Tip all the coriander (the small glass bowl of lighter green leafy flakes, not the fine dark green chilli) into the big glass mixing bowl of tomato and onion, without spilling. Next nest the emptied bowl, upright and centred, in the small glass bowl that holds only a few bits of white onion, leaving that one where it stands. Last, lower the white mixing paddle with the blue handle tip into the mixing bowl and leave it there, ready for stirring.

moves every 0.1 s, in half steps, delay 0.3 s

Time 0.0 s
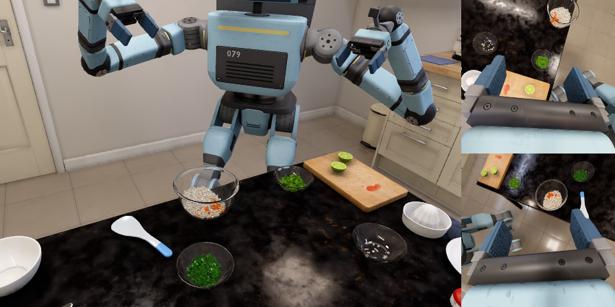C530 R444543474569564466452505412094e378582553 L591558482442563449437504577094e677607524

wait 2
L496504496500502498500
L487508493498504498500
L479514490496506496500e504492500
L470520487495508494500e508484499
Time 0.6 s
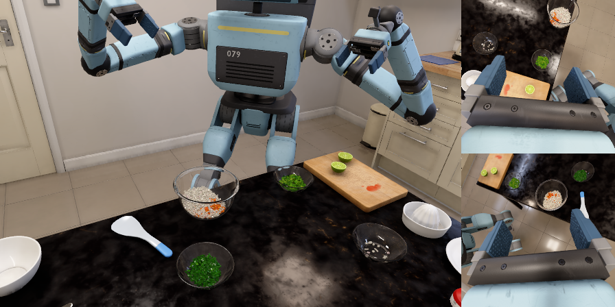C530 R444543474569564466452505412094e378582553 L590558482442563449437504577094e677607524

L464526486495510492500e506484495
L460534484493512491500e506484495
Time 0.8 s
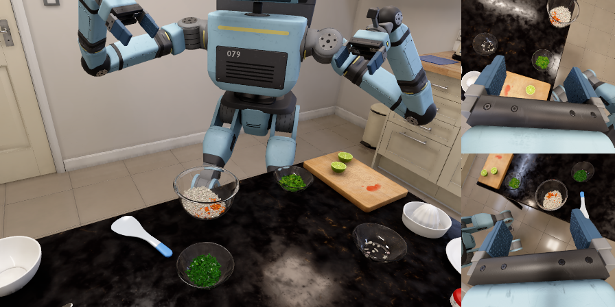C530 R444543474569564466452505412094e378582553 L589560481441563449438505579094e677607524

L456542483491514491500e508482497
L454550485491516489500e508480497
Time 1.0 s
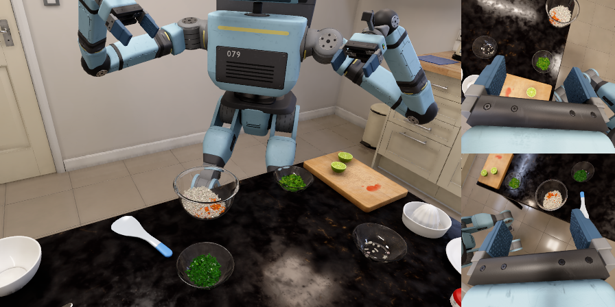C530 R444543474569564466452505412094e378582553 L585562480441564450441509580094e678605523

L454558485491518487500e508478497
L453568489491520487500e510476499
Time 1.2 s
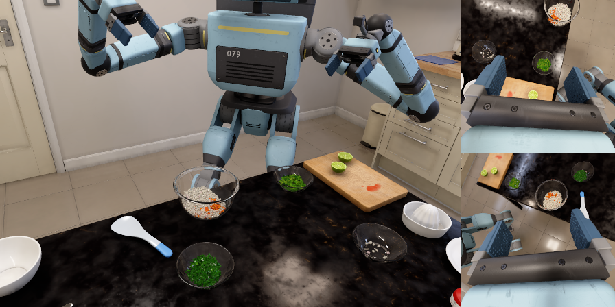C530 R444543473569564466452505412094e378582553 L580566478441565451446513583094e679603523

L455576493491520489500e510476501
L461582496489522487500e512474503
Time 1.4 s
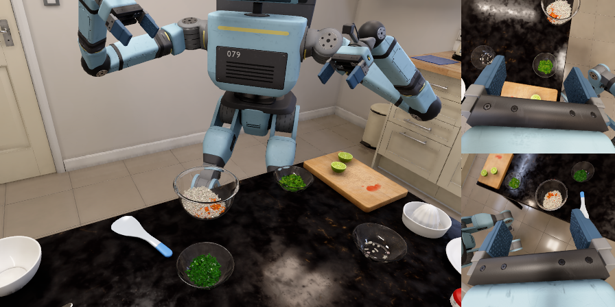C530 R444543473569564466452505412094e378582553 L575572476441566453452519586094e679600522

L466586502489522487500e515472504
L473590509491522487500e513472505
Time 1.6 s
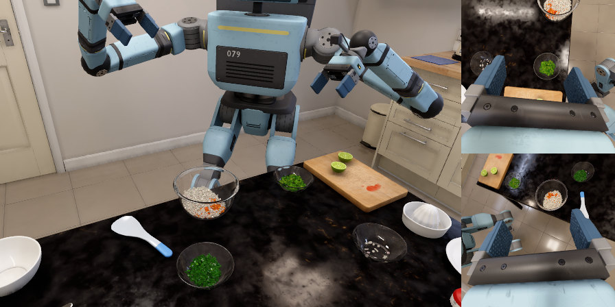C530 R444543474569564466452505412094e378582553 L570580475441567455460524588094e680598522

L479590514491524487500e515474506
L486590518491524489500e515476508
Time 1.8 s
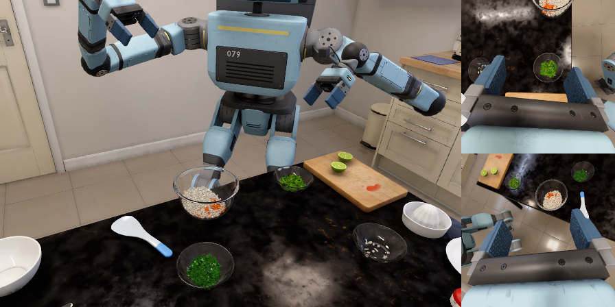C530 R444543473569564466452505412094e378582553 L566590474441568457469530590094e682595523

L492588523493522491500e515478510
L499584526495520490500e513478509
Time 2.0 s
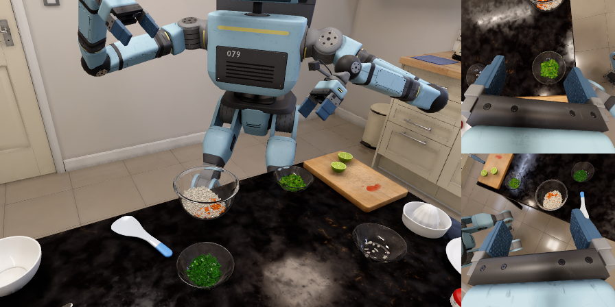C530 R444543474569564466452505412094e378582553 L563600476441570459478535591094e683592523

L503576528495518492500e511480509
L505568530495518494500e511480509
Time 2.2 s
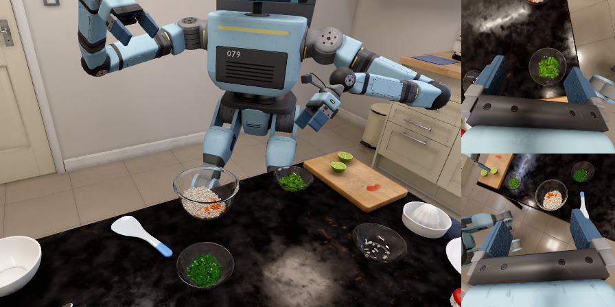C530 R444543473569564466452505412094e378582553 L561610478440571462488539591094e684590524

L507560529497516494500e511486509
L509550527497514494500e507490507
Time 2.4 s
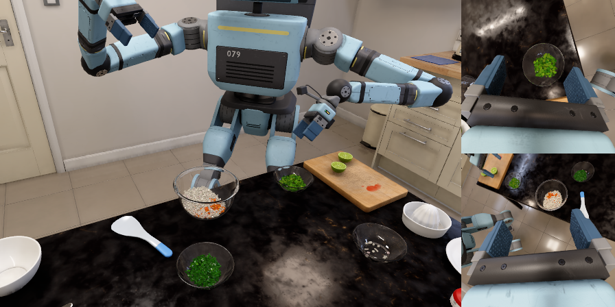C530 R444543474569564466452505412094e378582553 L561619481440572465496541591094e686587525

L508542523498512496500e507490507
L508532519498508498500e503492506
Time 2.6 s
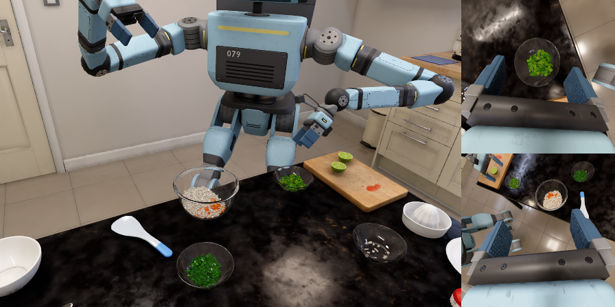C530 R444543474569564466452505412094e378582553 L562627484439572468503543590094e686586526

L505520514500504498500e502494502
L503510508
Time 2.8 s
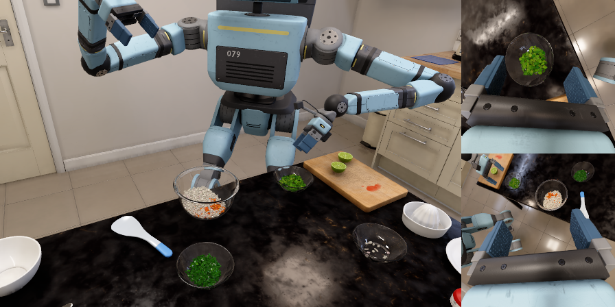C530 R444543474569564466452505412094e378582553 L563632487439573470509543590094e687585527

L500502502500502500500
L500500500
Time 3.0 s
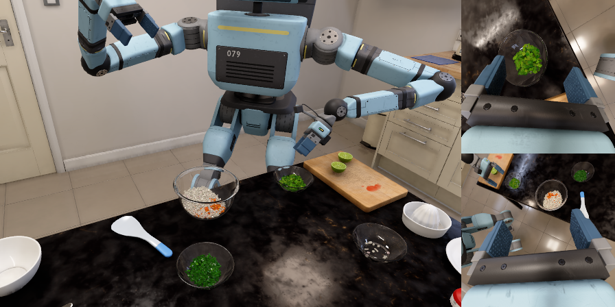C530 R444543474569564466452505412094e378582553 L564635489438573471511544589094e688584527

hold
hold
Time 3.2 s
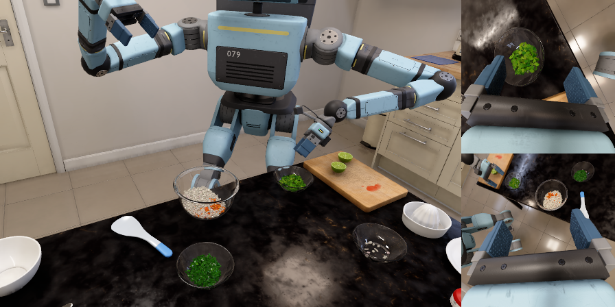C530 R444543473569564466452505412094e378582553 L564636489438574472512544589094e688584527

L496514498500500500460
L494530497500500500460
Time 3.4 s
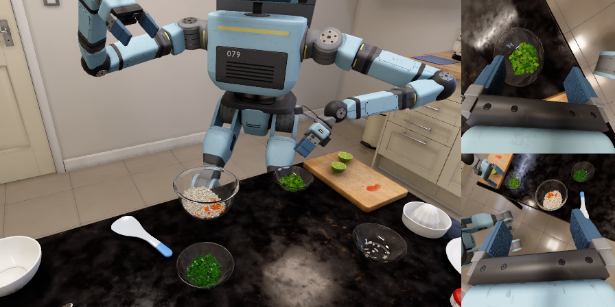C530 R444543474569564466452505412094e378582553 L564636489438574472512544589094e688584527

L491540495500500500460
L487542495500500500460
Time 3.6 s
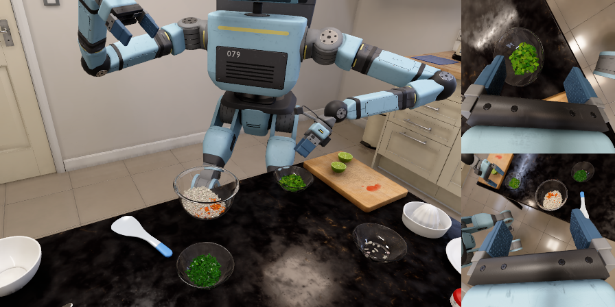C530 R444543474569564466452505412094e378582553 L563637489438574472512544589093e687585527

L483536496500500500473
L485528492500500500469
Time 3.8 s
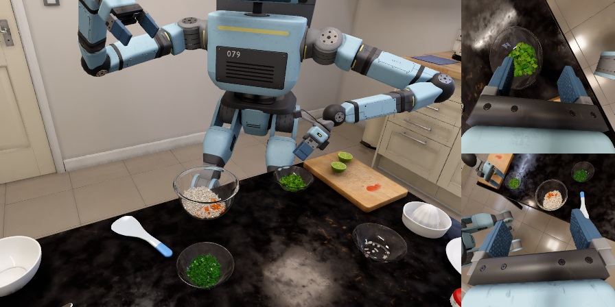C530 R444543473569564466452505412094e378582553 L563641489438574472512544589054e686587526

L483522492
L485518494
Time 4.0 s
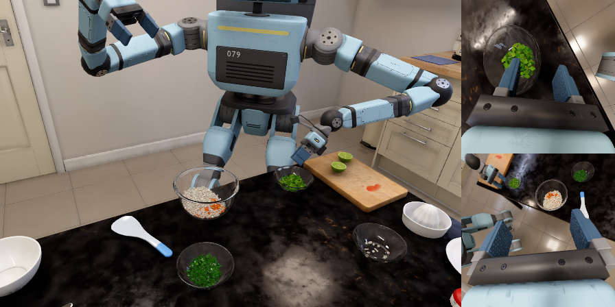C530 R444543474569564466452505412094e378582553 L561646488438574472512544589031e684591525

L492510497
hold
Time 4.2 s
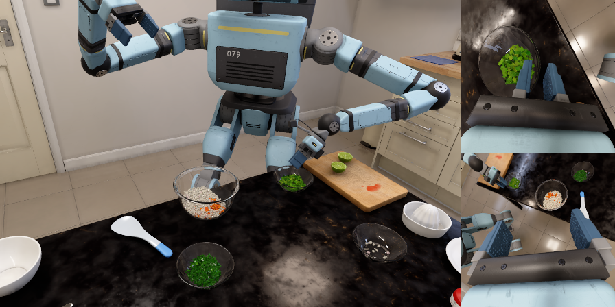C530 R444543474569564466452505412094e378582553 L559648487438573472512544589022e683593523

hold
L500500500500500500478
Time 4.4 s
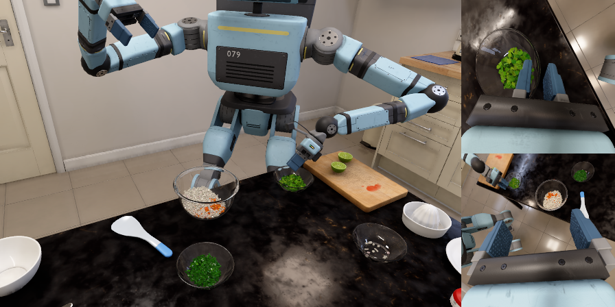C530 R444543473569564466452505412094e378582553 L558649487438573472512544589022e682595522

hold
hold
hold
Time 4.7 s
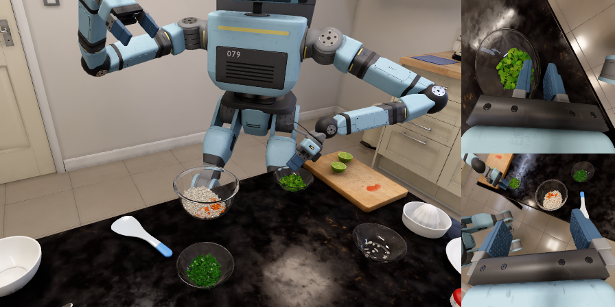C530 R444543474569564466452505412094e378582553 L558649487438573472512544589022e682595522

hold
hold
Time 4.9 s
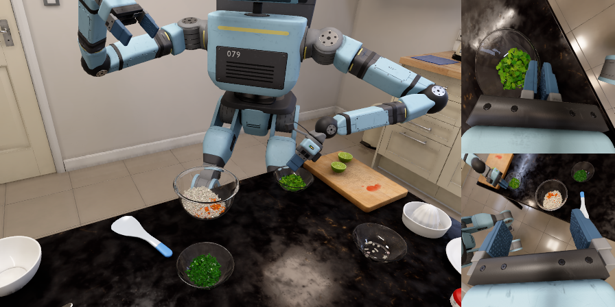C530 R444543473569564466452505412094e378582553 L558649487438573472512544589006e682595522

L500480500
L496458498
L479436496500498500500
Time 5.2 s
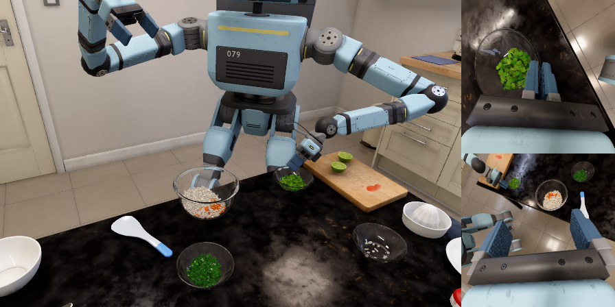C530 R444543474569564466452505412094e378582553 L558649487438574472512544589006e682595522

L459426492
L434434487498496500500e450518443
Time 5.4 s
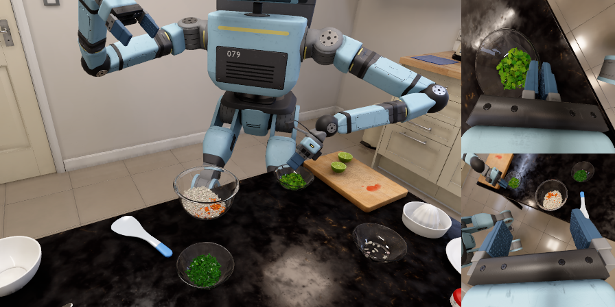C530 R444543473569564466452505412094e378582553 L557645487438574473512544589006e682593522

L418446483498494500500
L412450481
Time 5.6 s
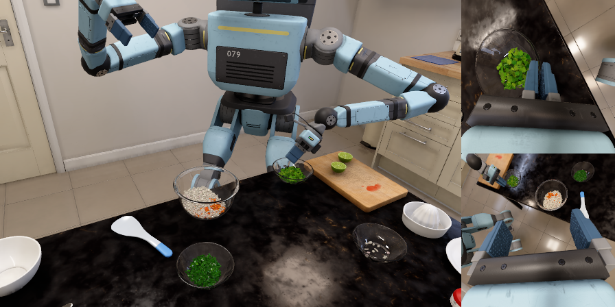C530 R444543474569564466452505412094e378582553 L553637486439574472512543589006e679594518

L412450483500496502500
L412452483500494502500
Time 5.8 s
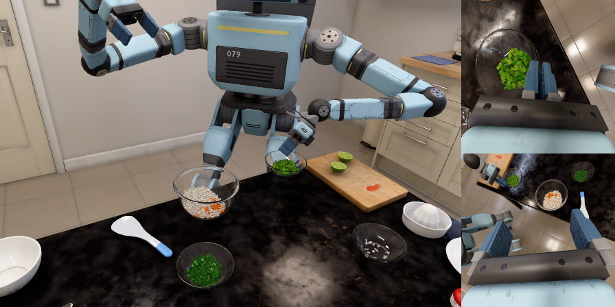C530 R444543473569564466452505412094e378582553 L544631484439574470510544590006e671597511

L410454483500494500500
L410456483504496502500e401508440
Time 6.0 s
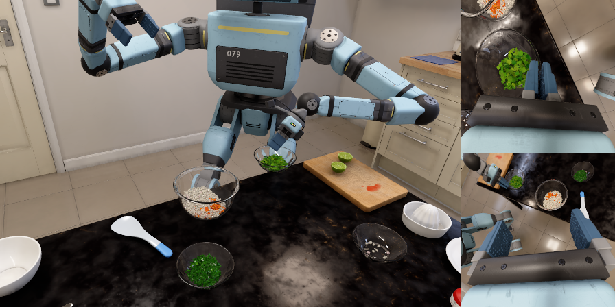C530 R444543473569564466452505412094e378582553 L534626482440574470508543590006e662601503

L408460484508496503500e402500446
L406466484517496504500e400498452
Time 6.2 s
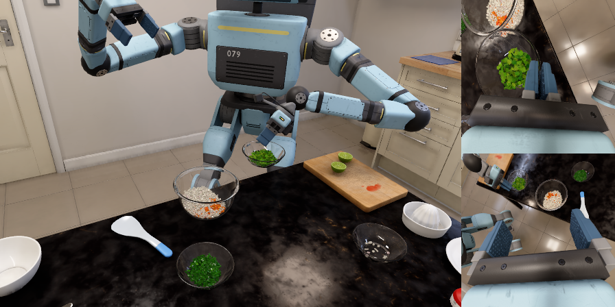C530 R444543473569564466452505412094e378582553 L524620480440574469506543590006e650603496

L406472486523496506500
L412478487529496507500
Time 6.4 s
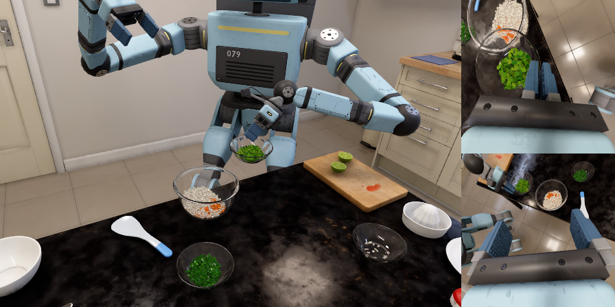C530 R444543473569564466452505412094e378582553 L514616478440575471504539592006e639603489

L418484489531496509500
L425488490531496509500
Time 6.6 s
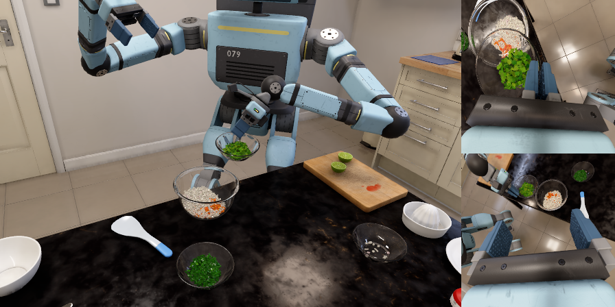C530 R444543473569564466452505412094e378582553 L503613477439576477502531595006e628603485

L431492491531498509500
L447494494525498507500
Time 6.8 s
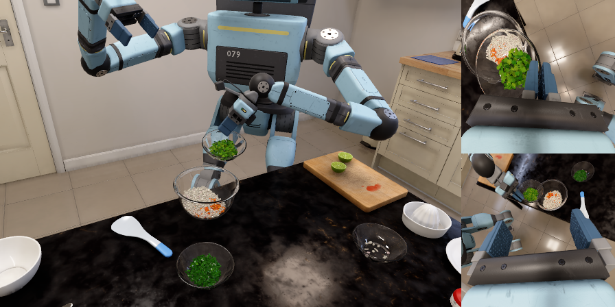C530 R444543473569564466452505412094e378582553 L494611475437577486500518598006e619604483

L463496496517498504500
L482496498
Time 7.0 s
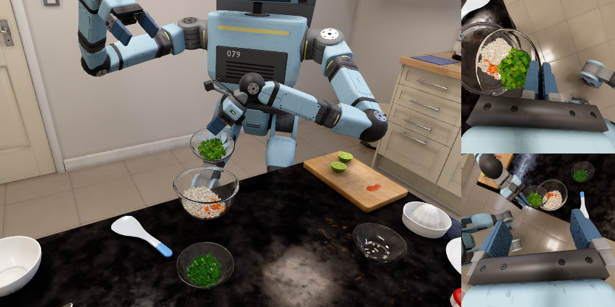C530 R444543473569564466452505412094e378582553 L486610474435576495499506600006e611606482

hold
L502498500500500502500
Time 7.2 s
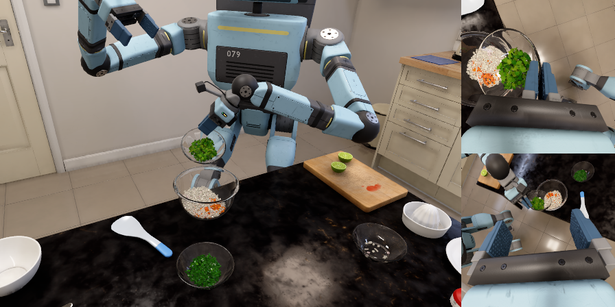C530 R444543473569564466452505412094e378582553 L481610474434575500498498600006e607606482

hold
hold
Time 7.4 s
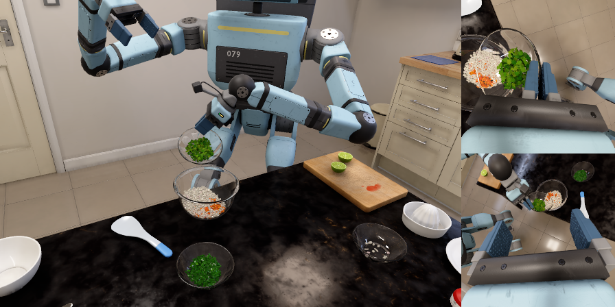C530 R444543473569564466452505412094e378582553 L480610474434575500498498600006e606606482

hold
hold
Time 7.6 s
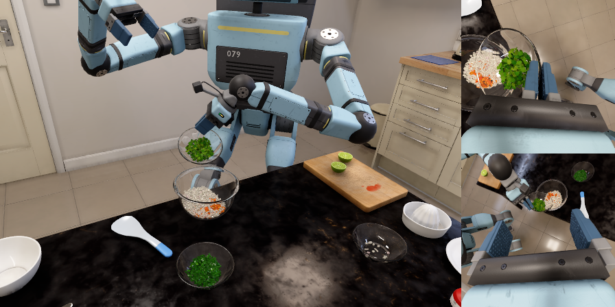C530 R444543473569564466452505412094e378582553 L481610474433574501498497600006e606607482

hold
L502494498508500501500
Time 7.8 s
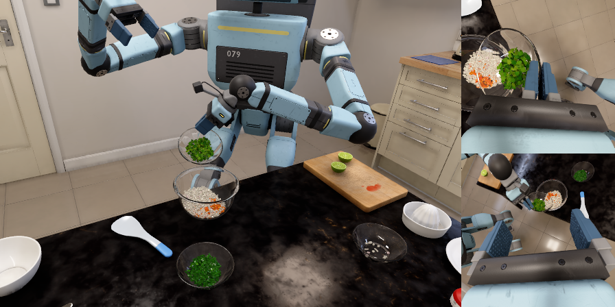C530 R444543473569564466452505412094e378582553 L481610474433574501498497600006e606607482

L503490494519500504500
L503486490525500507500
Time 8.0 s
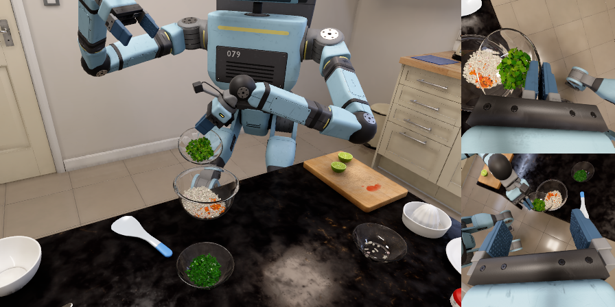C530 R444543473569564466452505412094e378582553 L481610474433574501498497600006e606607482

L504482485531500509500
L504482483533500509500
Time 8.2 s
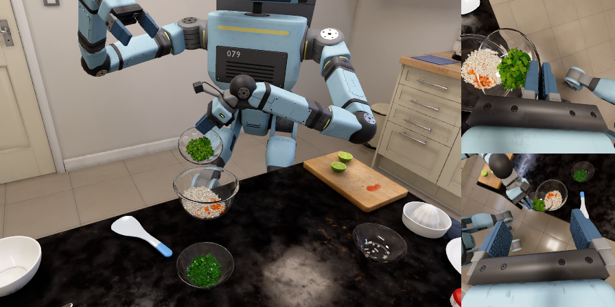C530 R444543474569564466452505412094e378582553 L481609473432573506498490600006e606607482

L506484479533500509500
L506486477533500509500
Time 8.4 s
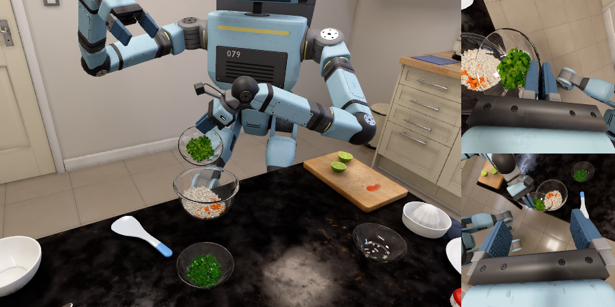C530 R444543473569564466452505412094e378582553 L481607471430570515499478598006e606608483

L505486475533500509500
L507488473533500509500
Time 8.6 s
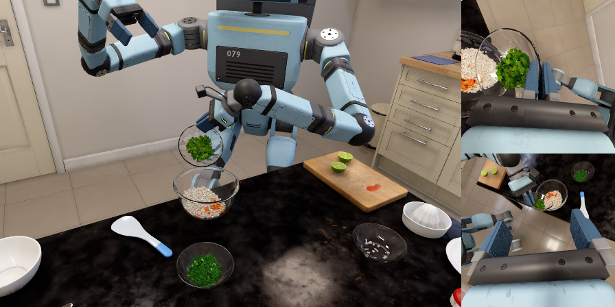C530 R444543473569564466452505412094e378582553 L482605469428565524500466594006e606610483

L507490471533500509500
L507490471533500509500
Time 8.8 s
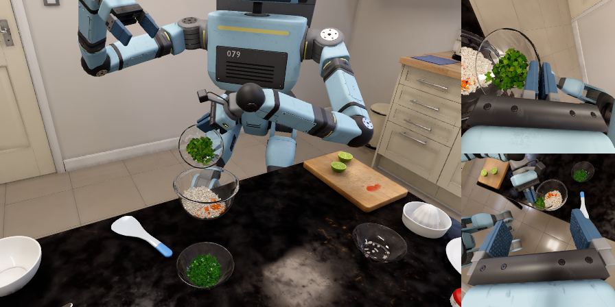C530 R444543473569564466452505412094e378582553 L483604467426559532501454589006e605611484

L507490469533500509500
L509492467533500509500
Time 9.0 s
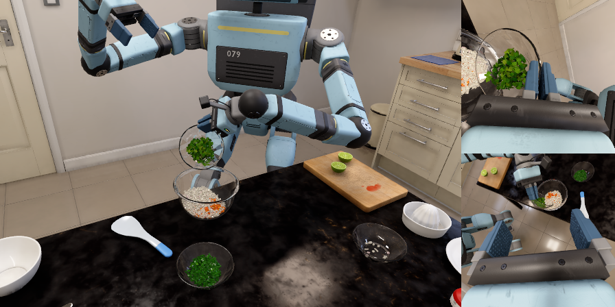C530 R444543473569564466452505412094e378582553 L483602463424552539503442582006e604613485

L509494467533500509500
L509496467533500509500
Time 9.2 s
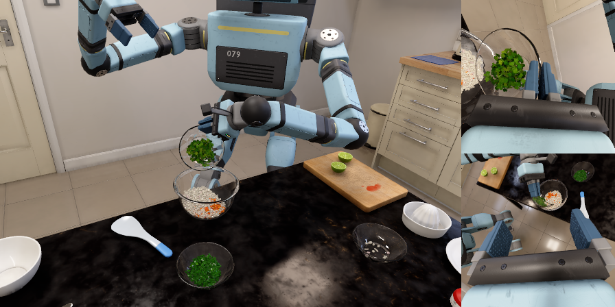C530 R444543473569564466452505412094e378582553 L484601460423544546505432573006e602614485

L507496467531500507500
L507496469529498507500
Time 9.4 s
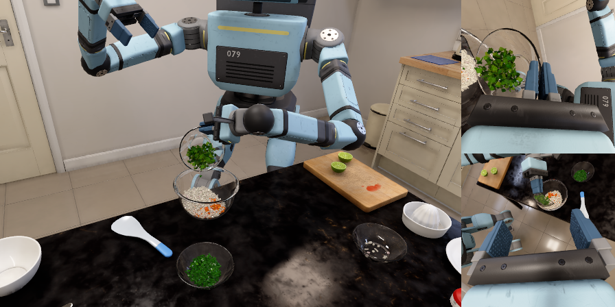C530 R444543473569564466452505412094e378582553 L485601456421535551507423564006e600616486

L507498471529498507500
L507500471529500507500
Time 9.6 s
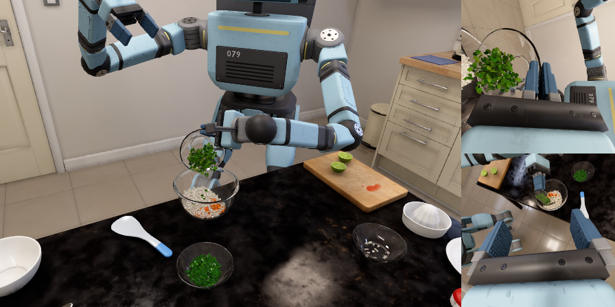C530 R444543473569564466452505412094e378582553 L486600452421526555510416554006e598617486

L507500469529500507500
L507502469529500507500
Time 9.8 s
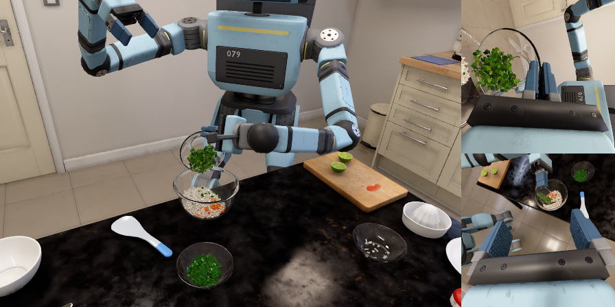C530 R444543474569564466452505412094e378582553 L487600449420518557511411544006e596618487

L509504467527500507500
L509506469527500507500
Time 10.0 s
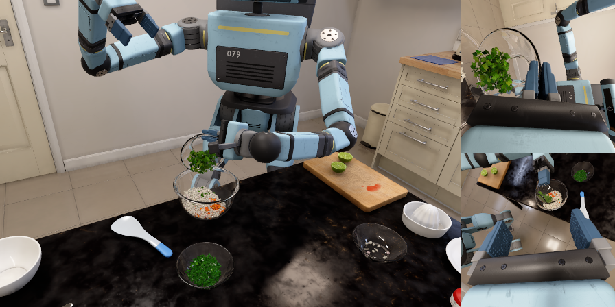C530 R444543473569564466452505412094e378582553 L488600445419509558514407534006e594618487

L507506469529500507500
L507510469529500507500
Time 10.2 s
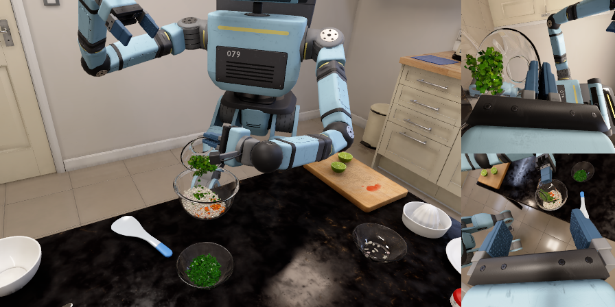C530 R444543473569564466452505412094e378582553 L489601442419501559516404524006e592618488

L507510471527500507500
L505510473525500507500
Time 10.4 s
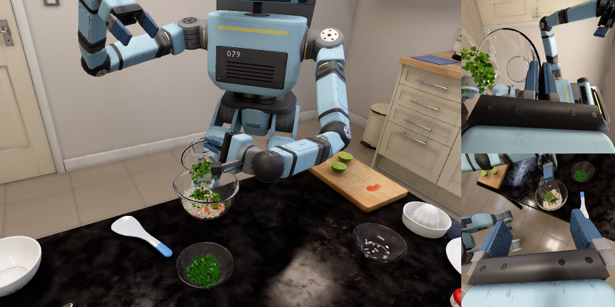C530 R444543473569564466452505412094e378582553 L490602438419492559519403513006e589619488

L504508479521500506500
hold
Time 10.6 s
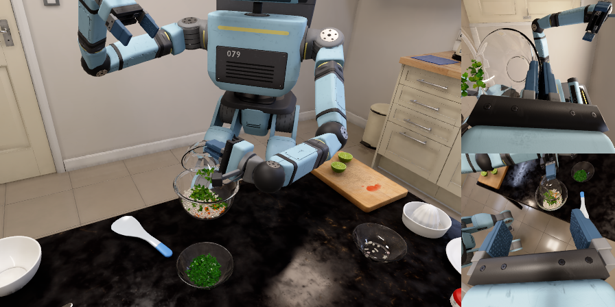C530 R444543473569564466452505412094e378582553 L491603435420484557522402503006e587619488

L502500496
L500498500502500500500
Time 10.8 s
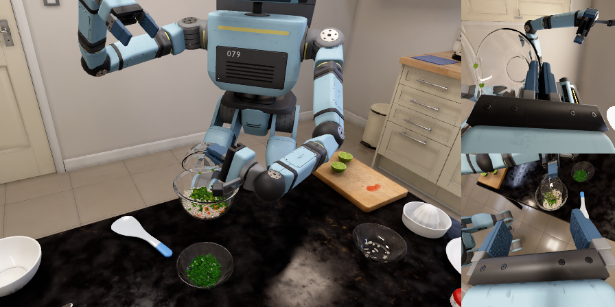C530 R444543473569564466452505412094e378582553 L491604432420477556524403495006e585619489

hold
hold
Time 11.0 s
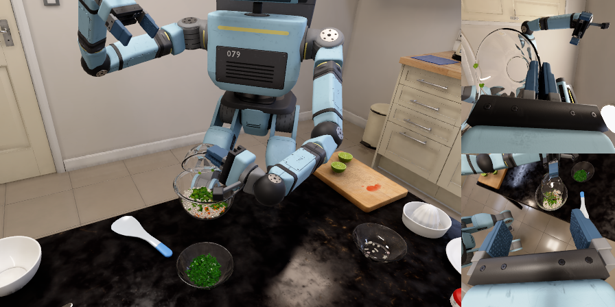C530 R444543473569564466452505412094e378582553 L491604432420477556524403494006e584619489

hold
hold
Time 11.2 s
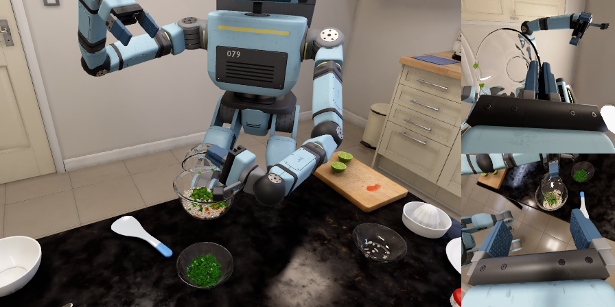C530 R444543473569564466452505412094e378582553 L491604432420476556524403493006e584619489

hold
L504498504492496497500
L511494507481492494500
L519488510469488489500
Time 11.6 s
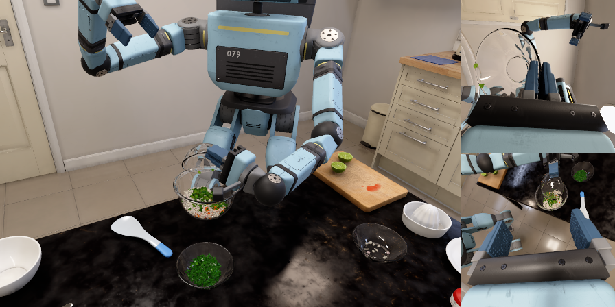C530 R444543473569564466452505412094e378582553 L491604432420476556524403493006e584619489

L525484511458484484500
L534484513452482481500
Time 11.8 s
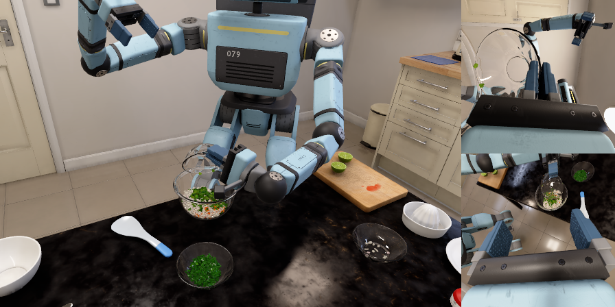C530 R444543473569564466452505412094e378582553 L492604433418482554521402501006e588619489

L539486510450480479500
L551490505447480477500
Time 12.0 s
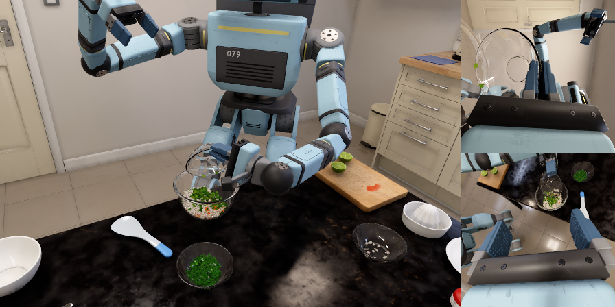C530 R444543473569564466452505412094e378582553 L495602434414496551515403518006e596619488

L564494497449482475500e591478500
L577500490451482473500e593472504
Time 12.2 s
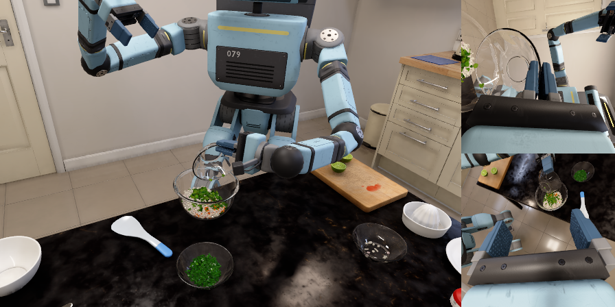C530 R444543473569564466452505412094e378582553 L499601435411513543505408538006e605618487

L587504485453480471500e600466510
L596510480454480469500e600462514
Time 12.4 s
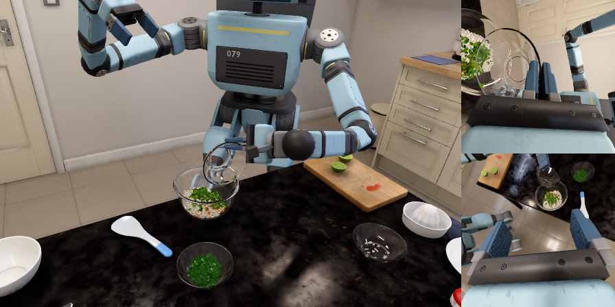C530 R444543473569564466452505412094e378582553 L506600435410530532493417556006e616615487

L600514477454480467500e594460518
L606520473456480464500e589460523
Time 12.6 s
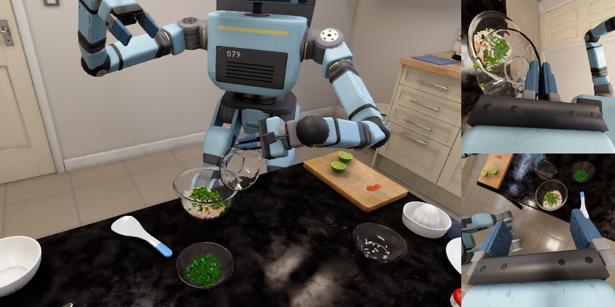C530 R444543473569564466452505412094e378582553 L516600433412545518479431569006e627611488

L611524466458480462500
L615532462460482462500
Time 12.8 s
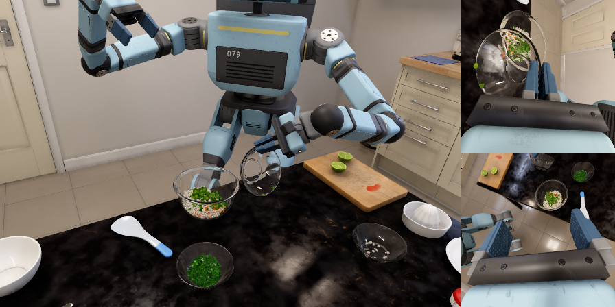C530 R444543473569564466452505412094e378582553 L527602431418557502465448578006e638607490

L616538460462482462500
L616542458464482462500
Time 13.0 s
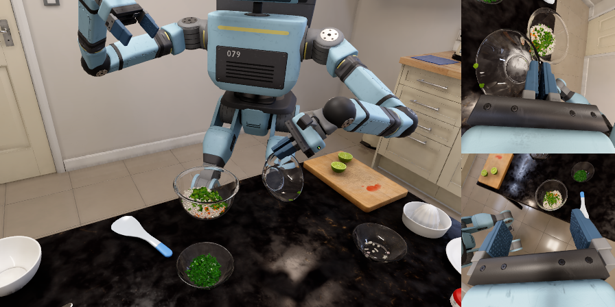C530 R444543474569564466452505412094e378582553 L539605427428568485453467582006e648603494

L616542458466482461500
L612548458470480461500
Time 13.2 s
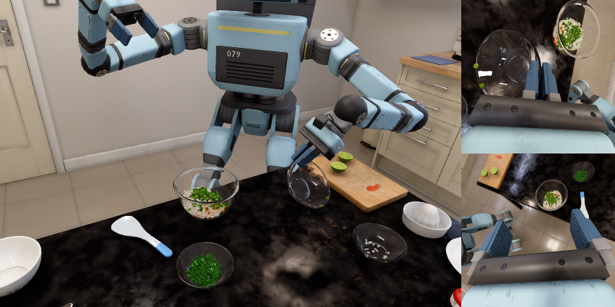C530 R444543473569564466452505412094e378582553 L552609422440574470444487582006e656599497

L606556459472480463500
L587564463477480468500
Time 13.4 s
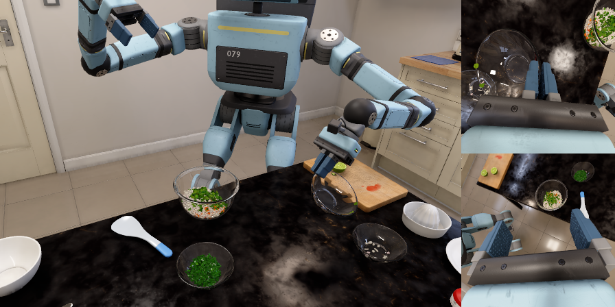C530 R444543473569564466452505412094e378582553 L565614417454577456438507578006e662597501

L567570469483480476500
L544558477490484483500
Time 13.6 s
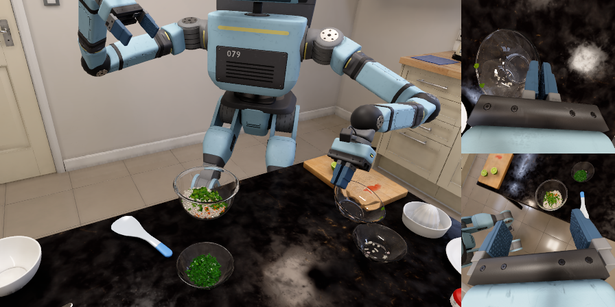C530 R444543474569564466452505412094e378582553 L577620413469577444434525571006e666596505

L525540485495490488500
L510520495
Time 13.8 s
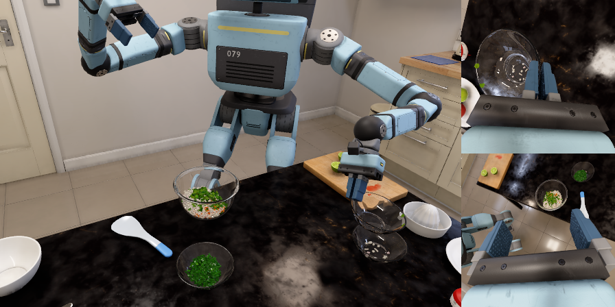C530 R444543473569564466452505412094e378582553 L585628409481575437432536564006e667597506

L504504500500498498500
hold
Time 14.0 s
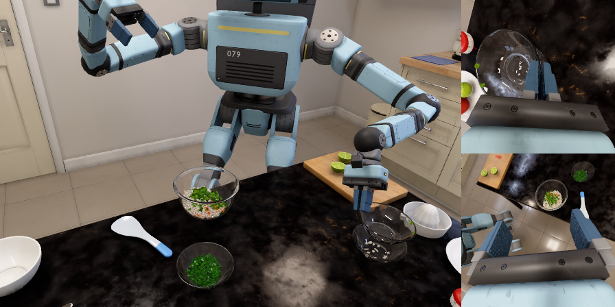C530 R444543473569564466452505412094e378582553 L588632407486575435431540561006e667599507

hold
L498500500
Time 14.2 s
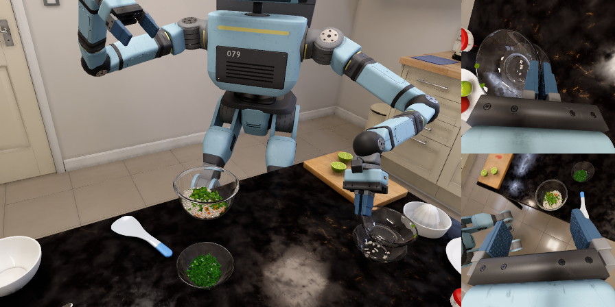C530 R444543473569564466452505412094e378582553 L589633407487575435431541560006e667599507

L498500500498500498500
L500502500
L498518504
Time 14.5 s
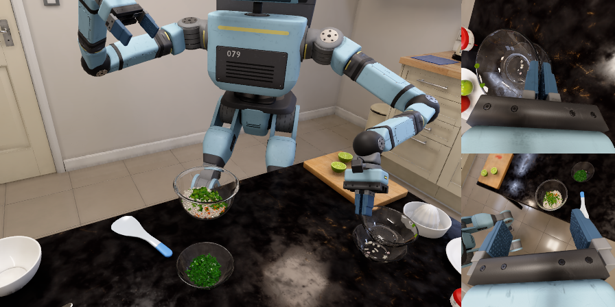C530 R444543473569564466452505412094e378582553 L589633407488575435431541560006e667599507

L499532506
L500532504
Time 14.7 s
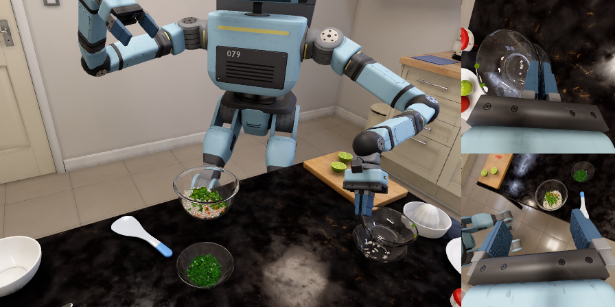C530 R444543473569564466452505412094e378582553 L589633407488574434431542560006e667599507

L500526502
L498522502
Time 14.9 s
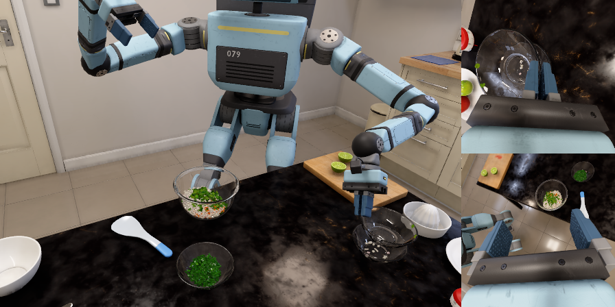C530 R444543474569564466452505412094e378582553 L588636408488574434431542560006e667601507

L500518502
L500510500
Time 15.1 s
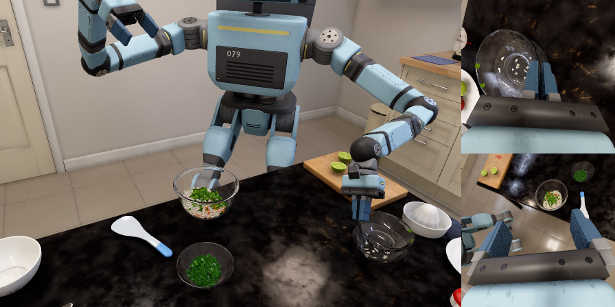C530 R444543473569564466452505412094e378582553 L589639408488574434431542560006e666602508

L500502500500500500510
hold
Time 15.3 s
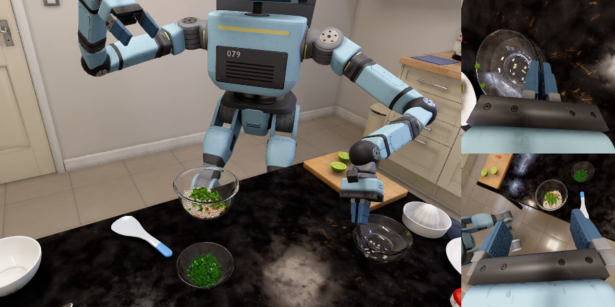C530 R444543473569564466452505412094e378582553 L588642408488574434431542560006e666603508

hold
hold
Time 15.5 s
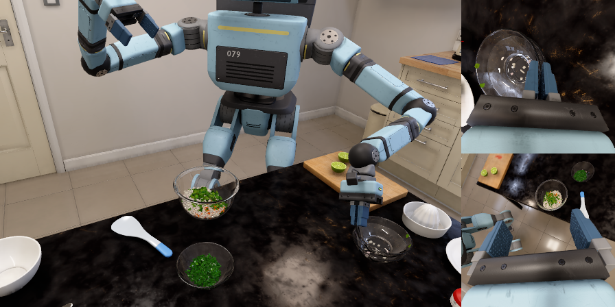C530 R444543473569564466452505412094e378582553 L589643408488574434431542560006e666603508

hold
hold
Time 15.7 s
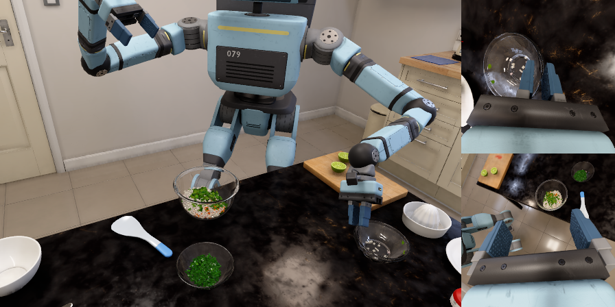C530 R444543474569564466452505412094e378582553 L588643408488574434431542560016e666603508

hold
hold
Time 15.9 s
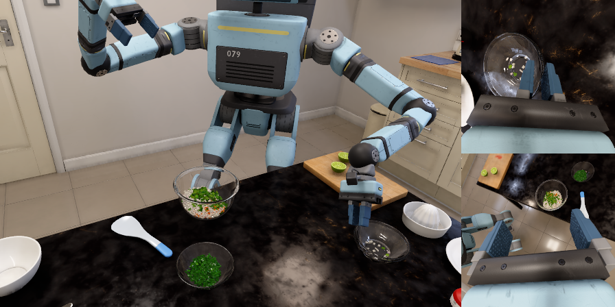C530 R444543473569564466452505412094e378582553 L589643408488574434431542560016e666603508

hold
hold
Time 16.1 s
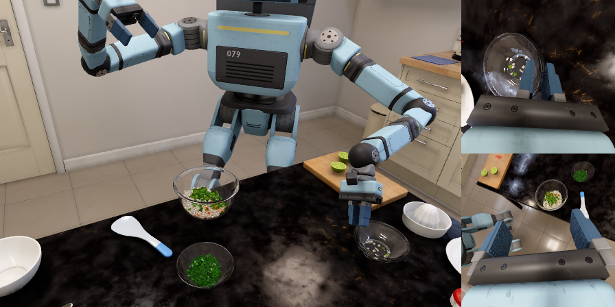C530 R444543474569564466452505412094e378582553 L589643408488574434431542560016e666603508

R502512484500502502500 L501486510500500500503
R506526465502506504494 L504468520500500500507
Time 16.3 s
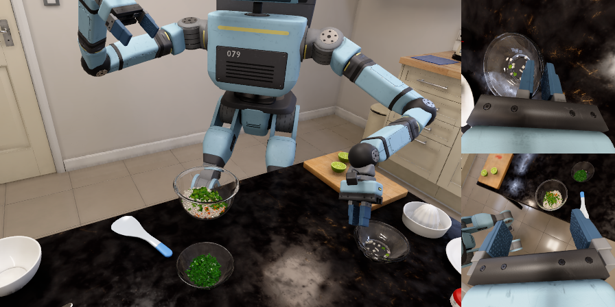C530 R444543473569564466452505412094e378582553 L589643408488574434431542560016e666603508

R512544440505510506500 L507454523
R514560420505514508489 L508442523500500500504
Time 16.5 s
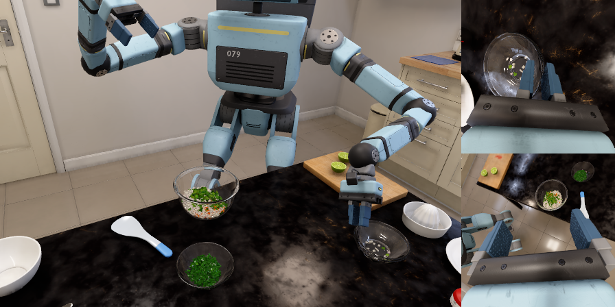C530 R444543473569564465452505413094e379582553 L589642409488574434431542560016e667602508

R516570408505516508500 L514422519
R518572402505516510495 L518404514500500500504e525454505
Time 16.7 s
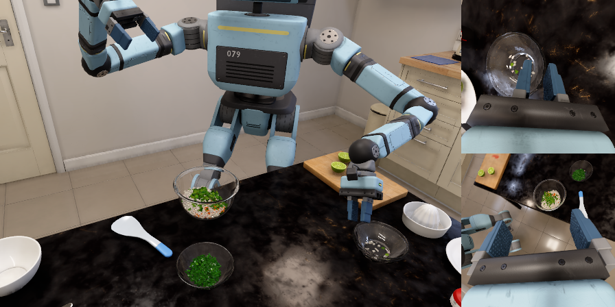C530 R445547468566566464449505414088e381583550 L589638411488574434431542560023e669600509

R518574400505518510500 L520392514
R518574400505518510496 L520390514502500500504
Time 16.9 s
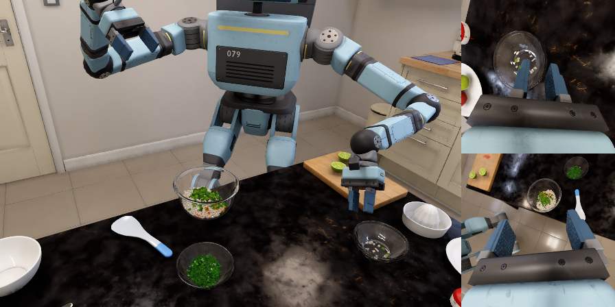C530 R447554458562568462444505417083e384584546 L590631414488574434431542560027e672596510

R516574402503518510500 L520390514
R516574402503518510495 L520392514500500500504
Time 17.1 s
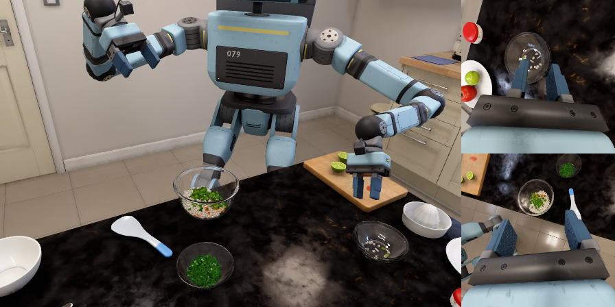C530 R449562447558571460439505421078e389584541 L592619415488574434431542559031e674591511

R518574402505516512500 L518396514
R518574402505516512496 L517406512
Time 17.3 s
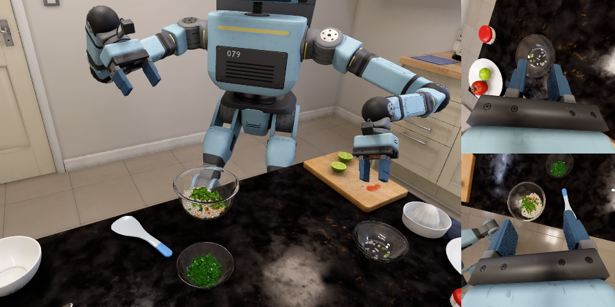C530 R450571436553574458434505425074e395584536 L595607417488575434431542560035e676587511

R518576404505518510500 L513428509
R517582410505518510500 L509454505
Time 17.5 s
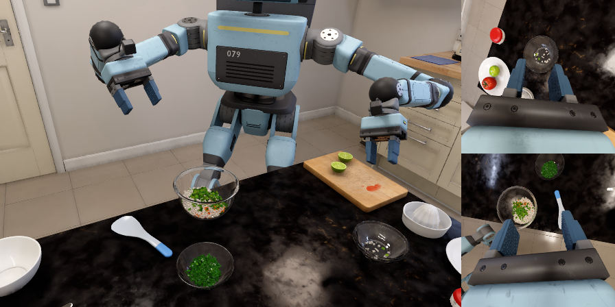C530 R452579425547577457429504429069e403583531 L597594419488574434431542560039e677583511

R517592430503514508500 L504478502
R517596454501510506500
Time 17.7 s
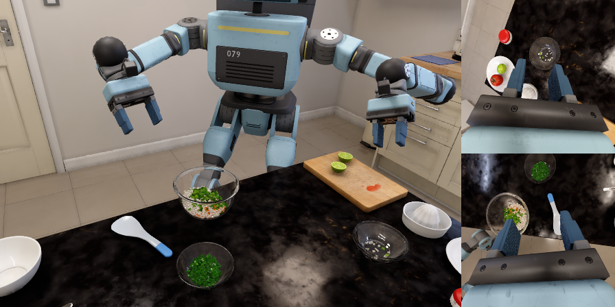C530 R454587414541580456425502434065e411582525 L599585420488574434431542560039e677581511

R511580473
R506554485500504502500
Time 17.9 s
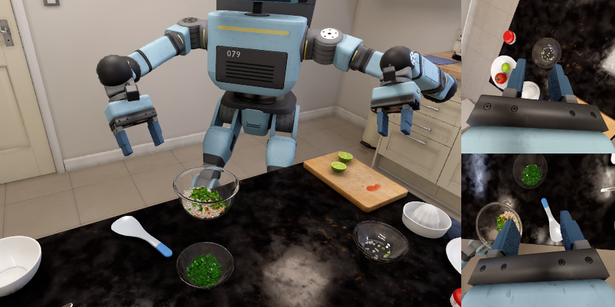C530 R456597405536582456421501438065e420581521 L599580420488574434431542560039e677580511

R503528494
hold
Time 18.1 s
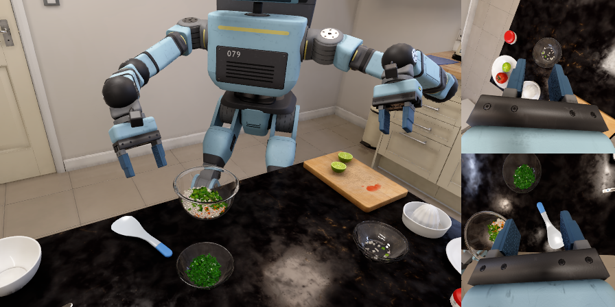C530 R458607401534583455419500441065e425584519 L599580420488574434431542560039e677580511

R500500500
hold
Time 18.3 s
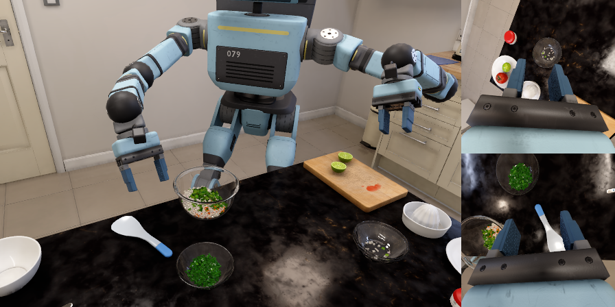C530 R458611400533583455419500441065e426584519 L599580420488574434431542560039e677580511

hold
R500508500e502514500 L500508500e502502502
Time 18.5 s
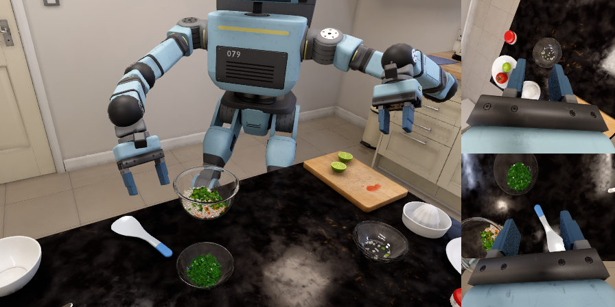C530 R459612400532583455419500442065e427584519 L599580420488574434431542560039e677580511

R500520500e502526500 L500520500e502516502
R502536500e500536500 L500534500e500536500
R502546500e500544500 L500546500e500544502
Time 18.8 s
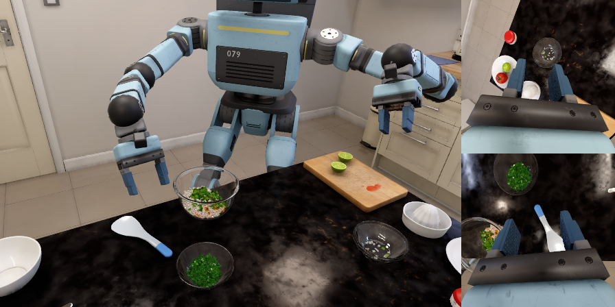C530 R459612400532583454419500442065e427586519 L599580420488574434431542560039e677580511

R500554500e500548502 L500556500e502546504
R500546500e500544500 L500548500e502542502
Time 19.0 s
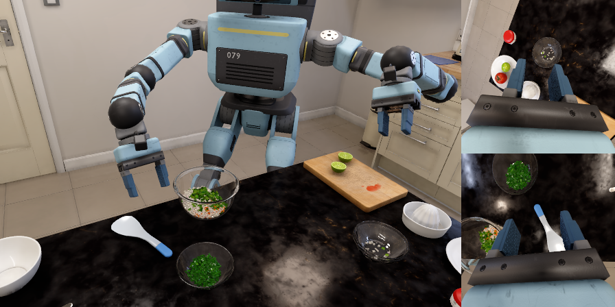C530 R459616400532583455419500442065e427590519 L599583420488574434431542560039e678584511

R500542500e500544500 L500542500e500542500
R500542500e500544500 L500542500e500544500
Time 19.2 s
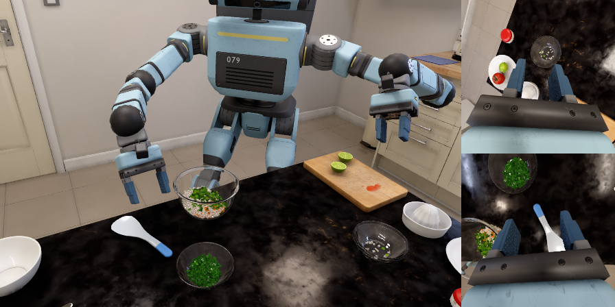C530 R459622400532583455419500442065e427595519 L599589420488574434431542560039e678589511

R500546500e500544500 L500546500e500546500
R500544500e500544500 L500544500e500544500
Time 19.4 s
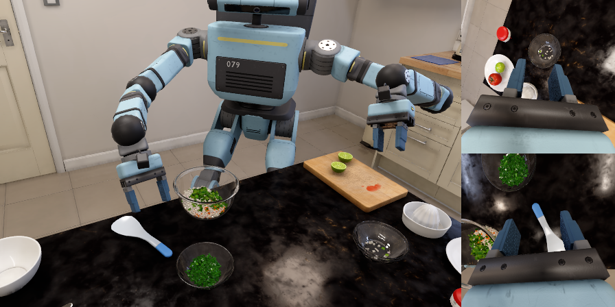C530 R459627400532583455419500442065e427600519 L599595420488574434431542560039e678594511

R500542500e500542500 L500542500e500542500
R500540500e500540500 L500538500e500542500
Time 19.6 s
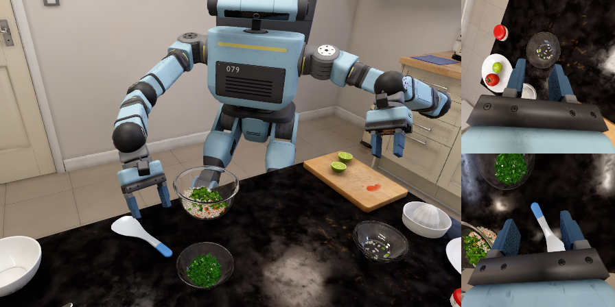C530 R459632400532583454419500442065e427605519 L599600420488574434431542560039e678599511

R500532500e500538500 L500532500e498540498
R500518500e500526500 L500518500e498528498
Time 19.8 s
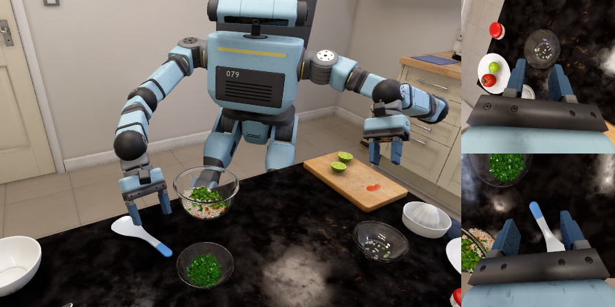C530 R459637400532583455419500442065e427610519 L599605420488574434431542560039e678603511

hold
L500500500
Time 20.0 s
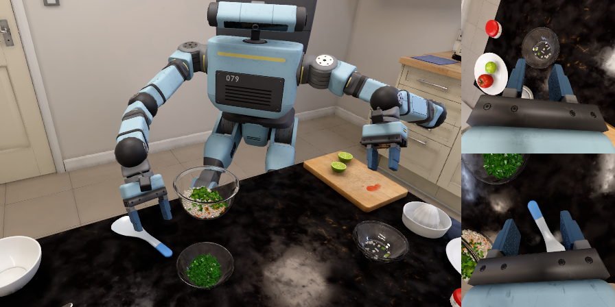C530 R459641400532583455419500442065e427614519 L599609420488574434431542560039e678608511

hold
hold
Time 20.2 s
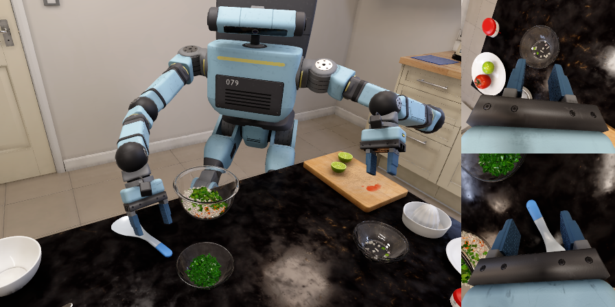C530 R459643400532583455419500442065e427615519 L599610420488574434431542560039e677609511

hold
hold
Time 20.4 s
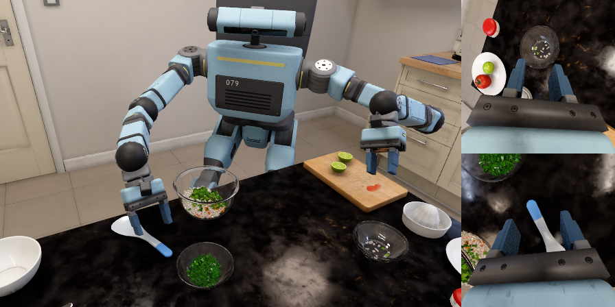C530 R459642400532583454419500442065e427615519 L599610420488574434431542559039e677609511

hold
hold
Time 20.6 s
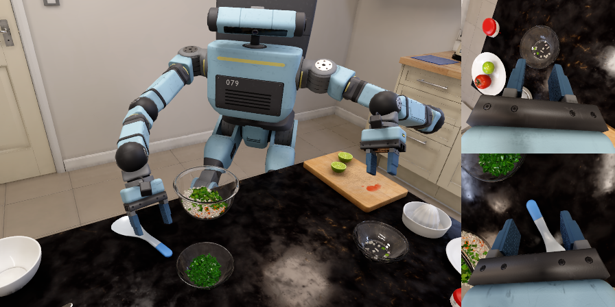C530 R459642400532583455419500442065e427615519 L599610420488574434431542560039e677609511

R500500500
R502506498500500500497
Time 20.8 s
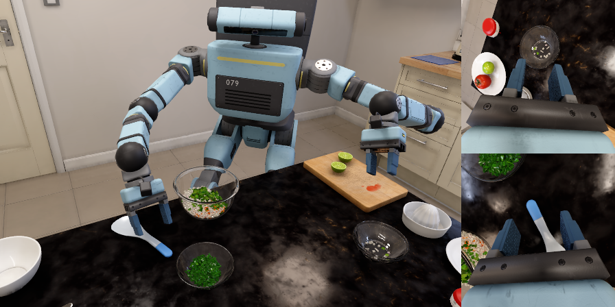C530 R459642400532583455419500442065e427615519 L599610420488574434431542560039e677609511

R508518495
R513530493500502500500
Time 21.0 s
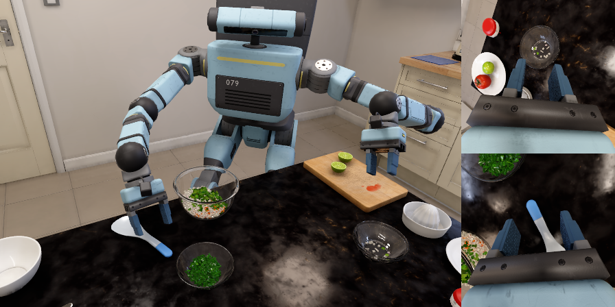C530 R459642400532583455419500442065e427615519 L599610420488574434431542560039e677609511

R515538490500504500497
R515538490500504500496
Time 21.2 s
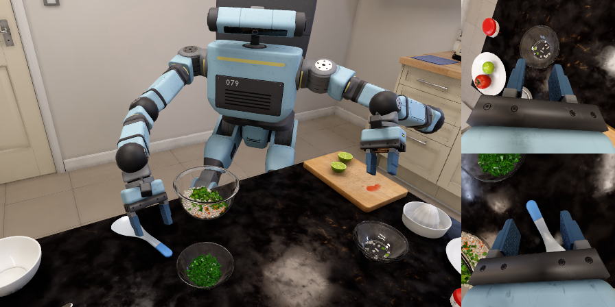C530 R460644399533583455419500442064e428616518 L599610420488574434431542560039e677609511

R513532491
R507526491500500500496
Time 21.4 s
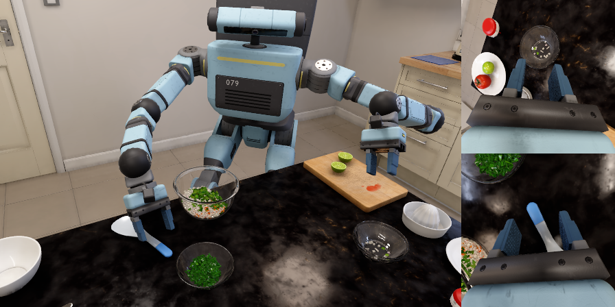C530 R461648398532583454418500443061e431617518 L599610420488574434431542560039e677609511

R507522491
R505518493
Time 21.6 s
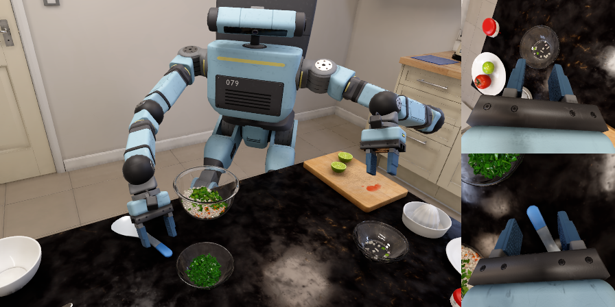C530 R463652397531583454417500444058e434617517 L599610420488574434431542560039e677609511

hold
hold
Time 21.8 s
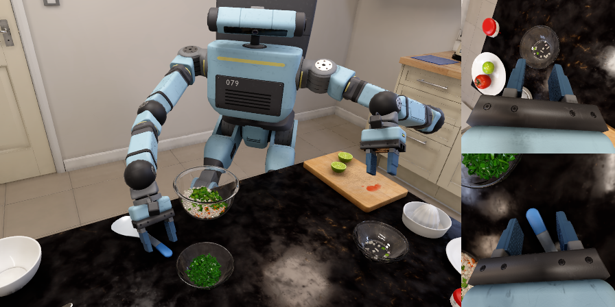C530 R463655396532583454418500443054e436617517 L599610420488574434431542560039e677609511

R498500500500500500487
hold
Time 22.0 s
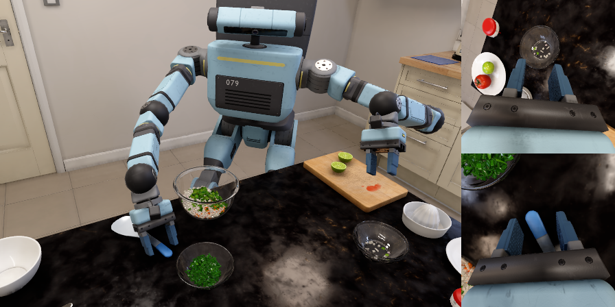C530 R464656396532583454418500443054e437617516 L599610420488574434431542560039e677609511

R500500500
R502498500500500500490
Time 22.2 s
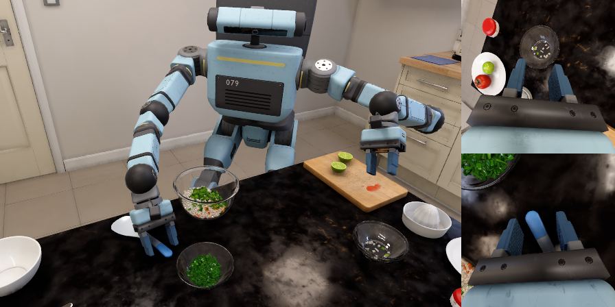C530 R464656396532583454418500443041e437617516 L599610420488574434431542560039e677609511

hold
R500500500500500500469
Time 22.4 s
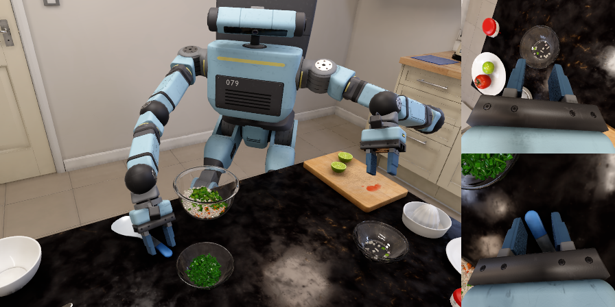C530 R464656396532583454418500443041e437617516 L599610420488574434431542560039e677609511

hold
hold
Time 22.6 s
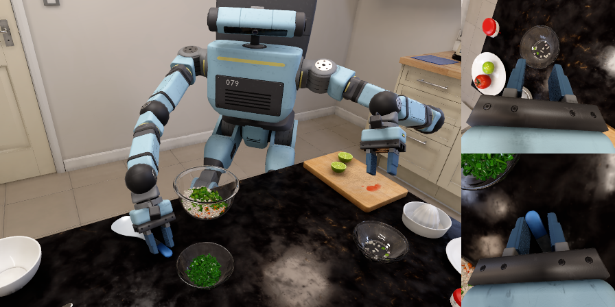C530 R464655396532583454418500443031e437617516 L599610420488574434431542560039e677609511

hold
hold
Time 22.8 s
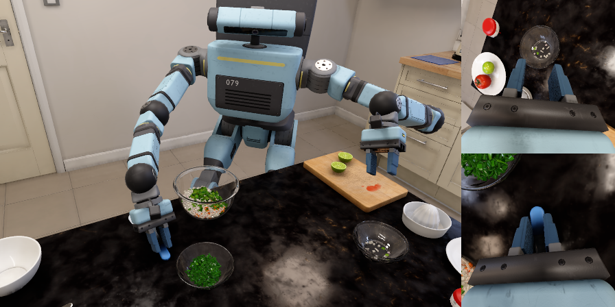C530 R464655396532583454418500443020e437617516 L599610420488574434431542560039e677609511

hold
R500482502
R499458506
R499428512
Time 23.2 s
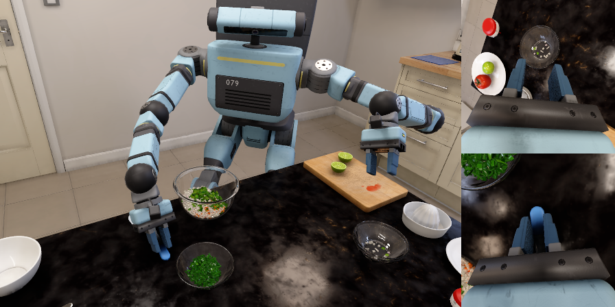C530 R464655396532583454418500443020e437617516 L599610420488574434431542560039e677609511

R502410518
R512402519496500498500
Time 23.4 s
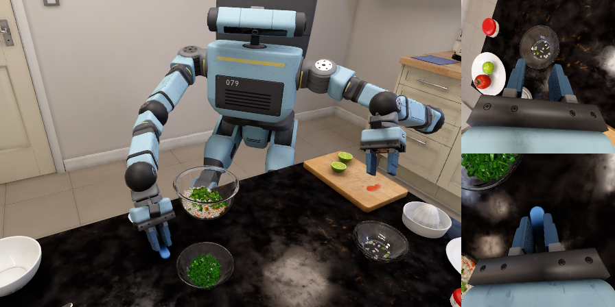C530 R464651396532583454418500443020e435616517 L599610420488574434431542560039e677609511

R528402517491502495500
R552406515485502490500
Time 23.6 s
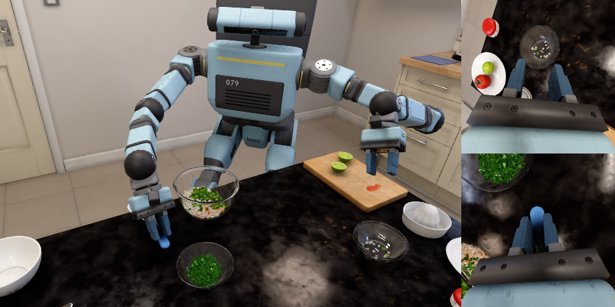C530 R464641398532583454417500443020e431613517 L599610420488574434431542560039e677609511

R574410512478502486500
R584416513476504482500e498510502
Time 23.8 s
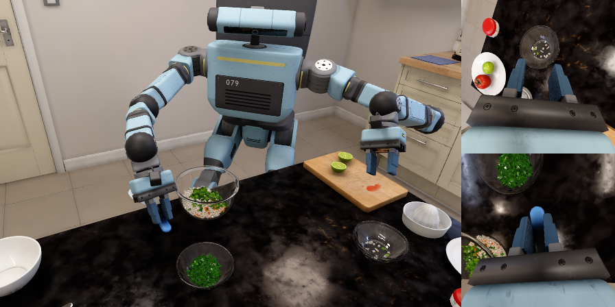C530 R467630400532581451417499444020e427611518 L599610420488574434431542560039e677609511

R588422513472504481500
R590434513465502478500
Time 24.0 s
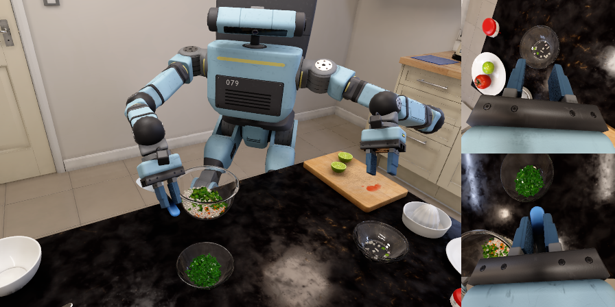C530 R475620402536575444416499445020e425610519 L599610420488574434431542560039e677609511

R590444513461502476500
R582462511461504474500
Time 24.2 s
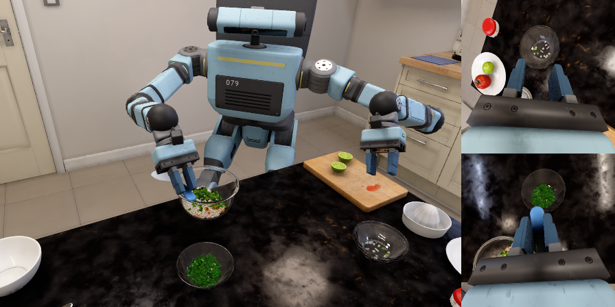C530 R484611403540566436415499447020e425612519 L599610420488574434431542560039e677610511

R569476509463502476500
R551486507470500481500
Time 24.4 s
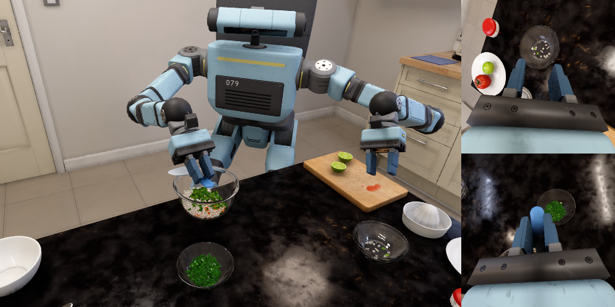C530 R494604405545552427415499447020e426615519 L599610420488574434431542560039e677610511

R533492505481500488500
R516496502489502495500
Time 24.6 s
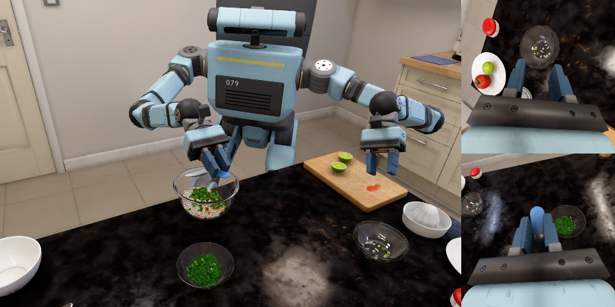C530 R502601406548536420414500448020e428621520 L599610420488574434431542560039e677610511

hold
R500500500500500500500
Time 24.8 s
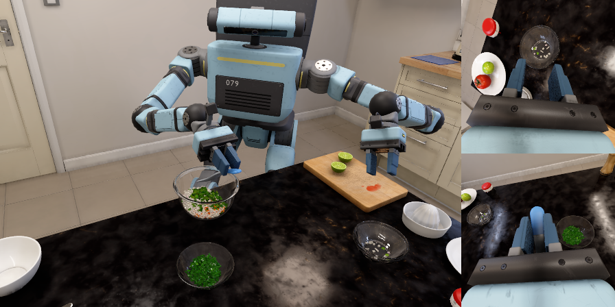C530 R506600406550527418414500448020e429624520 L599610420488574434431542560039e677610511

hold
R500502500
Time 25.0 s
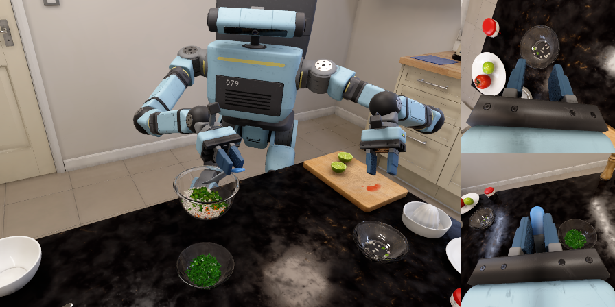C530 R507600406549526417414500449020e430625521 L599610420488574434431542560039e677610511

R500518500
R500536500502500502500
R500554498504500502500
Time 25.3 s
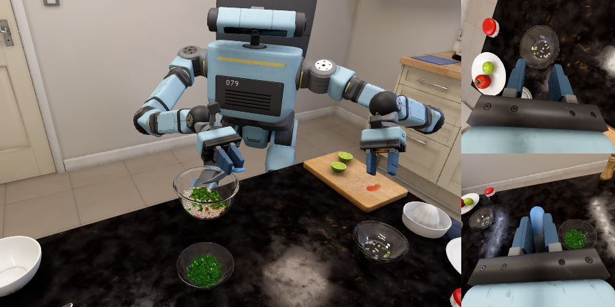C530 R507600406549526417414500449020e430625521 L599610420488574434431542560039e677610511

R500562498504500502500
R498558502504500502500
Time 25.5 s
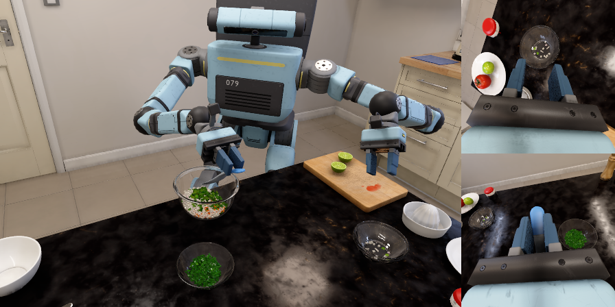C530 R507603406549526417414500449020e430627521 L599610420488574434431542560039e677610511

R495552509504500504500
R492540515
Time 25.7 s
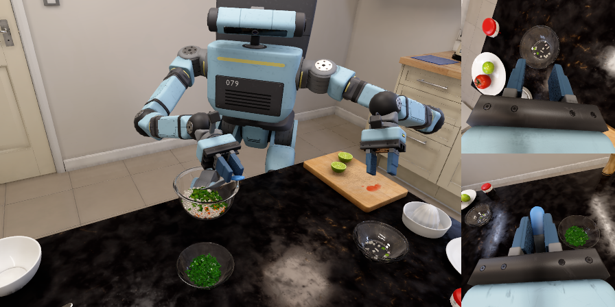C530 R507607406549527417414500449020e430628522 L599610420488574434431542560039e677610511

R490534517504500502500
R490530517504500502500
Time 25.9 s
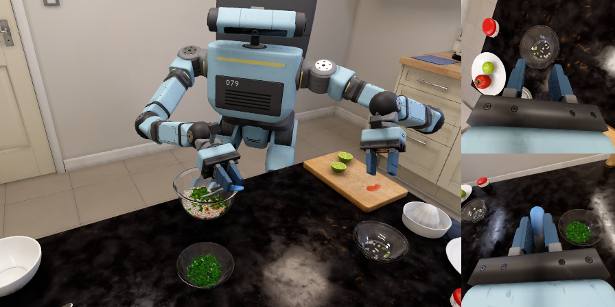C530 R507616407549529418414500449020e429632524 L599610420488574434431542560039e677610511

R492526517504500502500
R490524515504500502500
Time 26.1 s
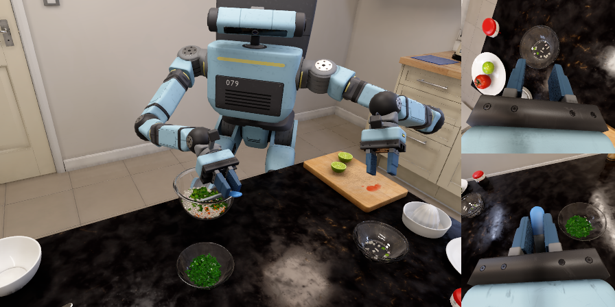C530 R506620408548531418414500449020e428635525 L599610420488574434431542560039e677610511

R491520513502500502500
hold
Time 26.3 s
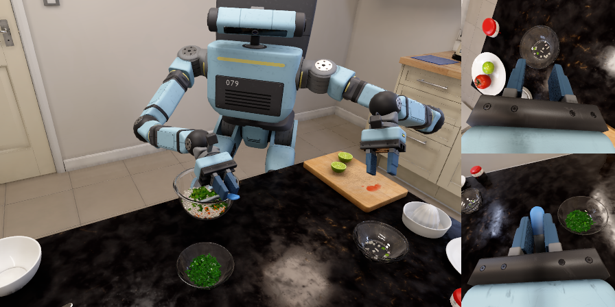C530 R505623410548532419414500449020e426637527 L599610420488574434431542560039e677610511

R498506500500500500521
R500502500
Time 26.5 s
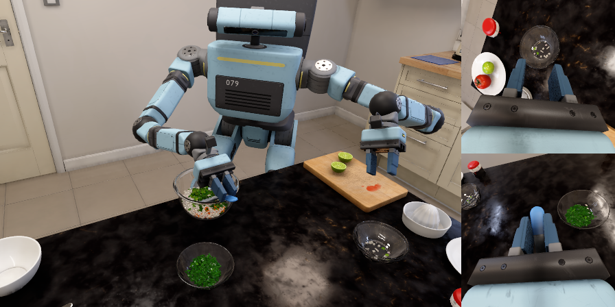C530 R504625412548534419414500449020e425638528 L599610420488574434431542560039e677610511

hold
hold
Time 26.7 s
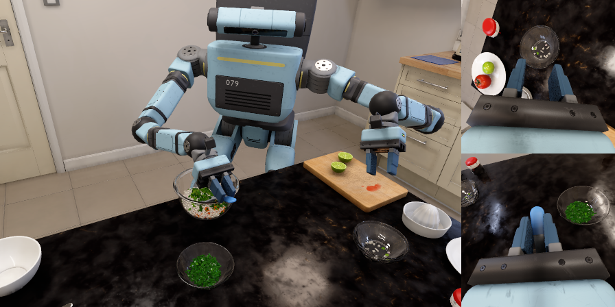C530 R503626413548534419414500449020e425638528 L599610420488574434431542560039e677610511

hold
hold
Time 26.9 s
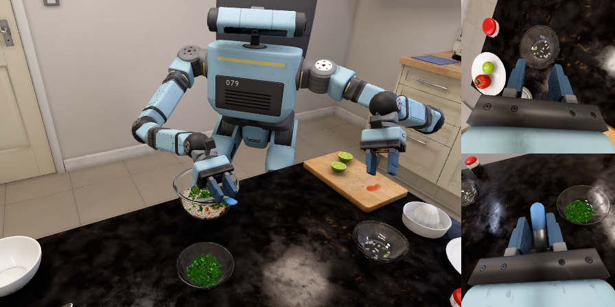C530 R503626413548535419414500449041e425638528 L599610420488574434431542560039e677610511

hold
hold
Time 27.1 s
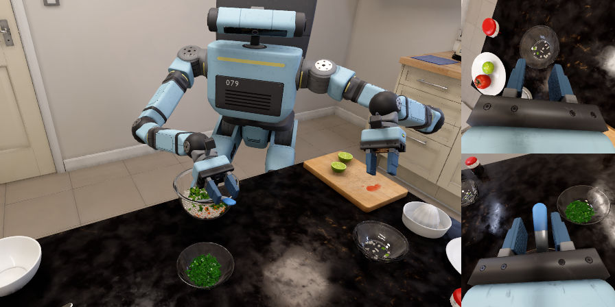C530 R503626413548534419414500449041e425638528 L599610420488574434431542560039e677610511

hold
R496484504500500500503
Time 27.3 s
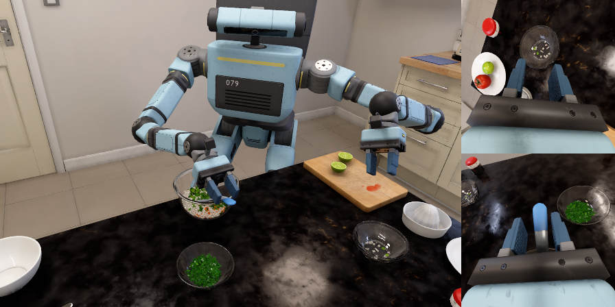C530 R503626413548534419414500449041e425638528 L599610420488574434431542560039e677610511

R493466509500500500506
R491450513500500502500
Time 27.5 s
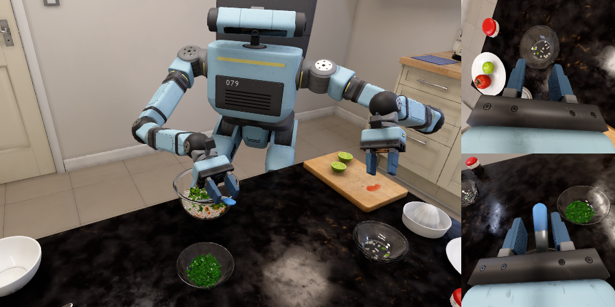C530 R503626413548534419414500449041e425638528 L599610420488574434431542560039e677610511

R490442517504500504508
R488432523509500505500
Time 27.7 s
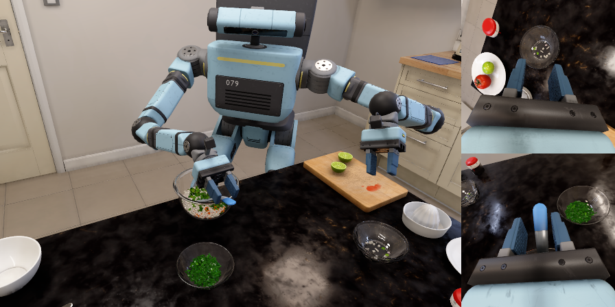C530 R503624413548534419414500449041e424637528 L599610420488574434431542560039e677610511

R485426528513500509506
R483424528517498510500
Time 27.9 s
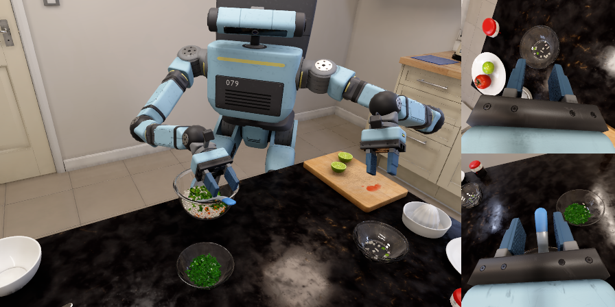C530 R502618415547535419414500449052e422634527 L599610420488574434431542560039e677610511

R483428528517498508500
R486444522513500507500
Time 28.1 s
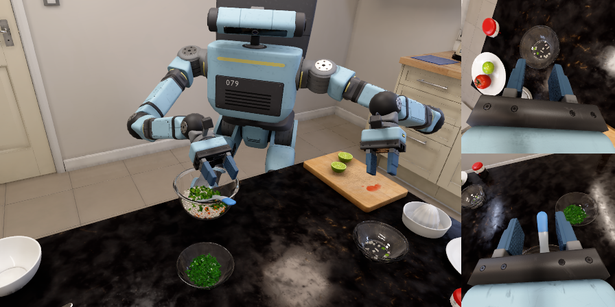C530 R500610418547539421414500449058e420629526 L599610420488574434431542560039e677610511

R492464515509500505500
R497482506504500504500
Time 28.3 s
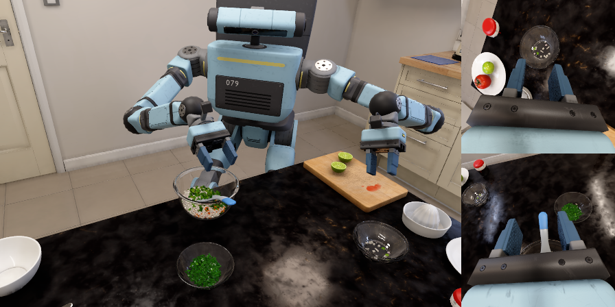C530 R498602421545546424414500449058e418622524 L599610420488574434431542560039e677610511

R498496502502500502503
R500500500
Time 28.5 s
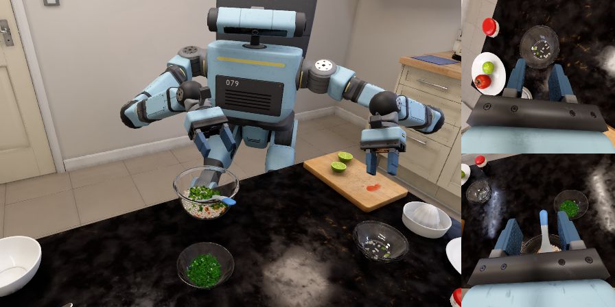C530 R497596423544550426414500449058e417618524 L599610420488574434431542560039e677610511

hold
hold
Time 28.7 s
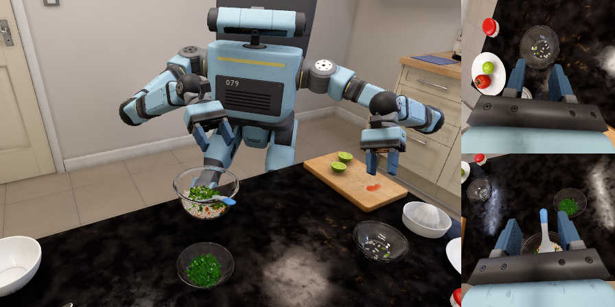C530 R497595424544552427414500449058e417618523 L599610420488574434431542560039e677610511

hold
hold
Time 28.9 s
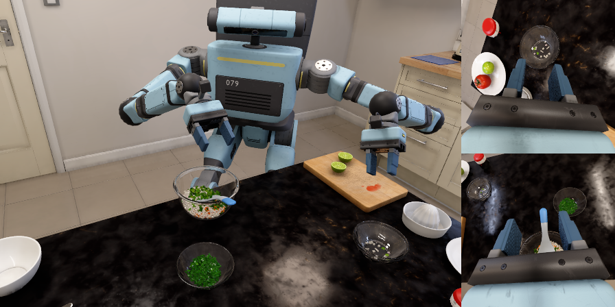C530 R497595424544552427414500449061e417618523 L599610420488574434431542560039e677610511

hold
hold
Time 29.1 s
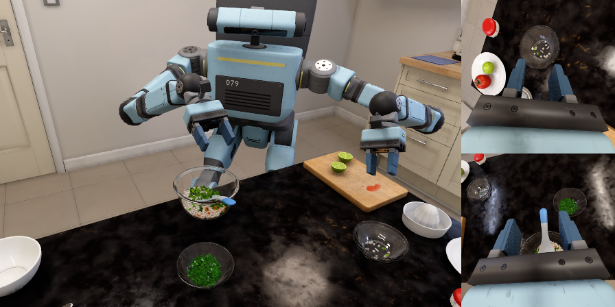C530 R497595424544552427414500449061e417618523 L599610420488574434431542560039e677610511

hold
hold
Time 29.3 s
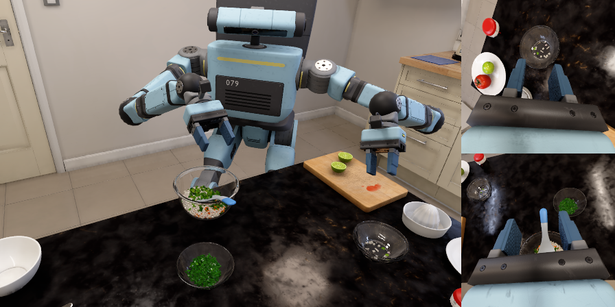C530 R497595424544552427414500449061e417618523 L599610420488574434431542560039e677610511

hold
hold
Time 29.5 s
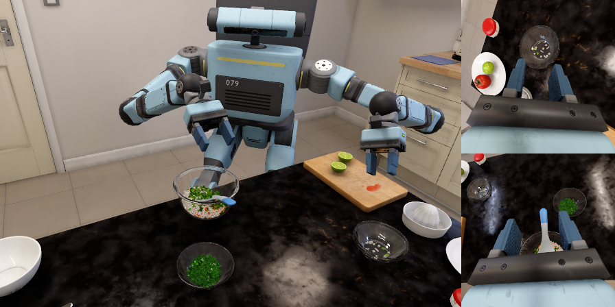C530 R497595424544552427414500449061e417618523 L599610420488574434431542560039e677610511

hold
hold
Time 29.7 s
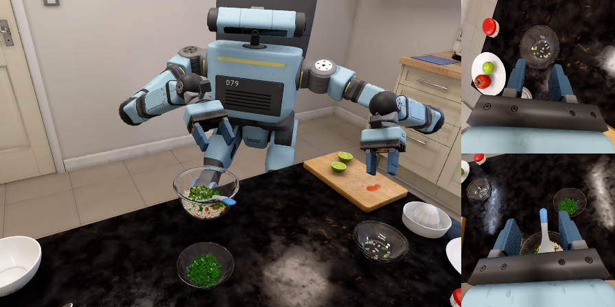C530 R497595424544552427414500449061e417618523 L599610420488574434431542560039e677610511

done
